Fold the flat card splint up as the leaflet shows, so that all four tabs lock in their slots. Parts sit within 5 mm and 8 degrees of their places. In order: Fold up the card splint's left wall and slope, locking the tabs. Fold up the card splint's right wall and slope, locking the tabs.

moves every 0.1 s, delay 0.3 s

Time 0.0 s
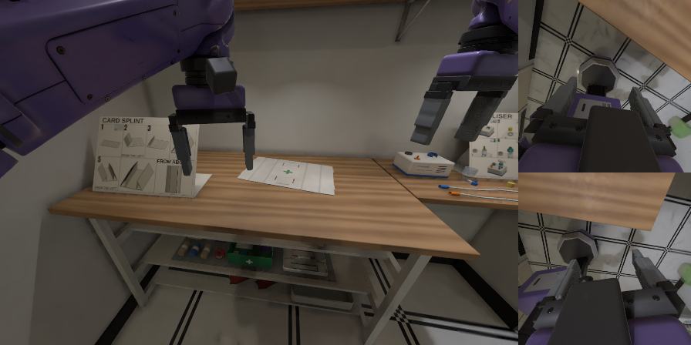C528 R585524326500600500598500522094e557513260 L483534316500600500598500522094e453519248

hold
R500497500e500497500 L500497500e500497500
R500490500e500490500 L500490500e500490500
R500481500e501481500 L500481500e500482501
R500473500e503475500 L500473500e501477502
R500469500e504473501 L500469500e501474503
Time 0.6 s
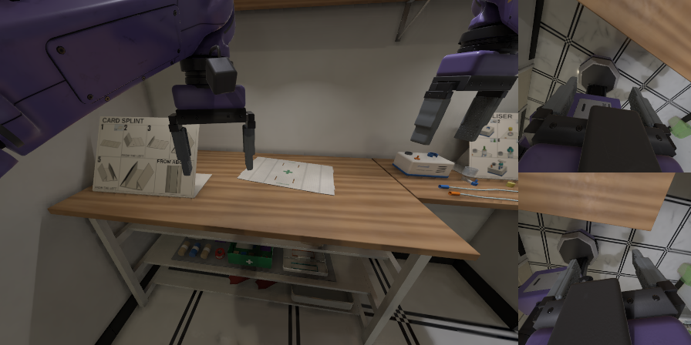C528 R585524326500600500598500522094e557513260 L483534316500600500598500522094e453519248

R500471500e500472500 L500471500e500472500
R500479500e496476500 L500479500e499475498
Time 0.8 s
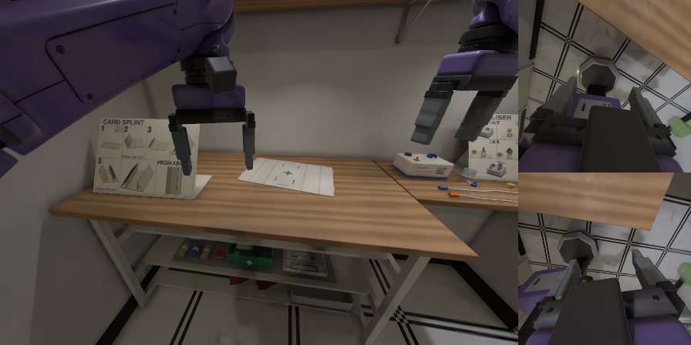C528 R585524326500600500598500522094e557513260 L483534316500600500598500522094e453519248

hold
hold
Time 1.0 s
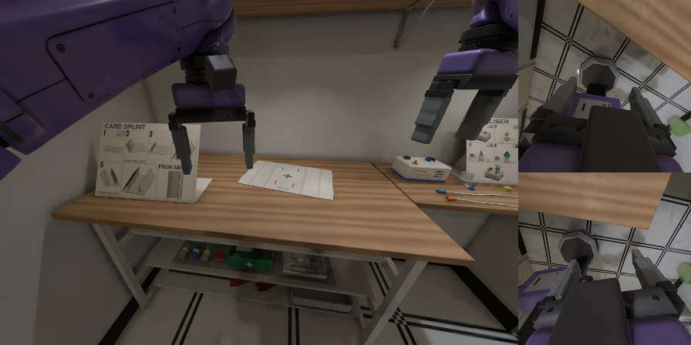C528 R585523326500600500598500522094e558512261 L483534316500600500598500522094e453518249

hold
hold
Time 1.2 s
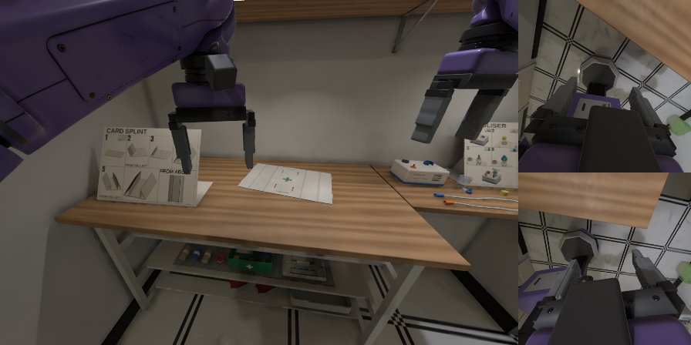C528 R585523326500600500598500522094e557513261 L483534316500600500598500522094e453519249

R500499500
hold
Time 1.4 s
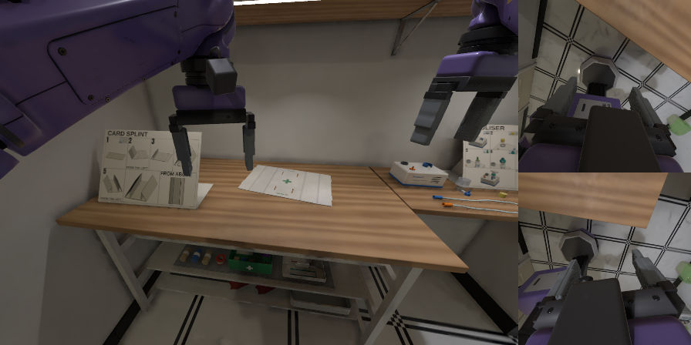C527 R585524326500600500598500522094e557513261 L483534316500600500598500522094e453519249

hold
B505500495
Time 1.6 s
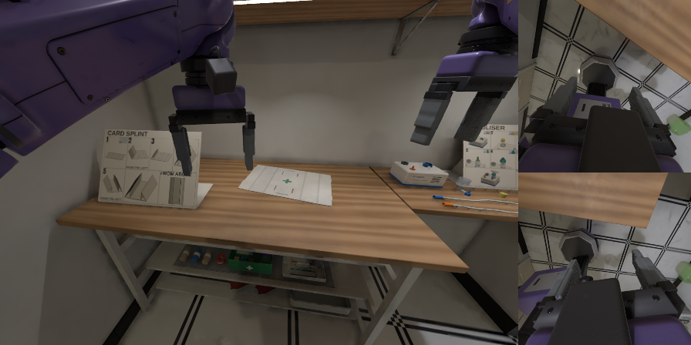C528 R585524326500600500598500522094e556513260 L483534316500600500598500522094e453519248

B516500483
B529499468
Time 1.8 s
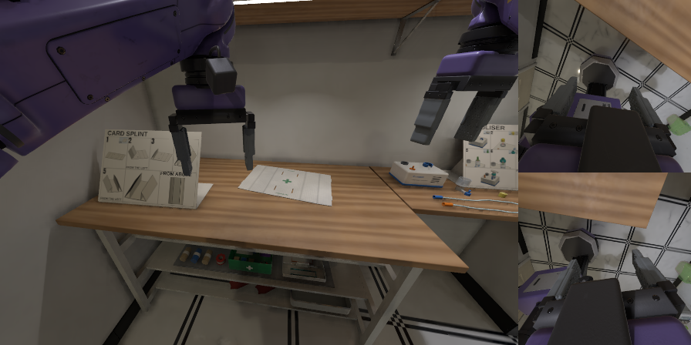C528 R585524326500600500598500522094e557513261 L483534316500600500598500522094e453519248

R501502504 L501502504 B541498455
B551498446
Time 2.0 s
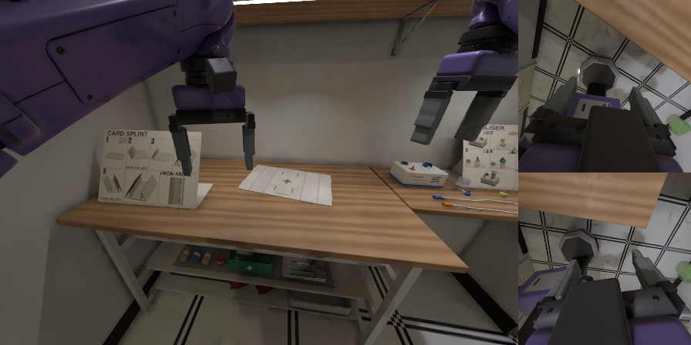C527 R585524326500600500598500522094e557513261 L483534316500600500598500522094e453519249

R502501501 L502500502 B559497438
B564496431
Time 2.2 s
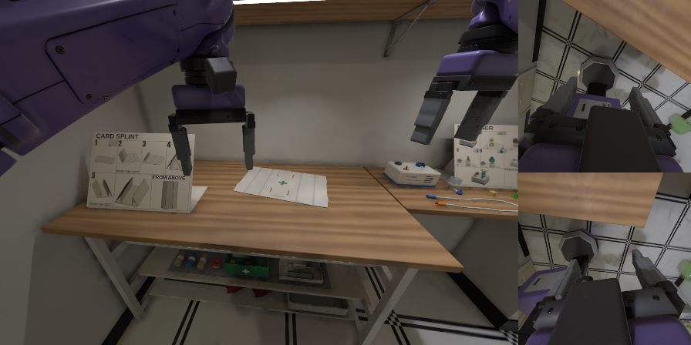C527 R585523326500600500598500522094e557513262 L483534316500600501598500522094e453519249

B565496429
R502501500 B564496433
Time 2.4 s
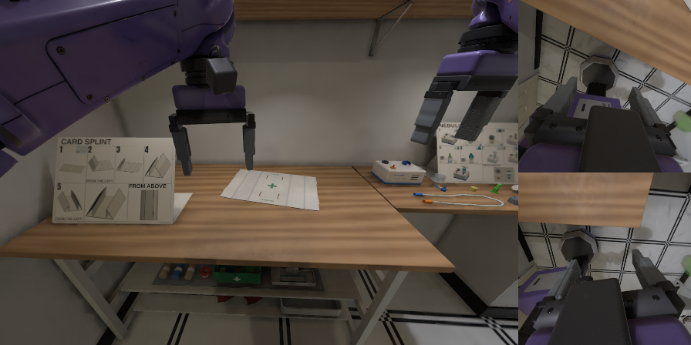C527 R585524326500600500598500522094e557513261 L483534316500600500598500522094e453519249

B560496437
B553497444
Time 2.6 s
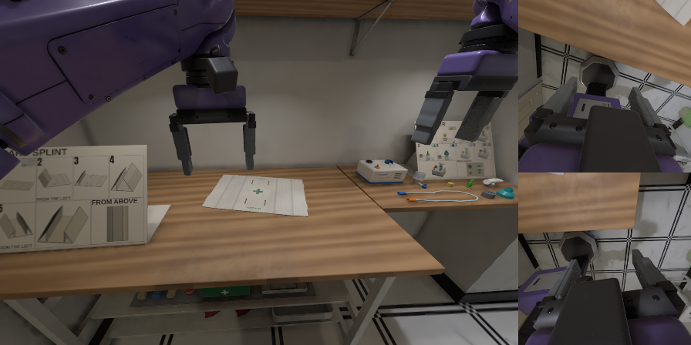C527 R585524326500600500598500522094e557513261 L483534316500600500598500522094e453519249

B543498455
R500499498 B532499467
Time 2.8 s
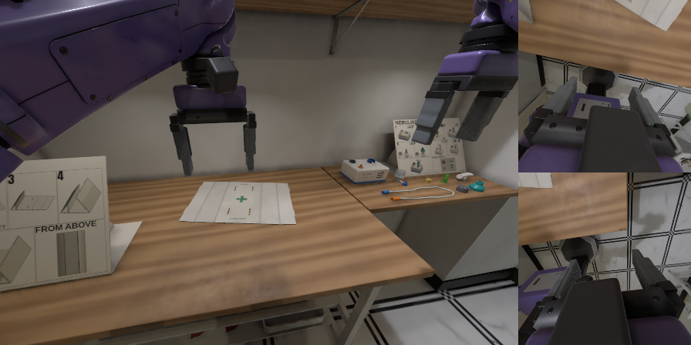C528 R585524326500600500598500522094e557513260 L483534316500600500598500522094e453519248

L499499497 B519499480
R498498498
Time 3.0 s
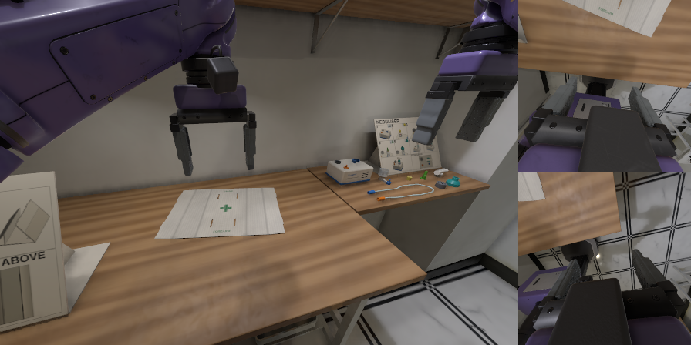C528 R585524326500600500598500522094e557513260 L483534316500600500598500522094e453519248

hold
hold
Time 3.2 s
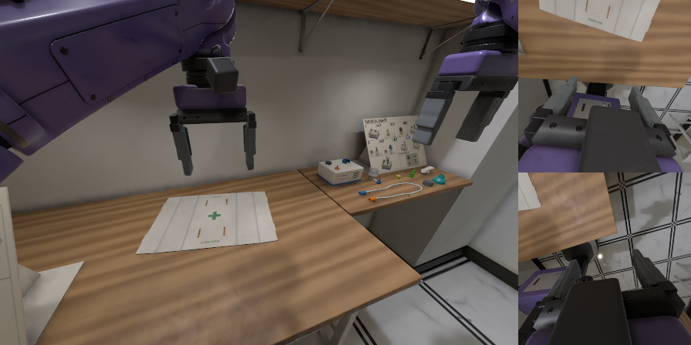C528 R585524326500600500598500522094e557513259 L483534316500600500598500522094e453519248

hold
hold
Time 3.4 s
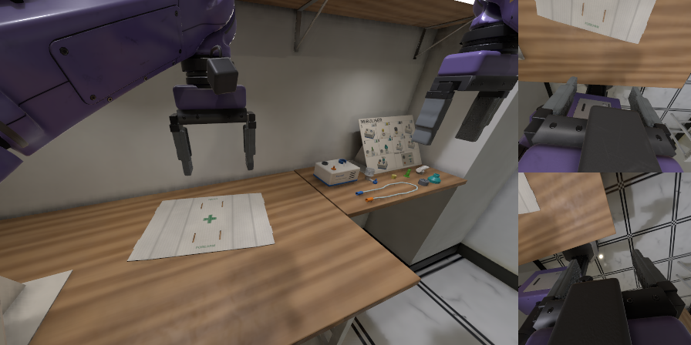C528 R585524326500600500598500522094e557513260 L483534316500600500598500522094e453519248

R500501501
hold
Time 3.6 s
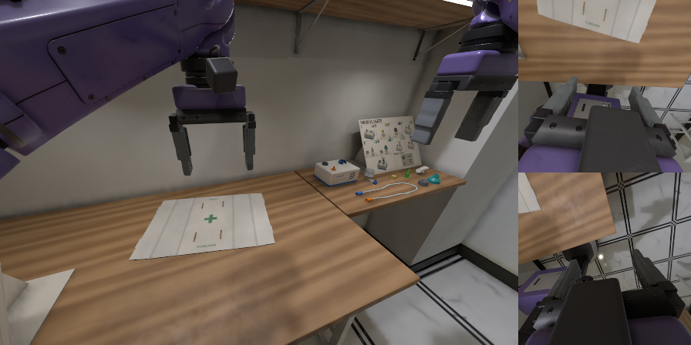C527 R585524326500600500598500522094e557513261 L483534316500600500598500522094e453519249

hold
hold
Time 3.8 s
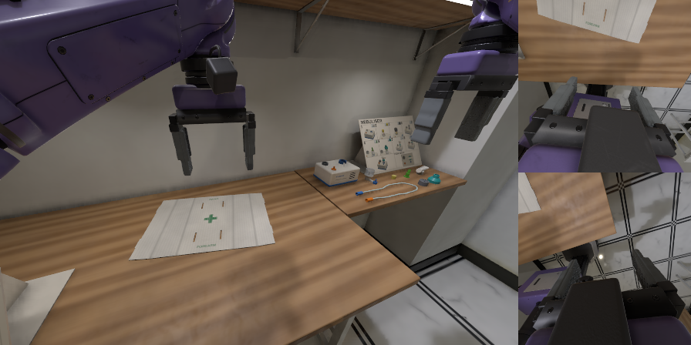C528 R585524326500600500598500522094e557513260 L483534316500600500598500522094e453519249

hold
R488506504500500501494 L491505504500500500494
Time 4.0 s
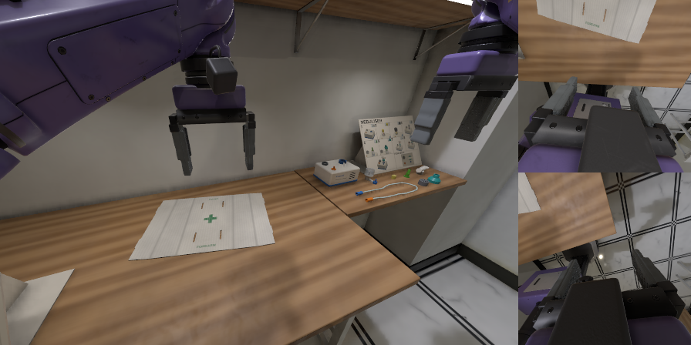C528 R585524326500600500598500522094e557513260 L483534316500600500598500522094e453519249

R474512508501501503484 L481511507500501501484e483497500
R457520514501501505500 L468518512500502501500e475496499
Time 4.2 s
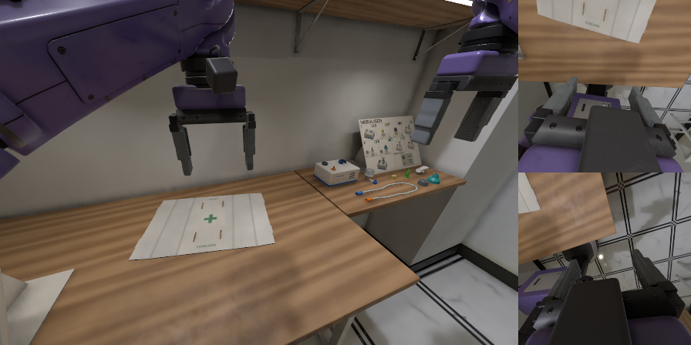C528 R585524326500600500598500522094e557513260 L483534316500600500598500522094e453519249

R446525518501501506491 L460523515499503502490e472497500
R440529520502501507500 L455526517
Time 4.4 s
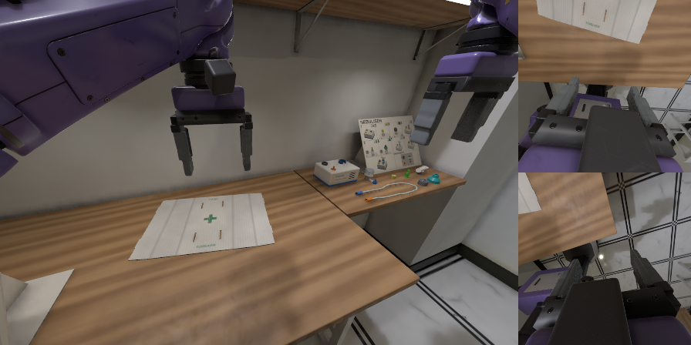C528 R583525327499600500598501522078e556513260 L482535316500600500598500522078e452519249

R439531520502502508490 L455527518500502503491
R439532520502502508500e467509500 L454528518500502503500
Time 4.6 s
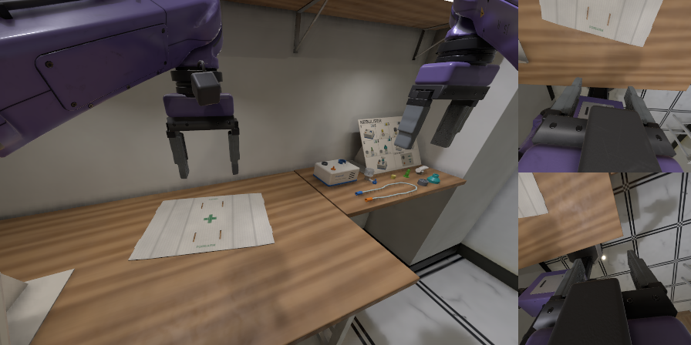C528 R578527328497600501598502521078e552513260 L478537318499600500598501521078e448519248

R439532520502502508491e473508500 L454529518500503503491
R439533521502502508500e482505498 L454529518500503502500
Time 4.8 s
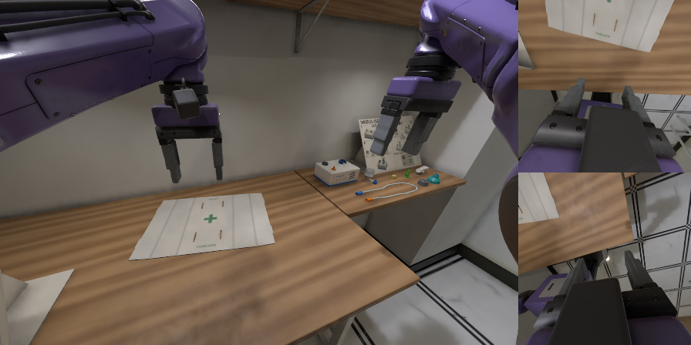C528 R566533332493600501598507521059e547514260 L469542321498600499598502519059e444518248

R439533521502502508491e493501495 L455530518500503502491
R439534520502501508500e500499496 L456530517500502503500
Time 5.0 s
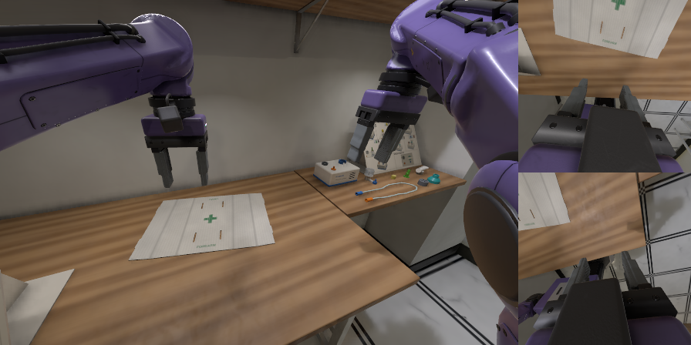C528 R558537335489599502598510520059e542515259 L463546323497600499598503518059e440518248

R440534519502501508492e504499499 L456530517500502503491
R440534519502501508500e506499502 L456531517500502503500
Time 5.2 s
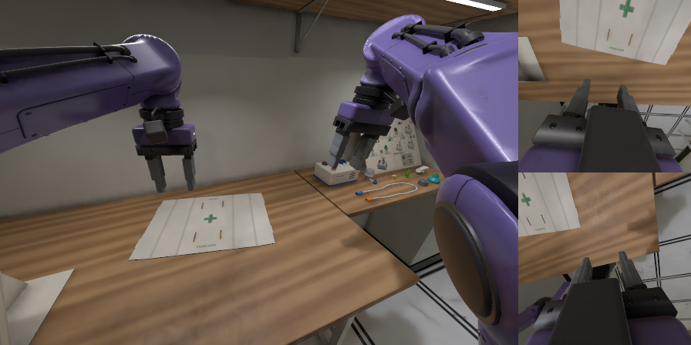C528 R548543338485599503597514519050e538516259 L456551326496600499598505517050e436519249

R440535519502502508492e508499506 L456532517500502502492
R440536519502502508500e510499510 L457532517500502502500
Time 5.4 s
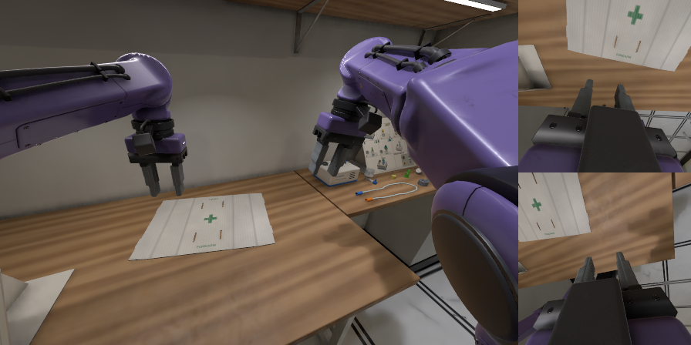C528 R536550342480598504597519518033e537516259 L447557330494600499599506515032e432520250

R441537519503502508492e511501515 L458533517499503502492
R442538519503502508500e511503519 L458534517499503503500
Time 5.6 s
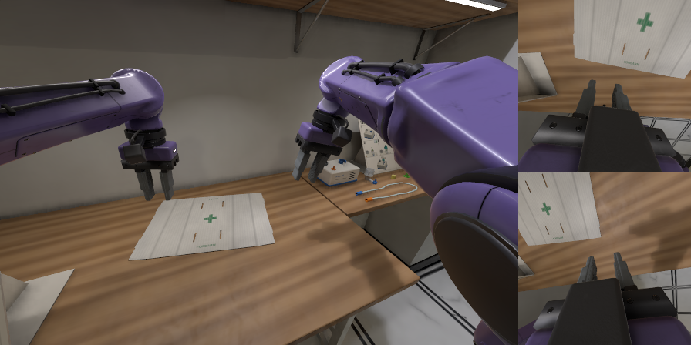C528 R526556345476597505596523517025e538516259 L439562332492600498599508514024e428521252

R443538519503501509493e509505523 L459535516500502503494
R444540519502501509500e502508525 L460536516500502503500
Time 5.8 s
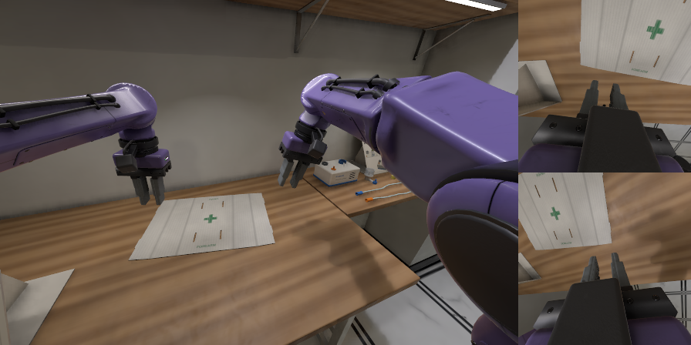C528 R518560347473596506595526516025e539516261 L434566334492600498599508513024e425523253

R445541518502502509497e499511527 L461537515500502502497
R447543518503502508500e492514526 L462539515500503502500
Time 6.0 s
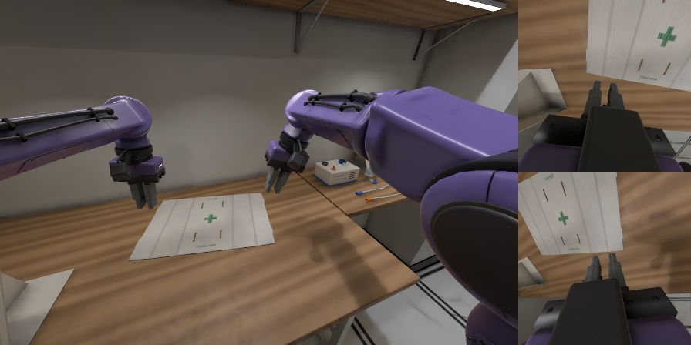C528 R506568351468595508594530515010e541516264 L425573338490599497599510511010e422525256

R449546518503502508495e491517527 L463541514500503502495
R452549517503501508500e489519527 L466543513500502503500
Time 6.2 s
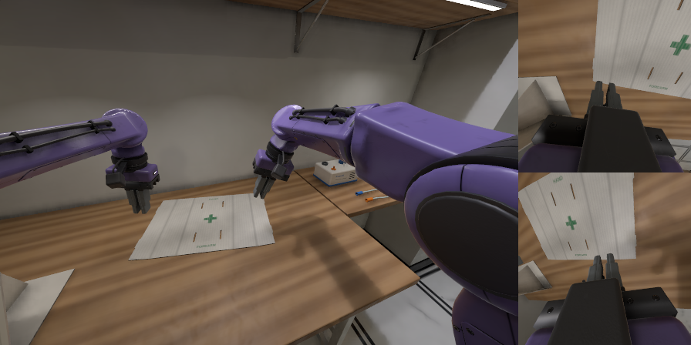C528 R497575354464593509592535515004e541518268 L418579340489599498599512510004e419528257

R456550515502502508500e493521529 L469543512500502503500
R465545512502501507500e495519525 L476539509
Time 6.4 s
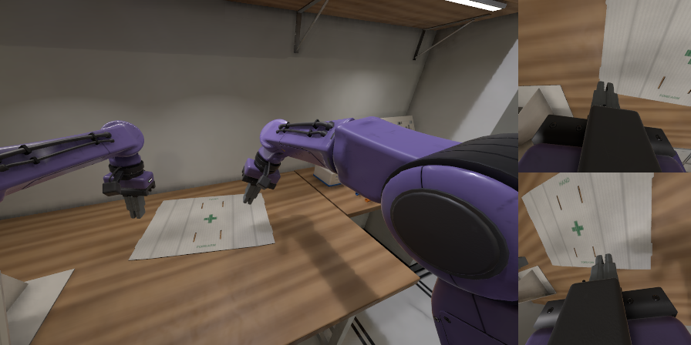C528 R488583357460591510591539515000e540520272 L412586343488599497599512508000e416531260

R475537509502501505500e496515520 L483531507
R486523505 L491519503500501501500
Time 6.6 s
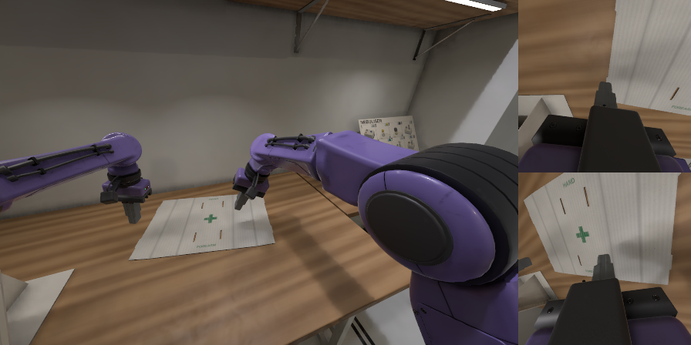C528 R480591359456589511590542515000e538523277 L406593345486599497599514507000e414534262

R493510502501501502500 L496509501
hold
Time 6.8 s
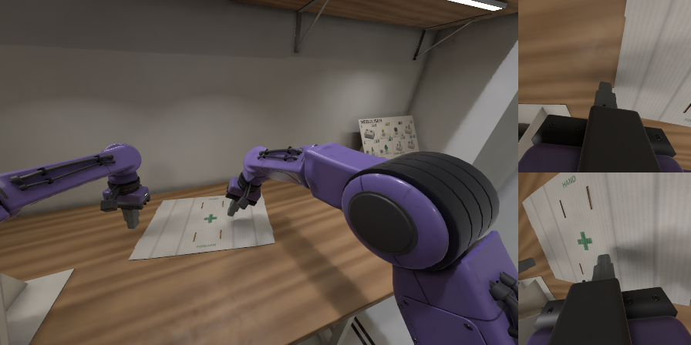C528 R474599361453588512588545514000e537527281 L402600346485599497599515506000e412537264

hold
hold
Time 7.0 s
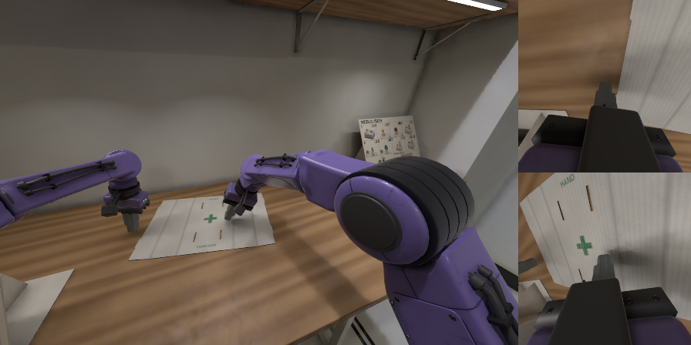C528 R472603362452587513587546514000e536529284 L401603347485599497599515505000e411539265

R499507501 L501506502
R498514502 L501512504
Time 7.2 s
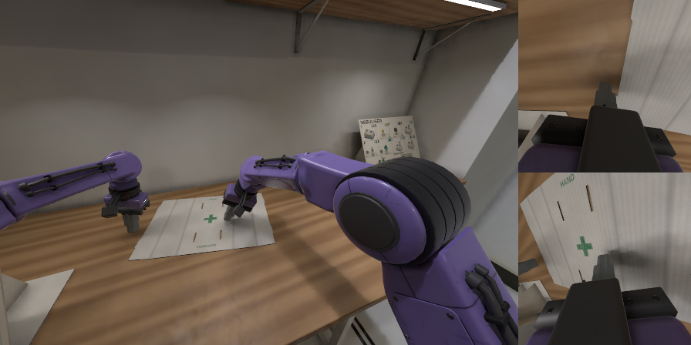C528 R472603362451586513587547514000e536529284 L400603347484599497599516505000e411539265

R497519501 L502515504
R498518501 L502514503
R499512500 L505509501
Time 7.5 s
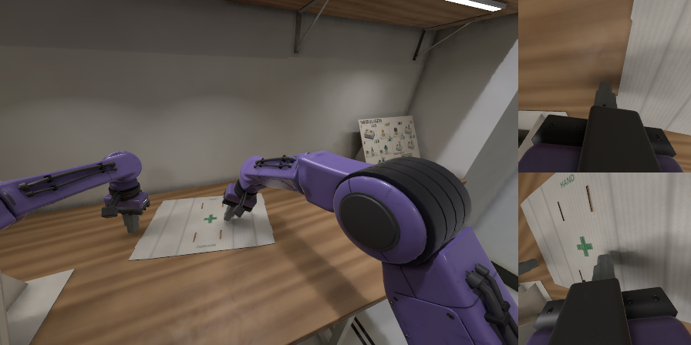C528 R472603362451586513587547514000e536529284 L401604347484599497599516505000e411539265

R499511500 L507505501
L509503502
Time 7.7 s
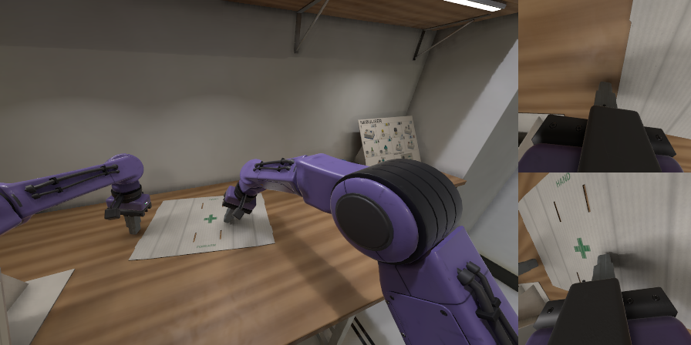C528 R471606362451586513587547514000e536530286 L401606348484599497599516505000e411540266

L511502503501501500500
L509498503503501500500
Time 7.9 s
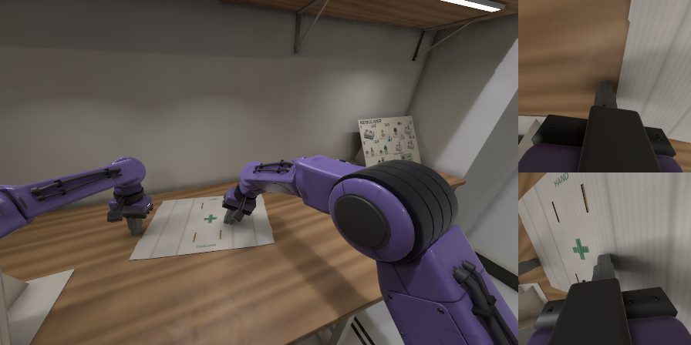C527 R471607363451586514587548514000e535531287 L401608348484599497599516505000e411541267

R499510499499500499500 L506494503506502500500
L503488502511502502500
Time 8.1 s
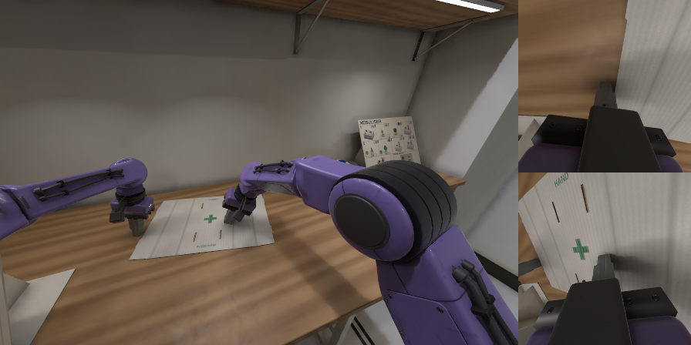C527 R471607363451586514587548514000e536531287 L402608348484599497599516505000e411541268

L504482502516503504500e491478471
L507477502519504506500
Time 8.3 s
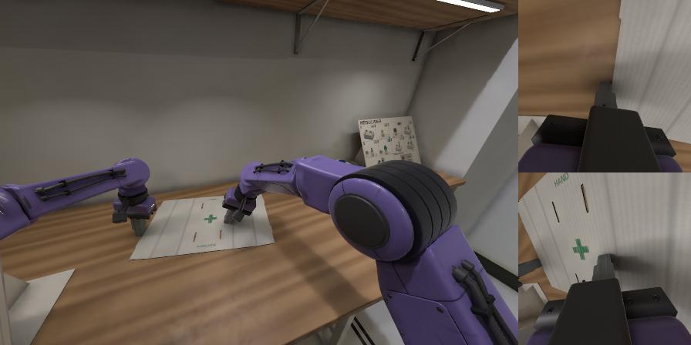C527 R471607363451586514587548514000e535531287 L404608349484599499599516505000e412540267

L510474503520504507500
L514472503518504509500
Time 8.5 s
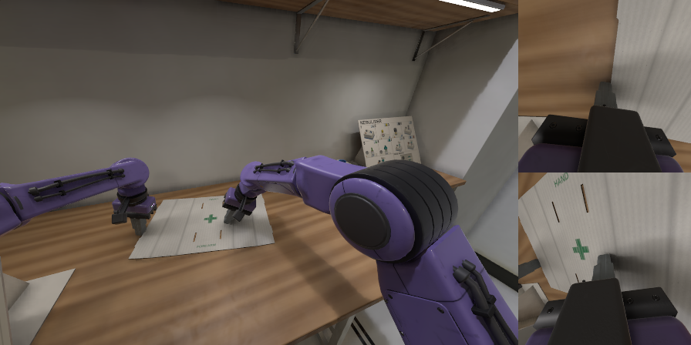C527 R471607363451586514587548514000e536531287 L404607349483599502599517505000e411537265

L518471504515503510500
L524473504509501509500
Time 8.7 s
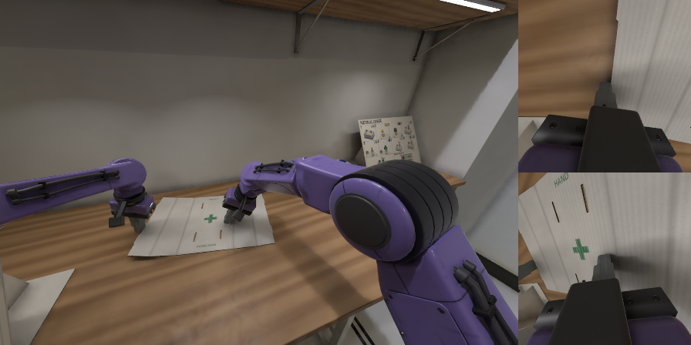C527 R471607363451586514587548514000e536531286 L405603349479597514598520505000e410533259

L528475505504500506500
L533480505501499502500
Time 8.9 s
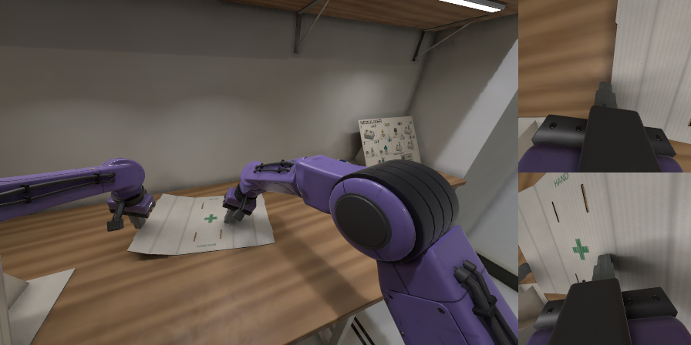C527 R471607363451586514587547514000e536531287 L406599349474593525597525506000e411529254

L537485506500499499514
L538490506501498496510
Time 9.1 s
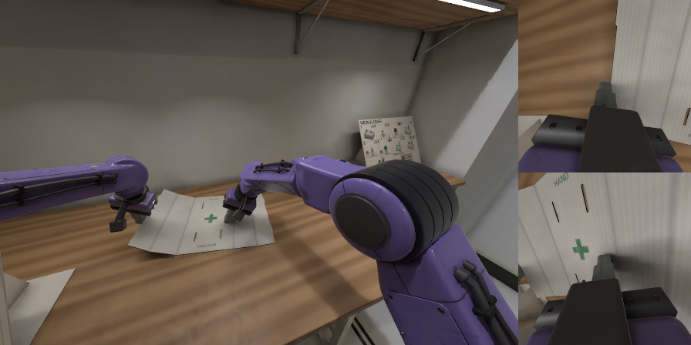C527 R471607363451586514587547514000e536531287 L408595350470590531595530507000e415525252

L538495506501497493526e509500504
L532498505501497490500e502501503
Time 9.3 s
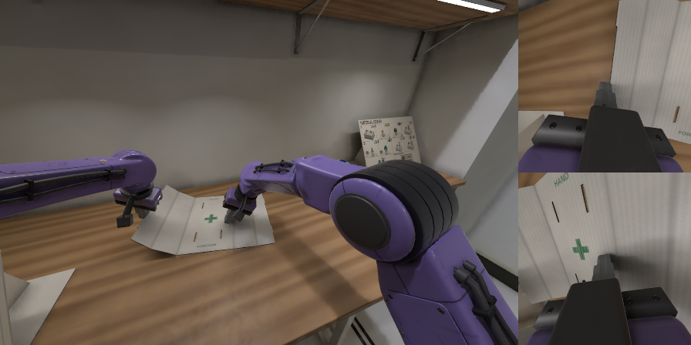C527 R471607363451586514587547514000e536531287 L411590350465588533594534509000e419523252

L527497505502498487522e496502501
L527499505502499484500e492502500
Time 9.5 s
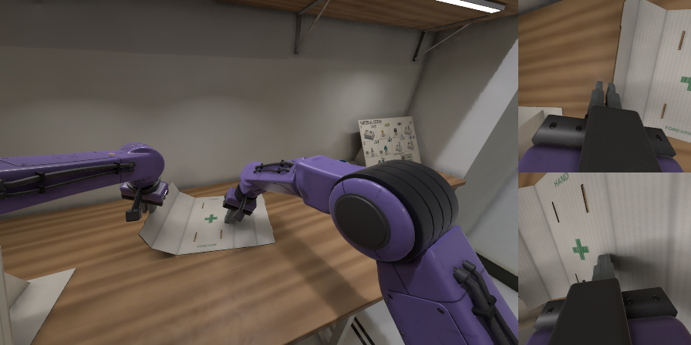C527 R471607363451586515587547514000e536531287 L416586351464587533593534511009e423523253

L529503505502499483518e489504501
L530510505502500482500
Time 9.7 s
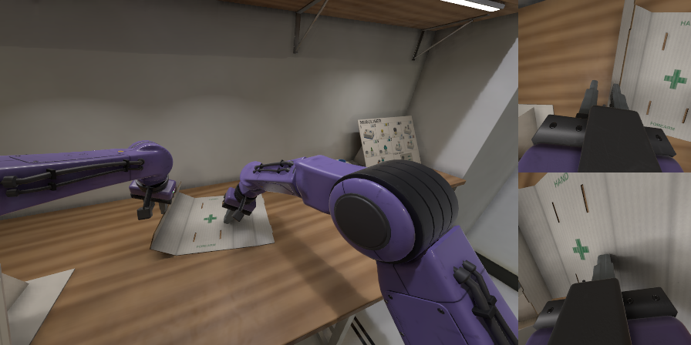C527 R471607363451586514587548514000e535531286 L422586351467588533594531513025e423523253

L529517505502500482500
L527521505502500483500
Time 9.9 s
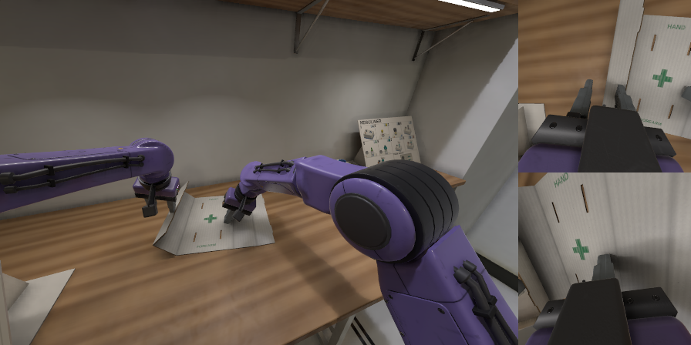C527 R471607363451586514587548514000e536531286 L428585352475590534597521515042e423523253

L525524505501500486500
L521524504
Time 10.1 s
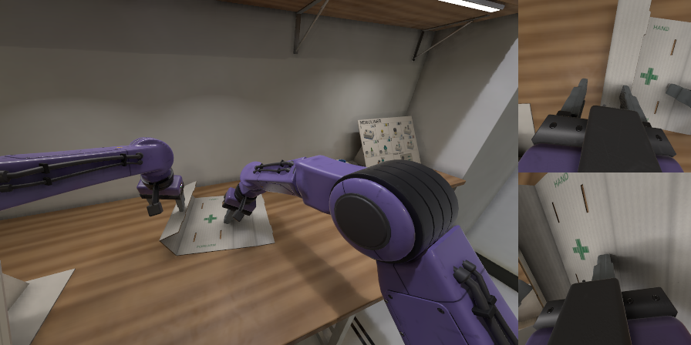C527 R471607363451586514587548514000e536531287 L431585353481592535598514515060e421524253

L516525503500501497495
L511523503499501501500
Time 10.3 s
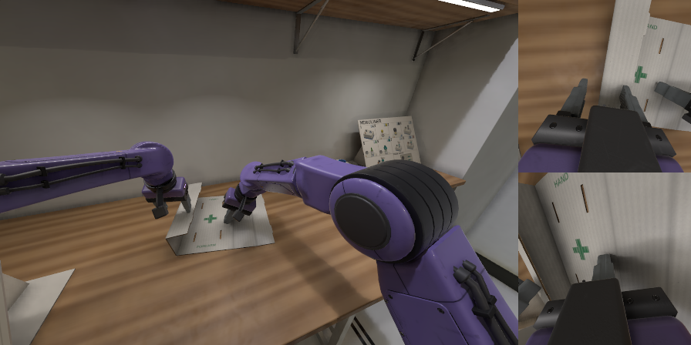C527 R471607363451586514587548514000e536531287 L436588354490592537599504515060e419525254

L507521502499501504496
L505519502498500505500
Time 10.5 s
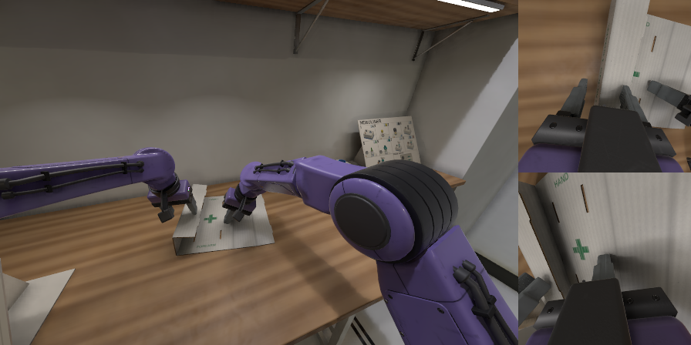C527 R471607363451586514587548514000e535531287 L441592354499592538599495516060e418526255

L504518502498500505490
L502516502499500505500
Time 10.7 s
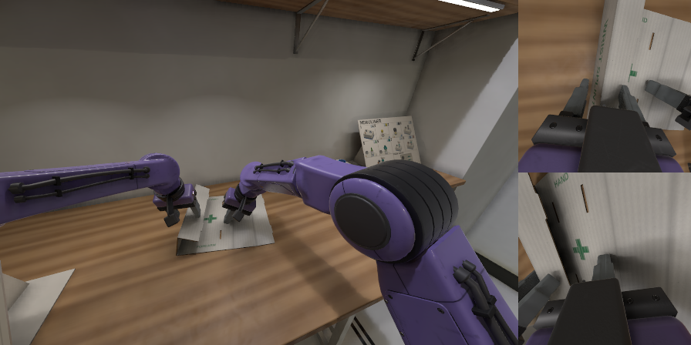C527 R471607363451586514587548514000e535531287 L443595355499592539599494515055e419526256

L502515502499500505490
L500513502499500505490
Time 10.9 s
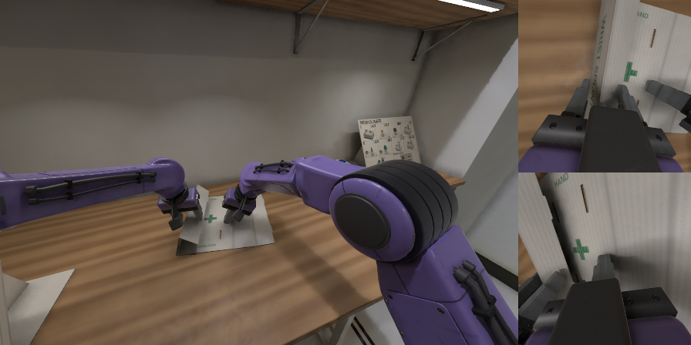C527 R471607363451586514587548514000e535531287 L445598355497592538599497515052e421526257

L500511501498500504495
L499510501498500503500
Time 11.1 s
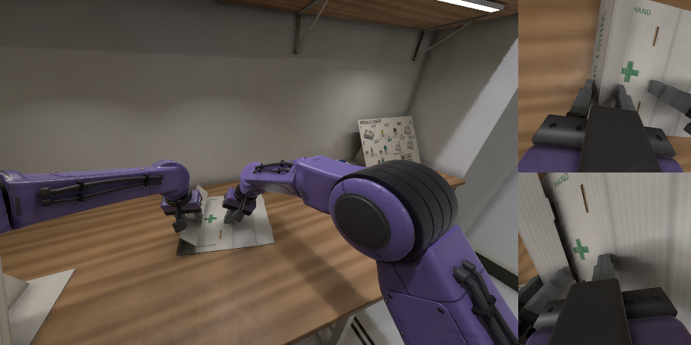C527 R471607363451586514587548514000e535531287 L445600355495593538599499515043e423526258

L499508501499500501500
hold
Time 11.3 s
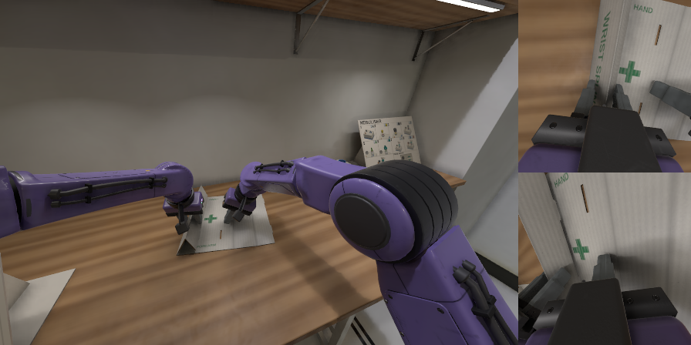C527 R471607363451586514587548514000e535531287 L446601355492592538599503515035e425526259

hold
hold
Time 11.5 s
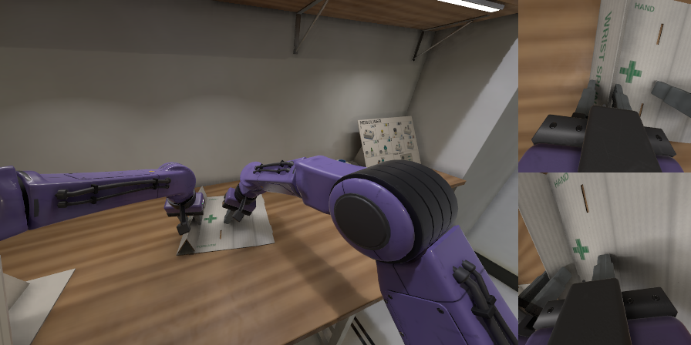C527 R471607363451586514587548514000e535531287 L445601355490592537599505515033e426526259

hold
hold
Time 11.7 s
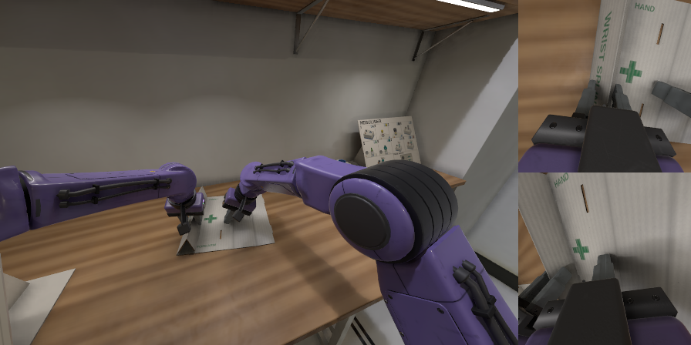C527 R471607363451586515587548514000e535531287 L445601355489592537599505515032e426526259

L498507501499500500490
L497506501499500500490
L497506501499500500490
L499506501499500499490
L499506501499500500500
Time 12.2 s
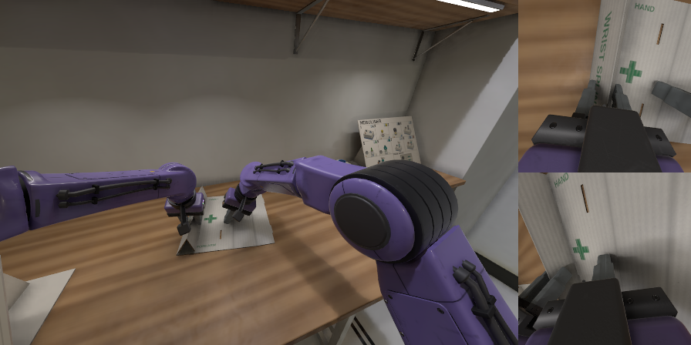C527 R471607363451586514587548514000e535531287 L445601355489592537599505515032e426526259

hold
L500505502499500501500
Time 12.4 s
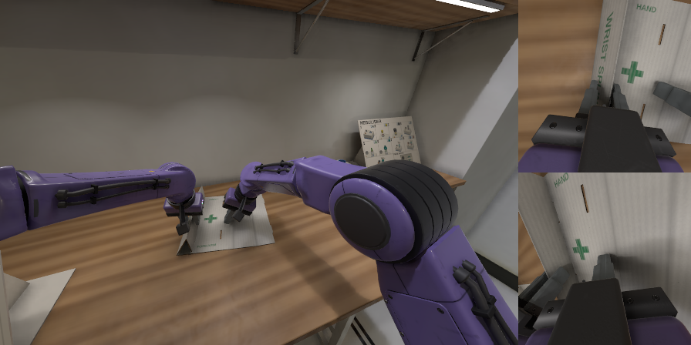C527 R471607363451586515587548514000e535531287 L445601355489592537599506515026e426526259

L500506502498500502500
L503509502498500506500
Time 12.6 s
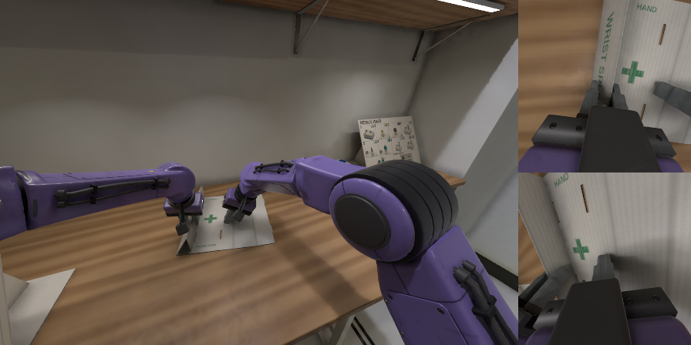C527 R471607363451586514587548514000e535531287 L444601355489592537599506515024e426526259

L505513502498500509500
L505513502498500508500
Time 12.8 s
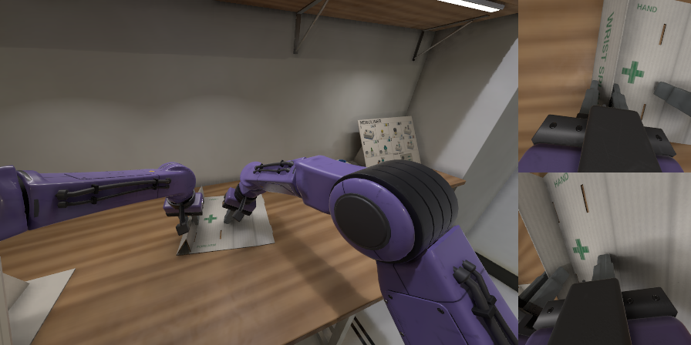C527 R471607363451586514587548514000e535531287 L444601355488592537599507515024e426526259

L505513502
hold
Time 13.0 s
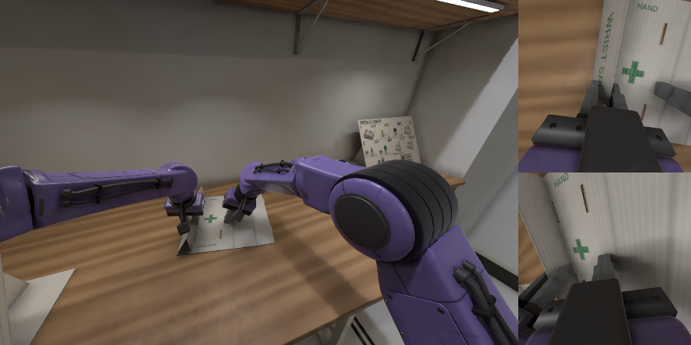C527 R471607363451586514587548514000e535531287 L445601355486592536598509516024e428526259

hold
hold
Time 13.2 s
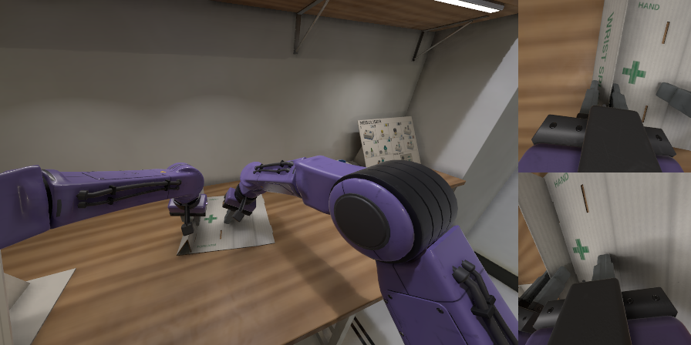C527 R471607363451586515587547514000e535531287 L445601355479591536597516516024e432526260

L501505502499500497514
R498509500 L500497501499500495500e487501498
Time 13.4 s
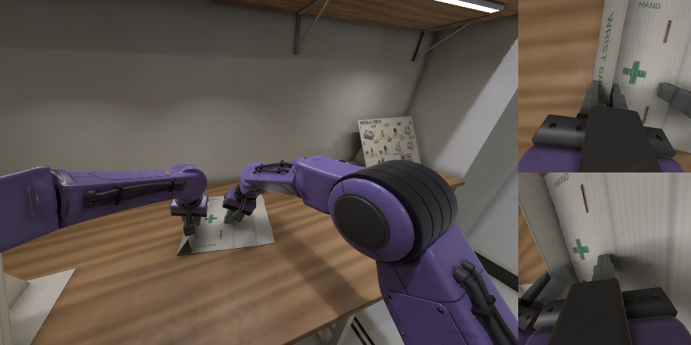C527 R471607363451586515587547514000e535531287 L445601355478591536597517516024e433526261

R499503500 L496483503499500492500
R502496500 L496475502498500488500
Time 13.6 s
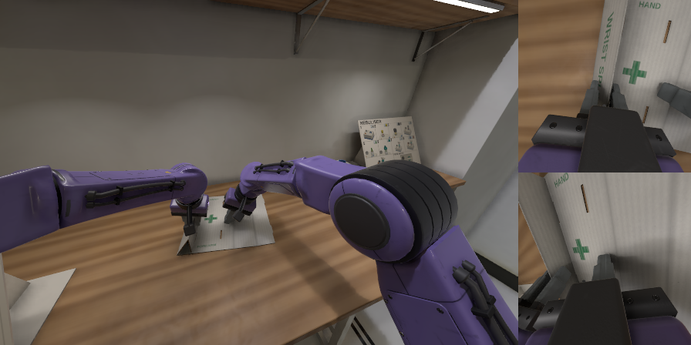C527 R471607363451586515587547514000e535531287 L445601355478591535597517516026e433526261

R509490499496498495500 L498473505495500485500
R519486498493496490500 L500475507494500483496
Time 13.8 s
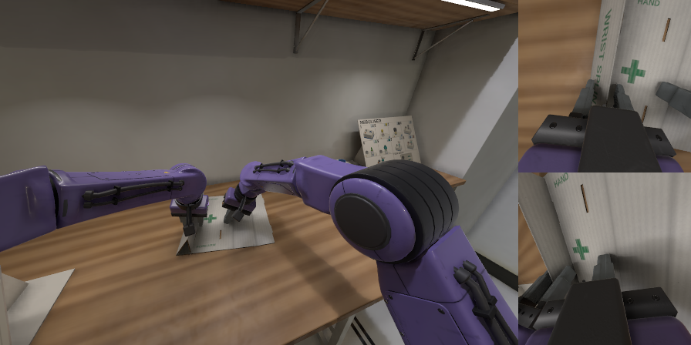C527 R471607363451586514587548514000e535531286 L446602355480592535598516515038e431526260

R531485499492495485500 L501481510494501482500
R539488501492494481500 L500488511496501481483
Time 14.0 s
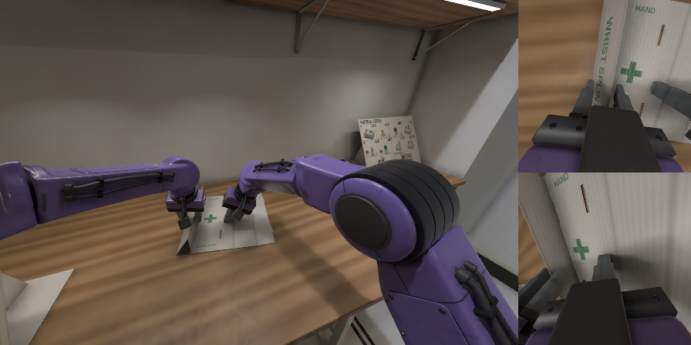C528 R471606362451586513587547513000e536530286 L445597355487593534599508515038e428526259

R545492503494494478500 L500493512497501480500
R549496506495494477500 L499496512498501480483
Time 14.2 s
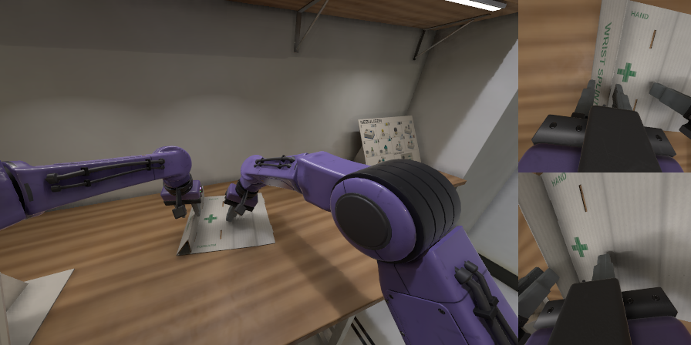C528 R474603362456589509589543514000e536530286 L445593356496595530599499515034e424527259

R552500507497495476500 L500498512499501480500
R553502509499495476500 L499499512499501480500
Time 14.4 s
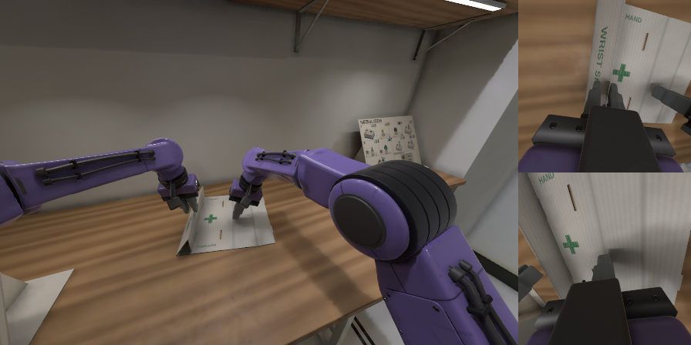C528 R481602362466594504593533515000e536531286 L445591358507596528598489515017e420530261

R554504510500495476500e499506506 L499500511500500483500
R553505511501495477500 L499499508500500486500
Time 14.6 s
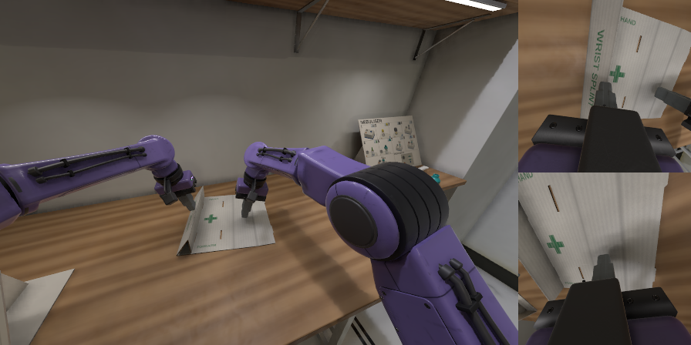C528 R489601363478598500596522518000e535532288 L445590360518595527596477514000e417533263

R546505510501496480500 L499500505
R537504509502497484500
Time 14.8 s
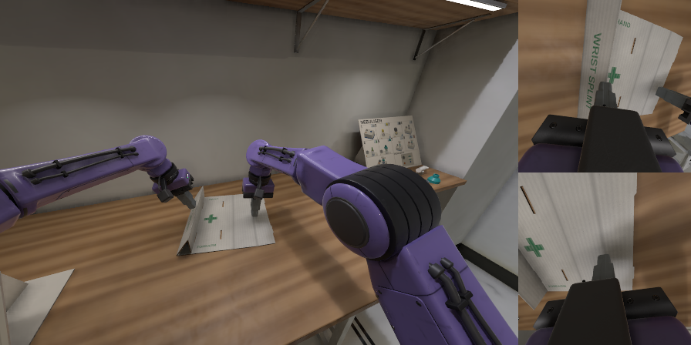C528 R495601364488599500597512520000e535533288 L445590361526593527594469514000e414536264

R523503506
R512502503501499495500 L500500500
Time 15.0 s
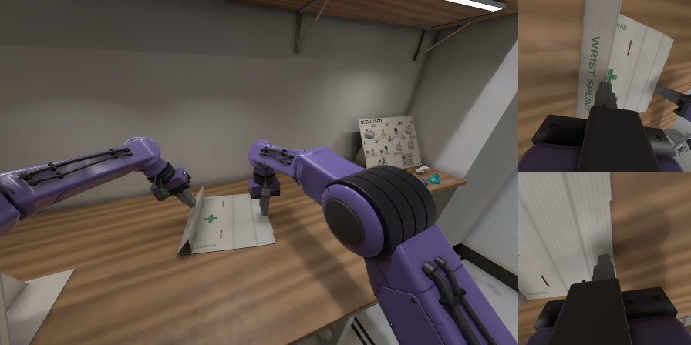C528 R504602366501600500597499523000e535534289 L445590363534590527591461514000e411539265

hold
R501500500
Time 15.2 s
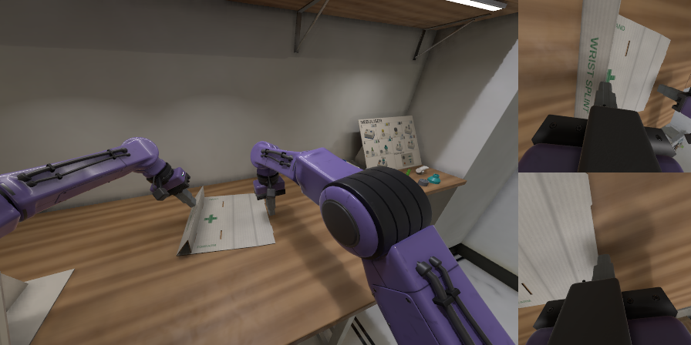C528 R512603368512599502596488525000e534535290 L445590363537589527590458514000e410540266

hold
hold
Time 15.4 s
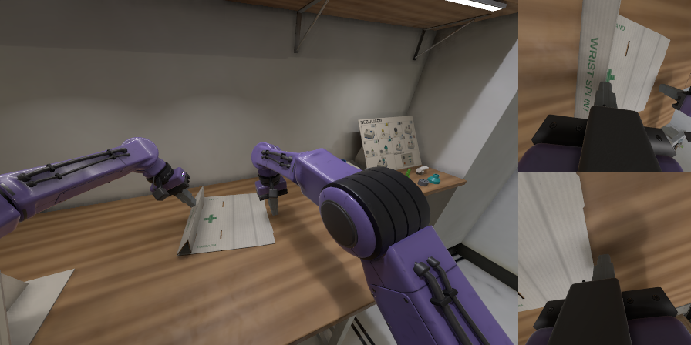C528 R513603369514599502596486525000e534535290 L445590363537589527590458514000e410540266

R501506501 L502507501
R501512503500499500500 L504514501500499500500
R500516503 L504518501
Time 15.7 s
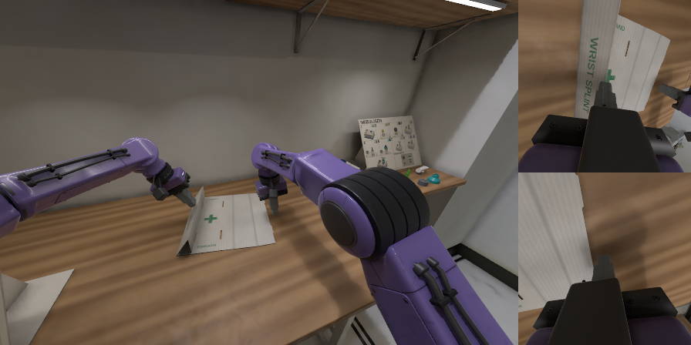C528 R514603369515599502596485525000e534535290 L445590363537589527590458514000e410540266

R498514502e502504505 L503517501
R495509499e503502504 L502512500
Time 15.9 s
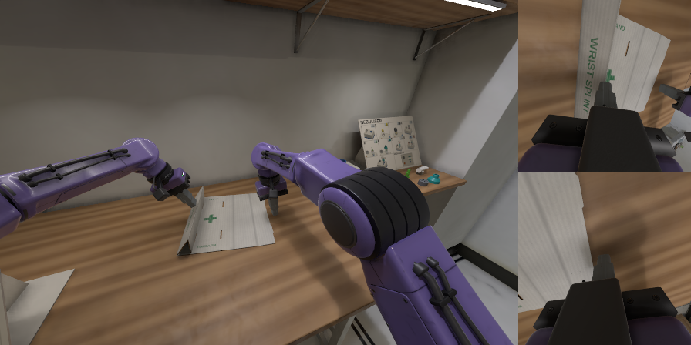C528 R514604369515599502596485525000e534535290 L445591364537589527590458514000e410540266

R493505499e503502503
R491503500e500502502 L501511500
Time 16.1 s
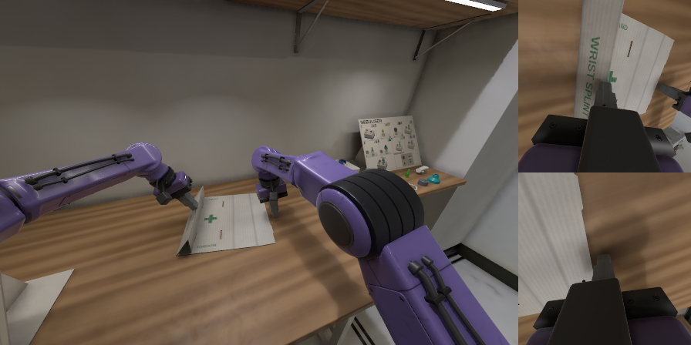C528 R514606370515599502595485526000e534536291 L446593364537589527590458514000e410541266

R490500500e498502500
R491497500503500500500e500496496
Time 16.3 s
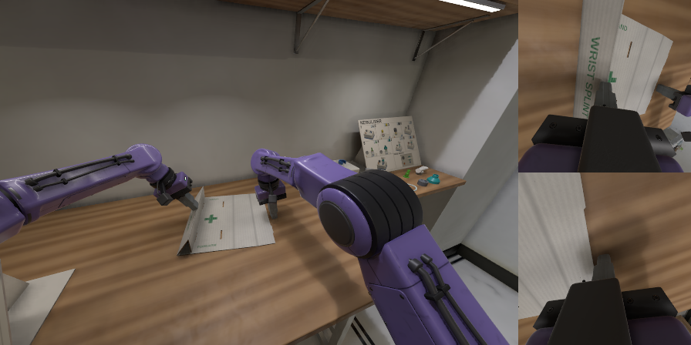C527 R513608370515599502595485526000e534537292 L446593364537588528589457515000e410541267

R494493500506499500500e502489490
R496487501512498501500e505479481
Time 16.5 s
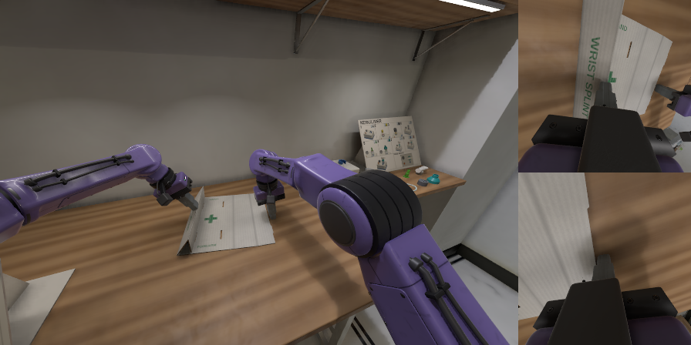C527 R512608370515599503595485526000e534537293 L446593365538588529589457515000e410541267

R495483501517497501500e506473473
R493477500520496500500e506471468
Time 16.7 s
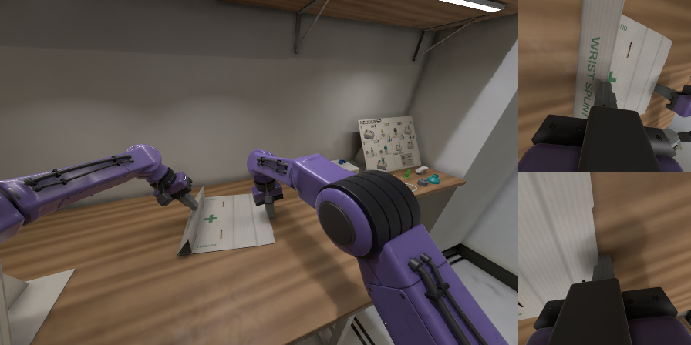C527 R510608369516599504595484526000e534537292 L446593364538588528589457515000e410541267

R490474500521496499500e504474467
R486472499519496496500e499480470
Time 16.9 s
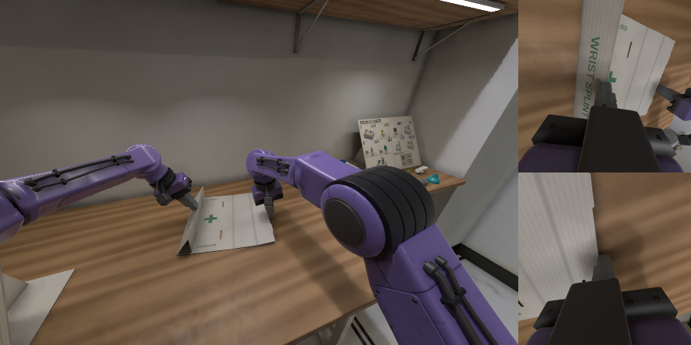C527 R510606369515598509595483526000e534534290 L446593364538588528589457515000e410541267

R481471498517497494500e494487475
R476473497511499494500e492494485
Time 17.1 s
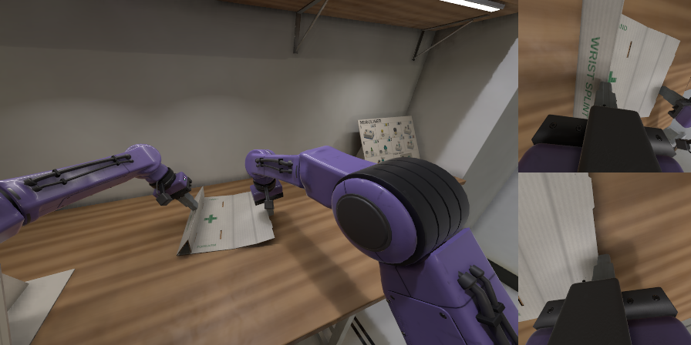C527 R509602370515596523595479525000e535529285 L445593364538588528589457515000e409541267

R471476496506500495500e493500495
R467481496502501498500e495504503
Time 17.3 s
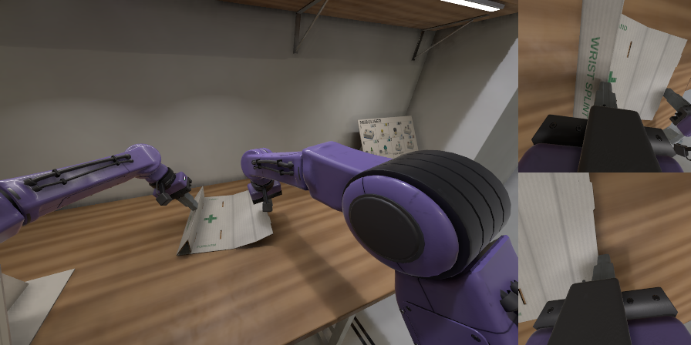C527 R508597369517592534594474524000e535526280 L445593364538588528589457515000e409541267

R464486495500501501514e496507508
R463491495500502504510e499507510
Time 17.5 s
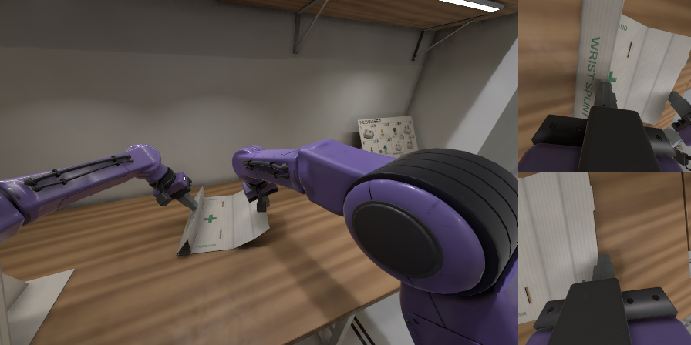C527 R505592369521589541592468522000e534524277 L445593364537588528589458515000e409541267

R461496495499502508524e501507511
R467498496498503510500e503505510
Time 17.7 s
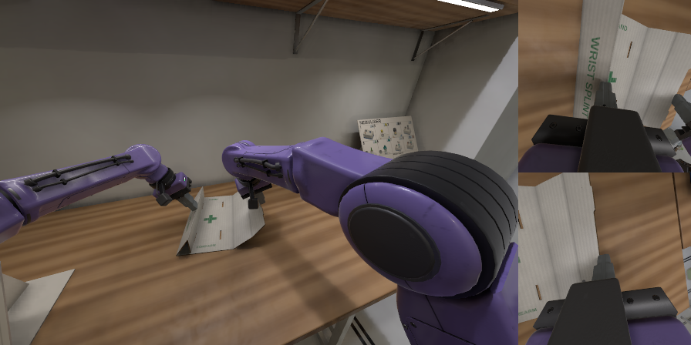C527 R501588368524588542592466519000e533525277 L445594365537588528589458515000e409541267

R472497497498503513522e505502507
R472500497498502515500
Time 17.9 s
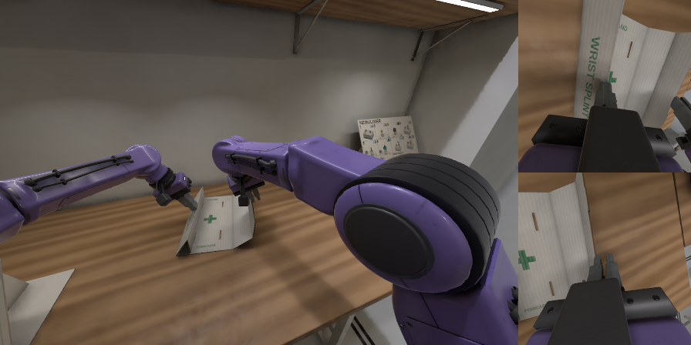C527 R495586367523588542593468518009e532526278 L445593364537588528589458515000e409541267

R470504497497500517518
R469510497497500518500
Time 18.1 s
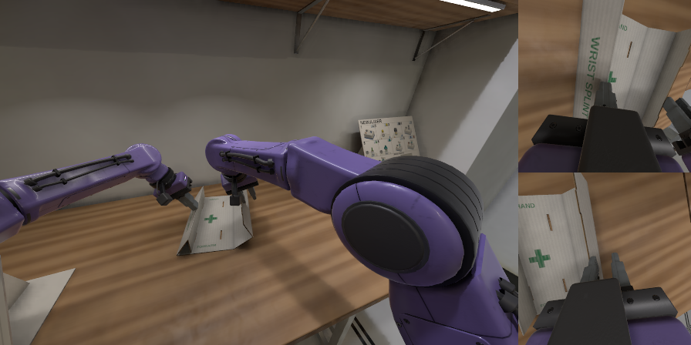C527 R490585366519589541595473516040e533527279 L446593364538588528589457514000e410541267

R471516497497500518500
R472521497497500517500
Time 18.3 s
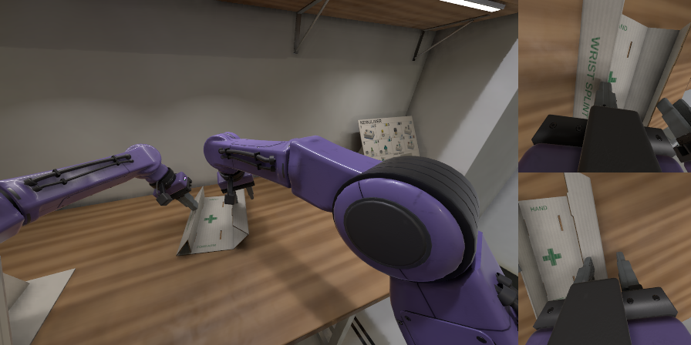C527 R486585365512591540597481515056e533527280 L446593364538588528589457515000e410541267

R474524498497499514500
R479525498
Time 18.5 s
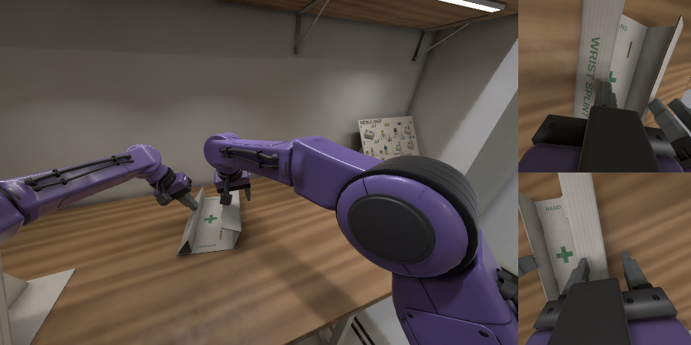C527 R481586365502592539598491515060e534527281 L446593364538588528589457515000e410541267

R484525499499499502495
R489523500500500498500
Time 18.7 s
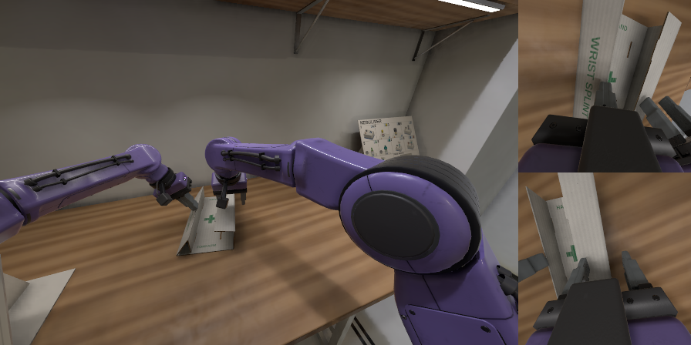C527 R476589364493592538599501515060e536527282 L446593364538588528589457515000e410541267

R492522500500500496496
R494519500500500495500e489510505
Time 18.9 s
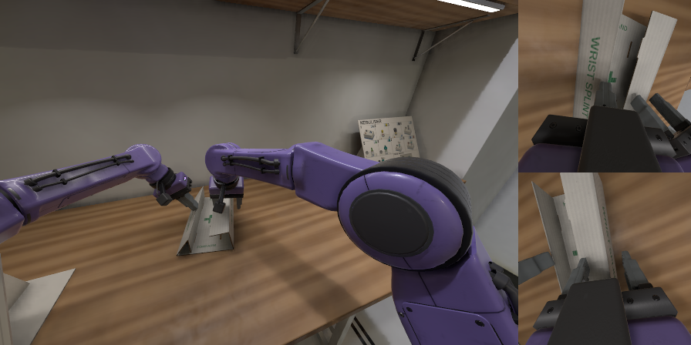C527 R473592363488592537599506516058e536528283 L446593364538588528589457515000e410541267

R495518501500499494491e491510506
R497516501500499494500e493509507
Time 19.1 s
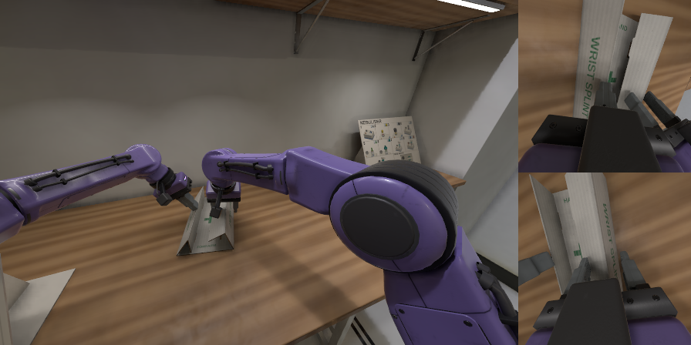C527 R471595363489592537599506516055e534529283 L446593364538588528589457515000e410541267

R497515502500500495490e494508506
R499513502500500495486e496507506
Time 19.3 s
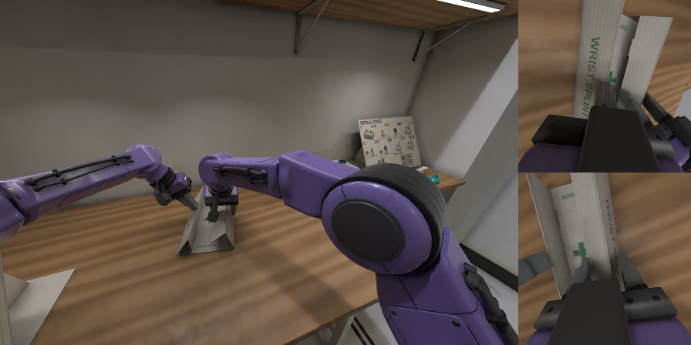C527 R470598363491592537599503516043e532530284 L446593364538588528589457515000e410541267

R499511502500500496500e497507505 L502511501
R500510502499500497500e498505504
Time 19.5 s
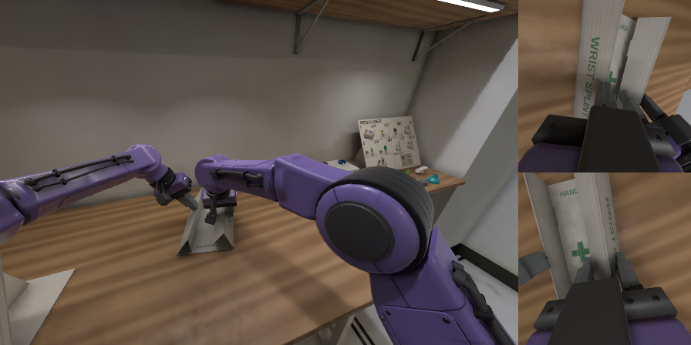C527 R469599363494592538599500516044e531532285 L446593365538588528589457515000e410541267

Re499503503
hold
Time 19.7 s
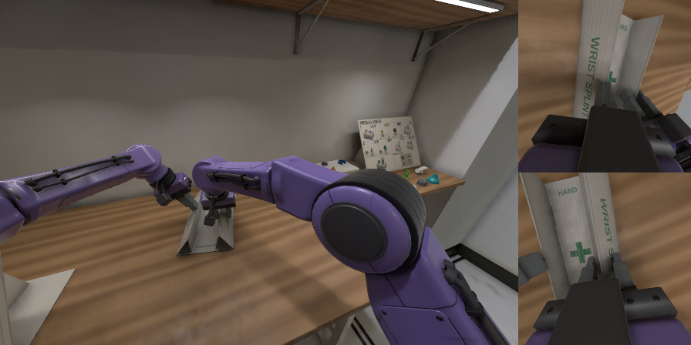C527 R469600363497592538599497516032e530533286 L445593365538588528589457515000e410541267

hold
hold
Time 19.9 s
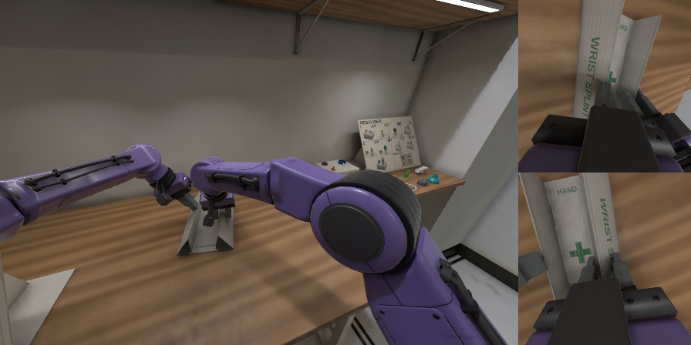C527 R469601363498592538599495516032e530533286 L446593365538588528589457515000e410541267

R501507502499500500490
R502506502
hold
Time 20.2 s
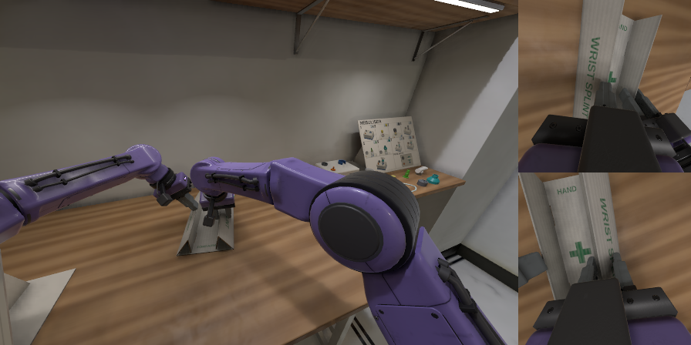C527 R469601363498592538599495516031e530533286 L446594365538588528589457515000e410541267

R499507502499500500492
R499506502
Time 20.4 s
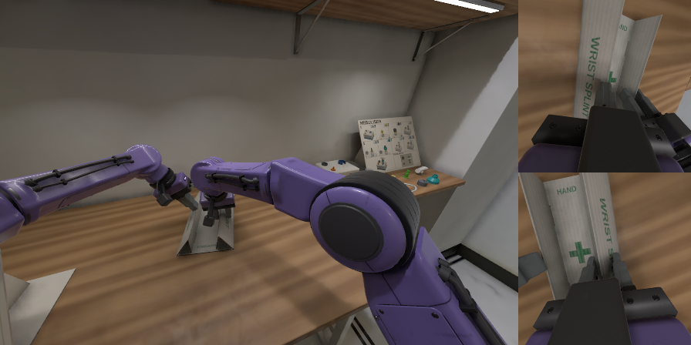C527 R469601363499592538599495516027e530533286 L445594365538588528589457515000e410541267

R499506502499500499500
Re507504509
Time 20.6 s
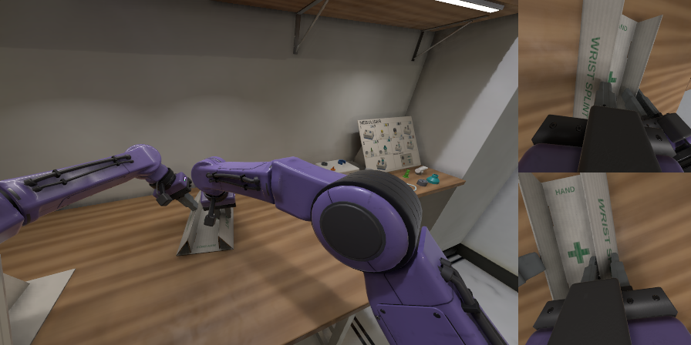C527 R470601363499592538599495516024e530533286 L445594365537588528589457515000e409541267

Re516507517
Re523511524
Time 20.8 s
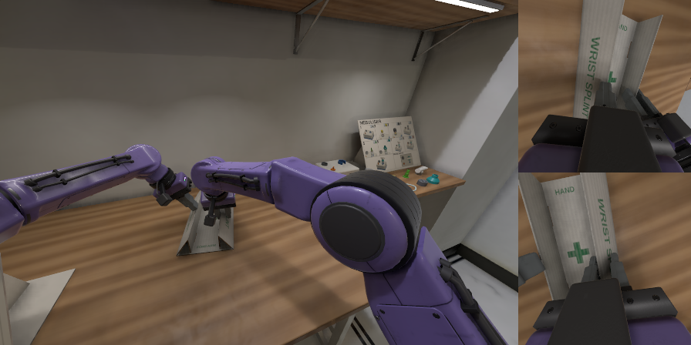C527 R470601363499592538599494516023e530533286 L445594365538588528589457515000e410541267

Re525514526
Re525517527
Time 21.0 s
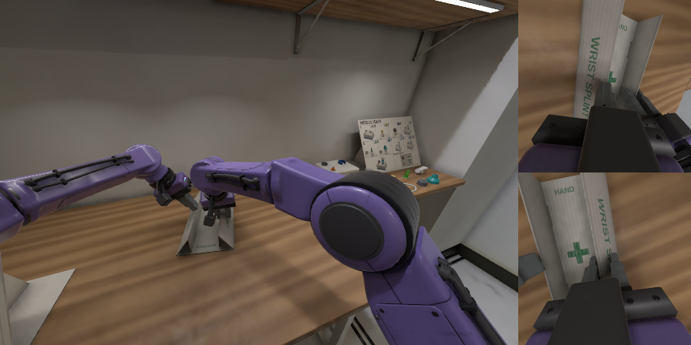C527 R470601363500592538599493516023e530534287 L445594365538588528589457515000e410541267

R499506502499500501492e521517524
R499506502499500500500e513514516
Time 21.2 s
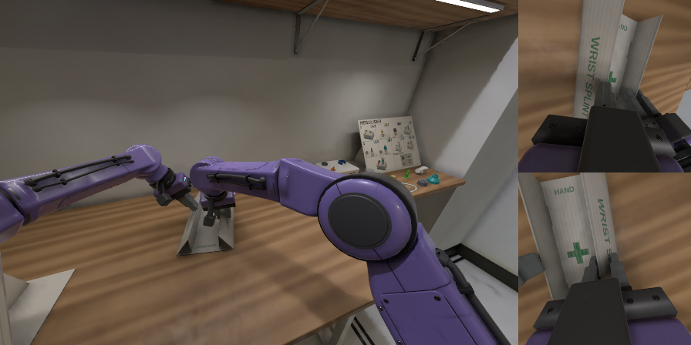C527 R470601363501592538599493516023e533535290 L445594364538588528589457515000e410541267

R498507502500500498500
R495511501500500493500
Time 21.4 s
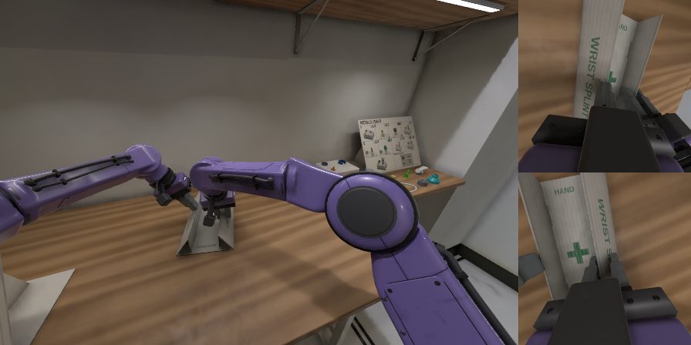C527 R470601363501592538599493516023e537537294 L446594364538588528589457515000e410541267

R493514501501499491500
R493514501501499493500
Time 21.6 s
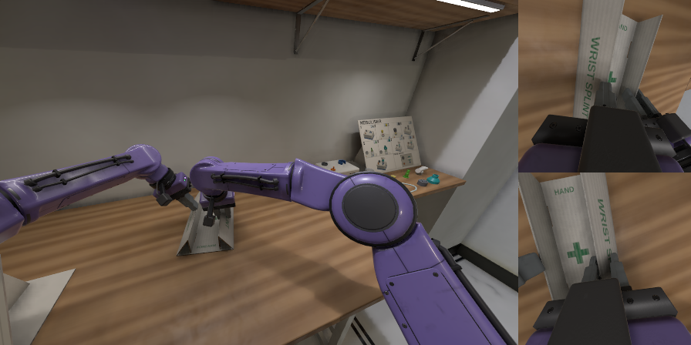C527 R470601363501592539599492515023e539539297 L445594364538588528589457515000e410541267

hold
hold
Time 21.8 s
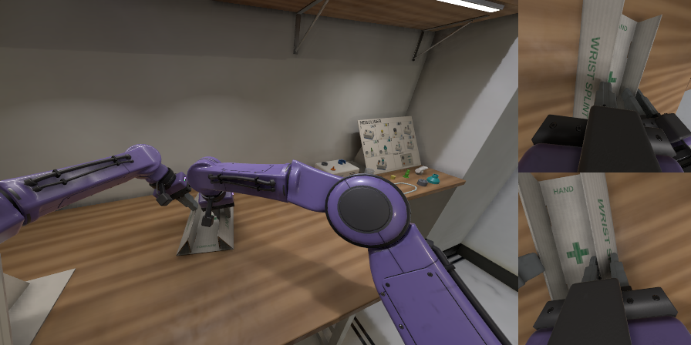C527 R469601363505592539598488515023e538540298 L445593365537588528589457515000e409541267

hold
R498506502498500502514
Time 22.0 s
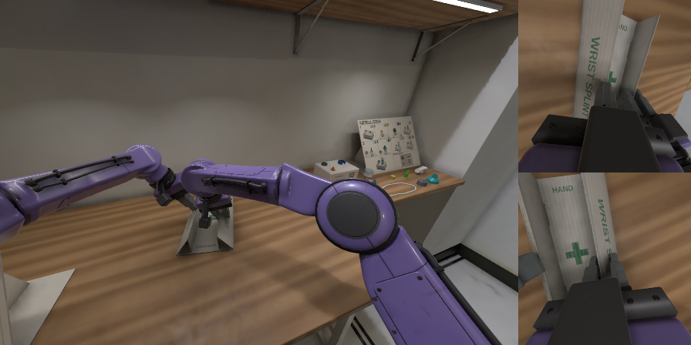C527 R469601363509591541597483515023e534542297 L445594365537588529589458515000e409541267

R500498502497500504515 L502510501
R501488503496500508500 L501502501
R504473503495500511517 L500493500
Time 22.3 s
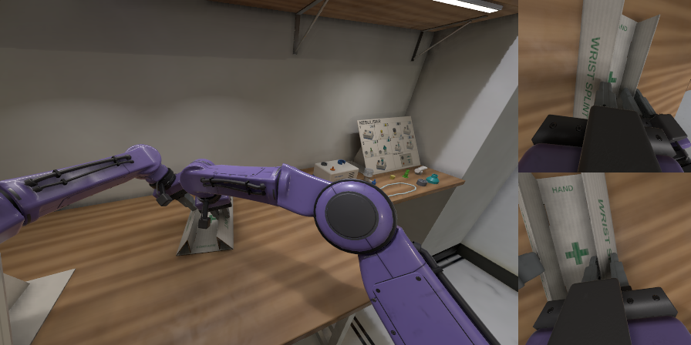C527 R469601363510591541597483515023e534542297 L445594365537588529589458515000e409541267

R506464498493500510500 L496479496499500504500
R509457493492500508520 L492464491499500506530e504487491
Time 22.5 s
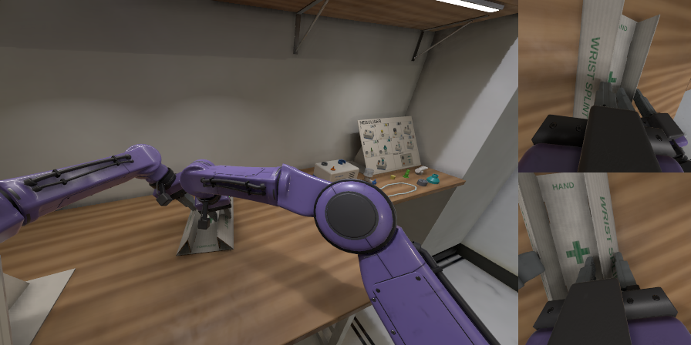C527 R468602362509591540597484516037e534542297 L445593365537588528589458515000e410541267

R516451485492500506500e523486496 L485455481499500510500
R522448479491500505519 L481454473499500512540
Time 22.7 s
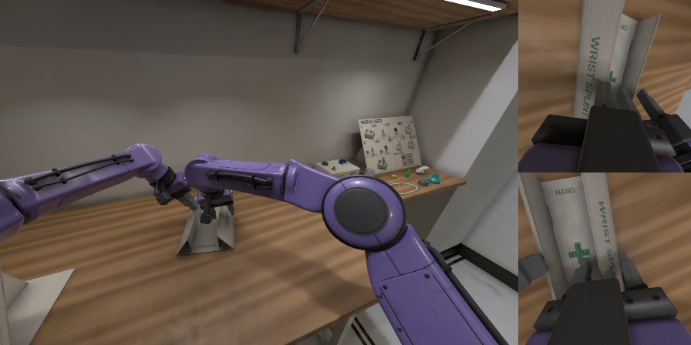C528 R469598363503593537598490516055e537540296 L446593364538589527589458515000e410541266

R527450475492500504500 L478458467498500514540
R529454473492500503500 L478462465498500513540
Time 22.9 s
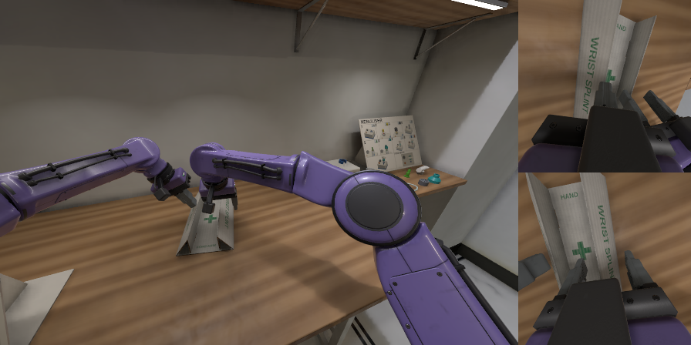C528 R471591362499594533599496516075e541538296 L445588362535590527591460515012e411539265

R526463475494500501500 L481469468498500511524
R521473479495500500500 L485477474498500508500
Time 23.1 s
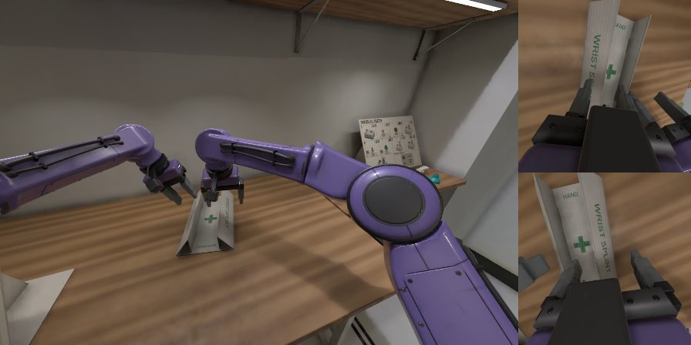C528 R474583359495596528599500516094e545536295 L442580359529592526593466515052e411535262

R513486487 L491488484498500505500
hold
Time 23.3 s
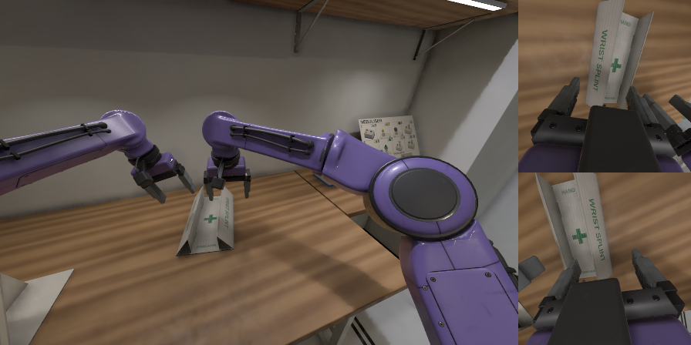C528 R478575355493597524599503516094e550532293 L438574353522594525595473515093e411531257

R503499499
R501500500
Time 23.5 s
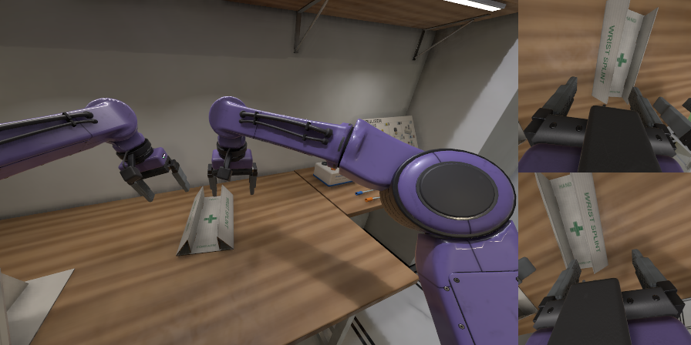C527 R482569351493597522599504516094e554529291 L436569349517595525596478516094e411528253

hold
hold
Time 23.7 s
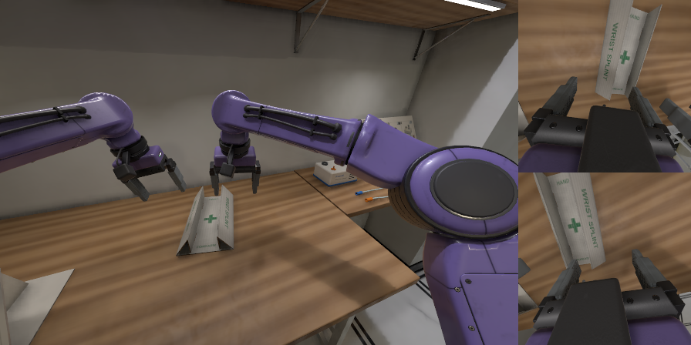C528 R484568349493598520599504516094e555528290 L435568347515596524597481516094e411527252

hold
L500500500
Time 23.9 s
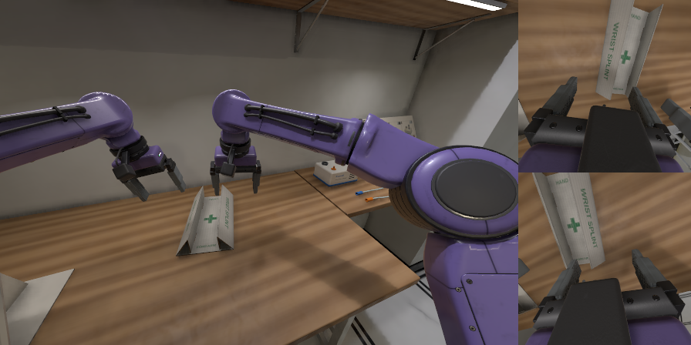C528 R484568349493598520599504516094e555528290 L435568346515596523597481516094e412527252

hold
hold
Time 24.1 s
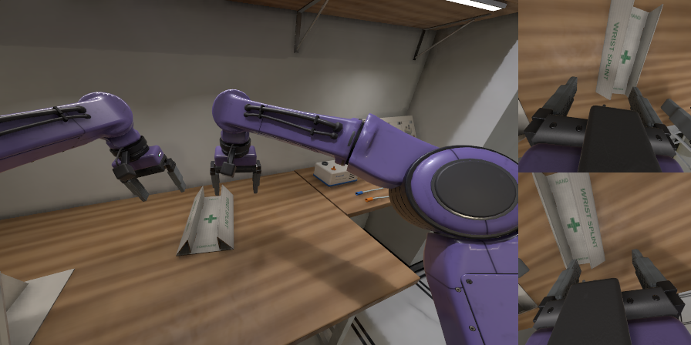C528 R484568349493598520599504516094e555528290 L435568346515596523597481516094e411527252

hold
hold
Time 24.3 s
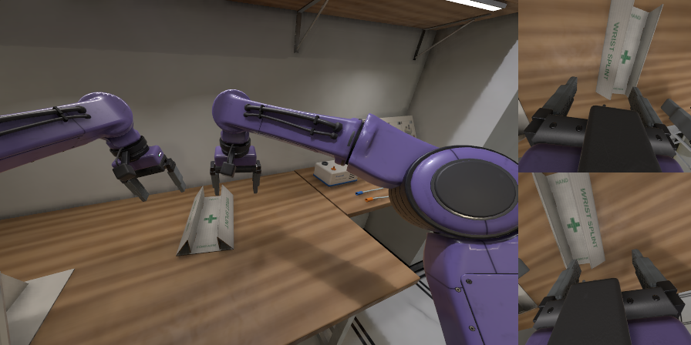C528 R484568349493598520599503516094e555528290 L435568346515596523597481516094e412527252

hold
hold
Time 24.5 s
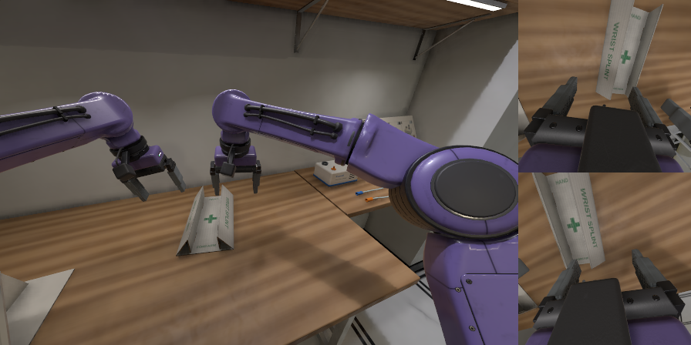C528 R484568349493598520599503516094e555528290 L435568346515596523597481516094e412527252

done
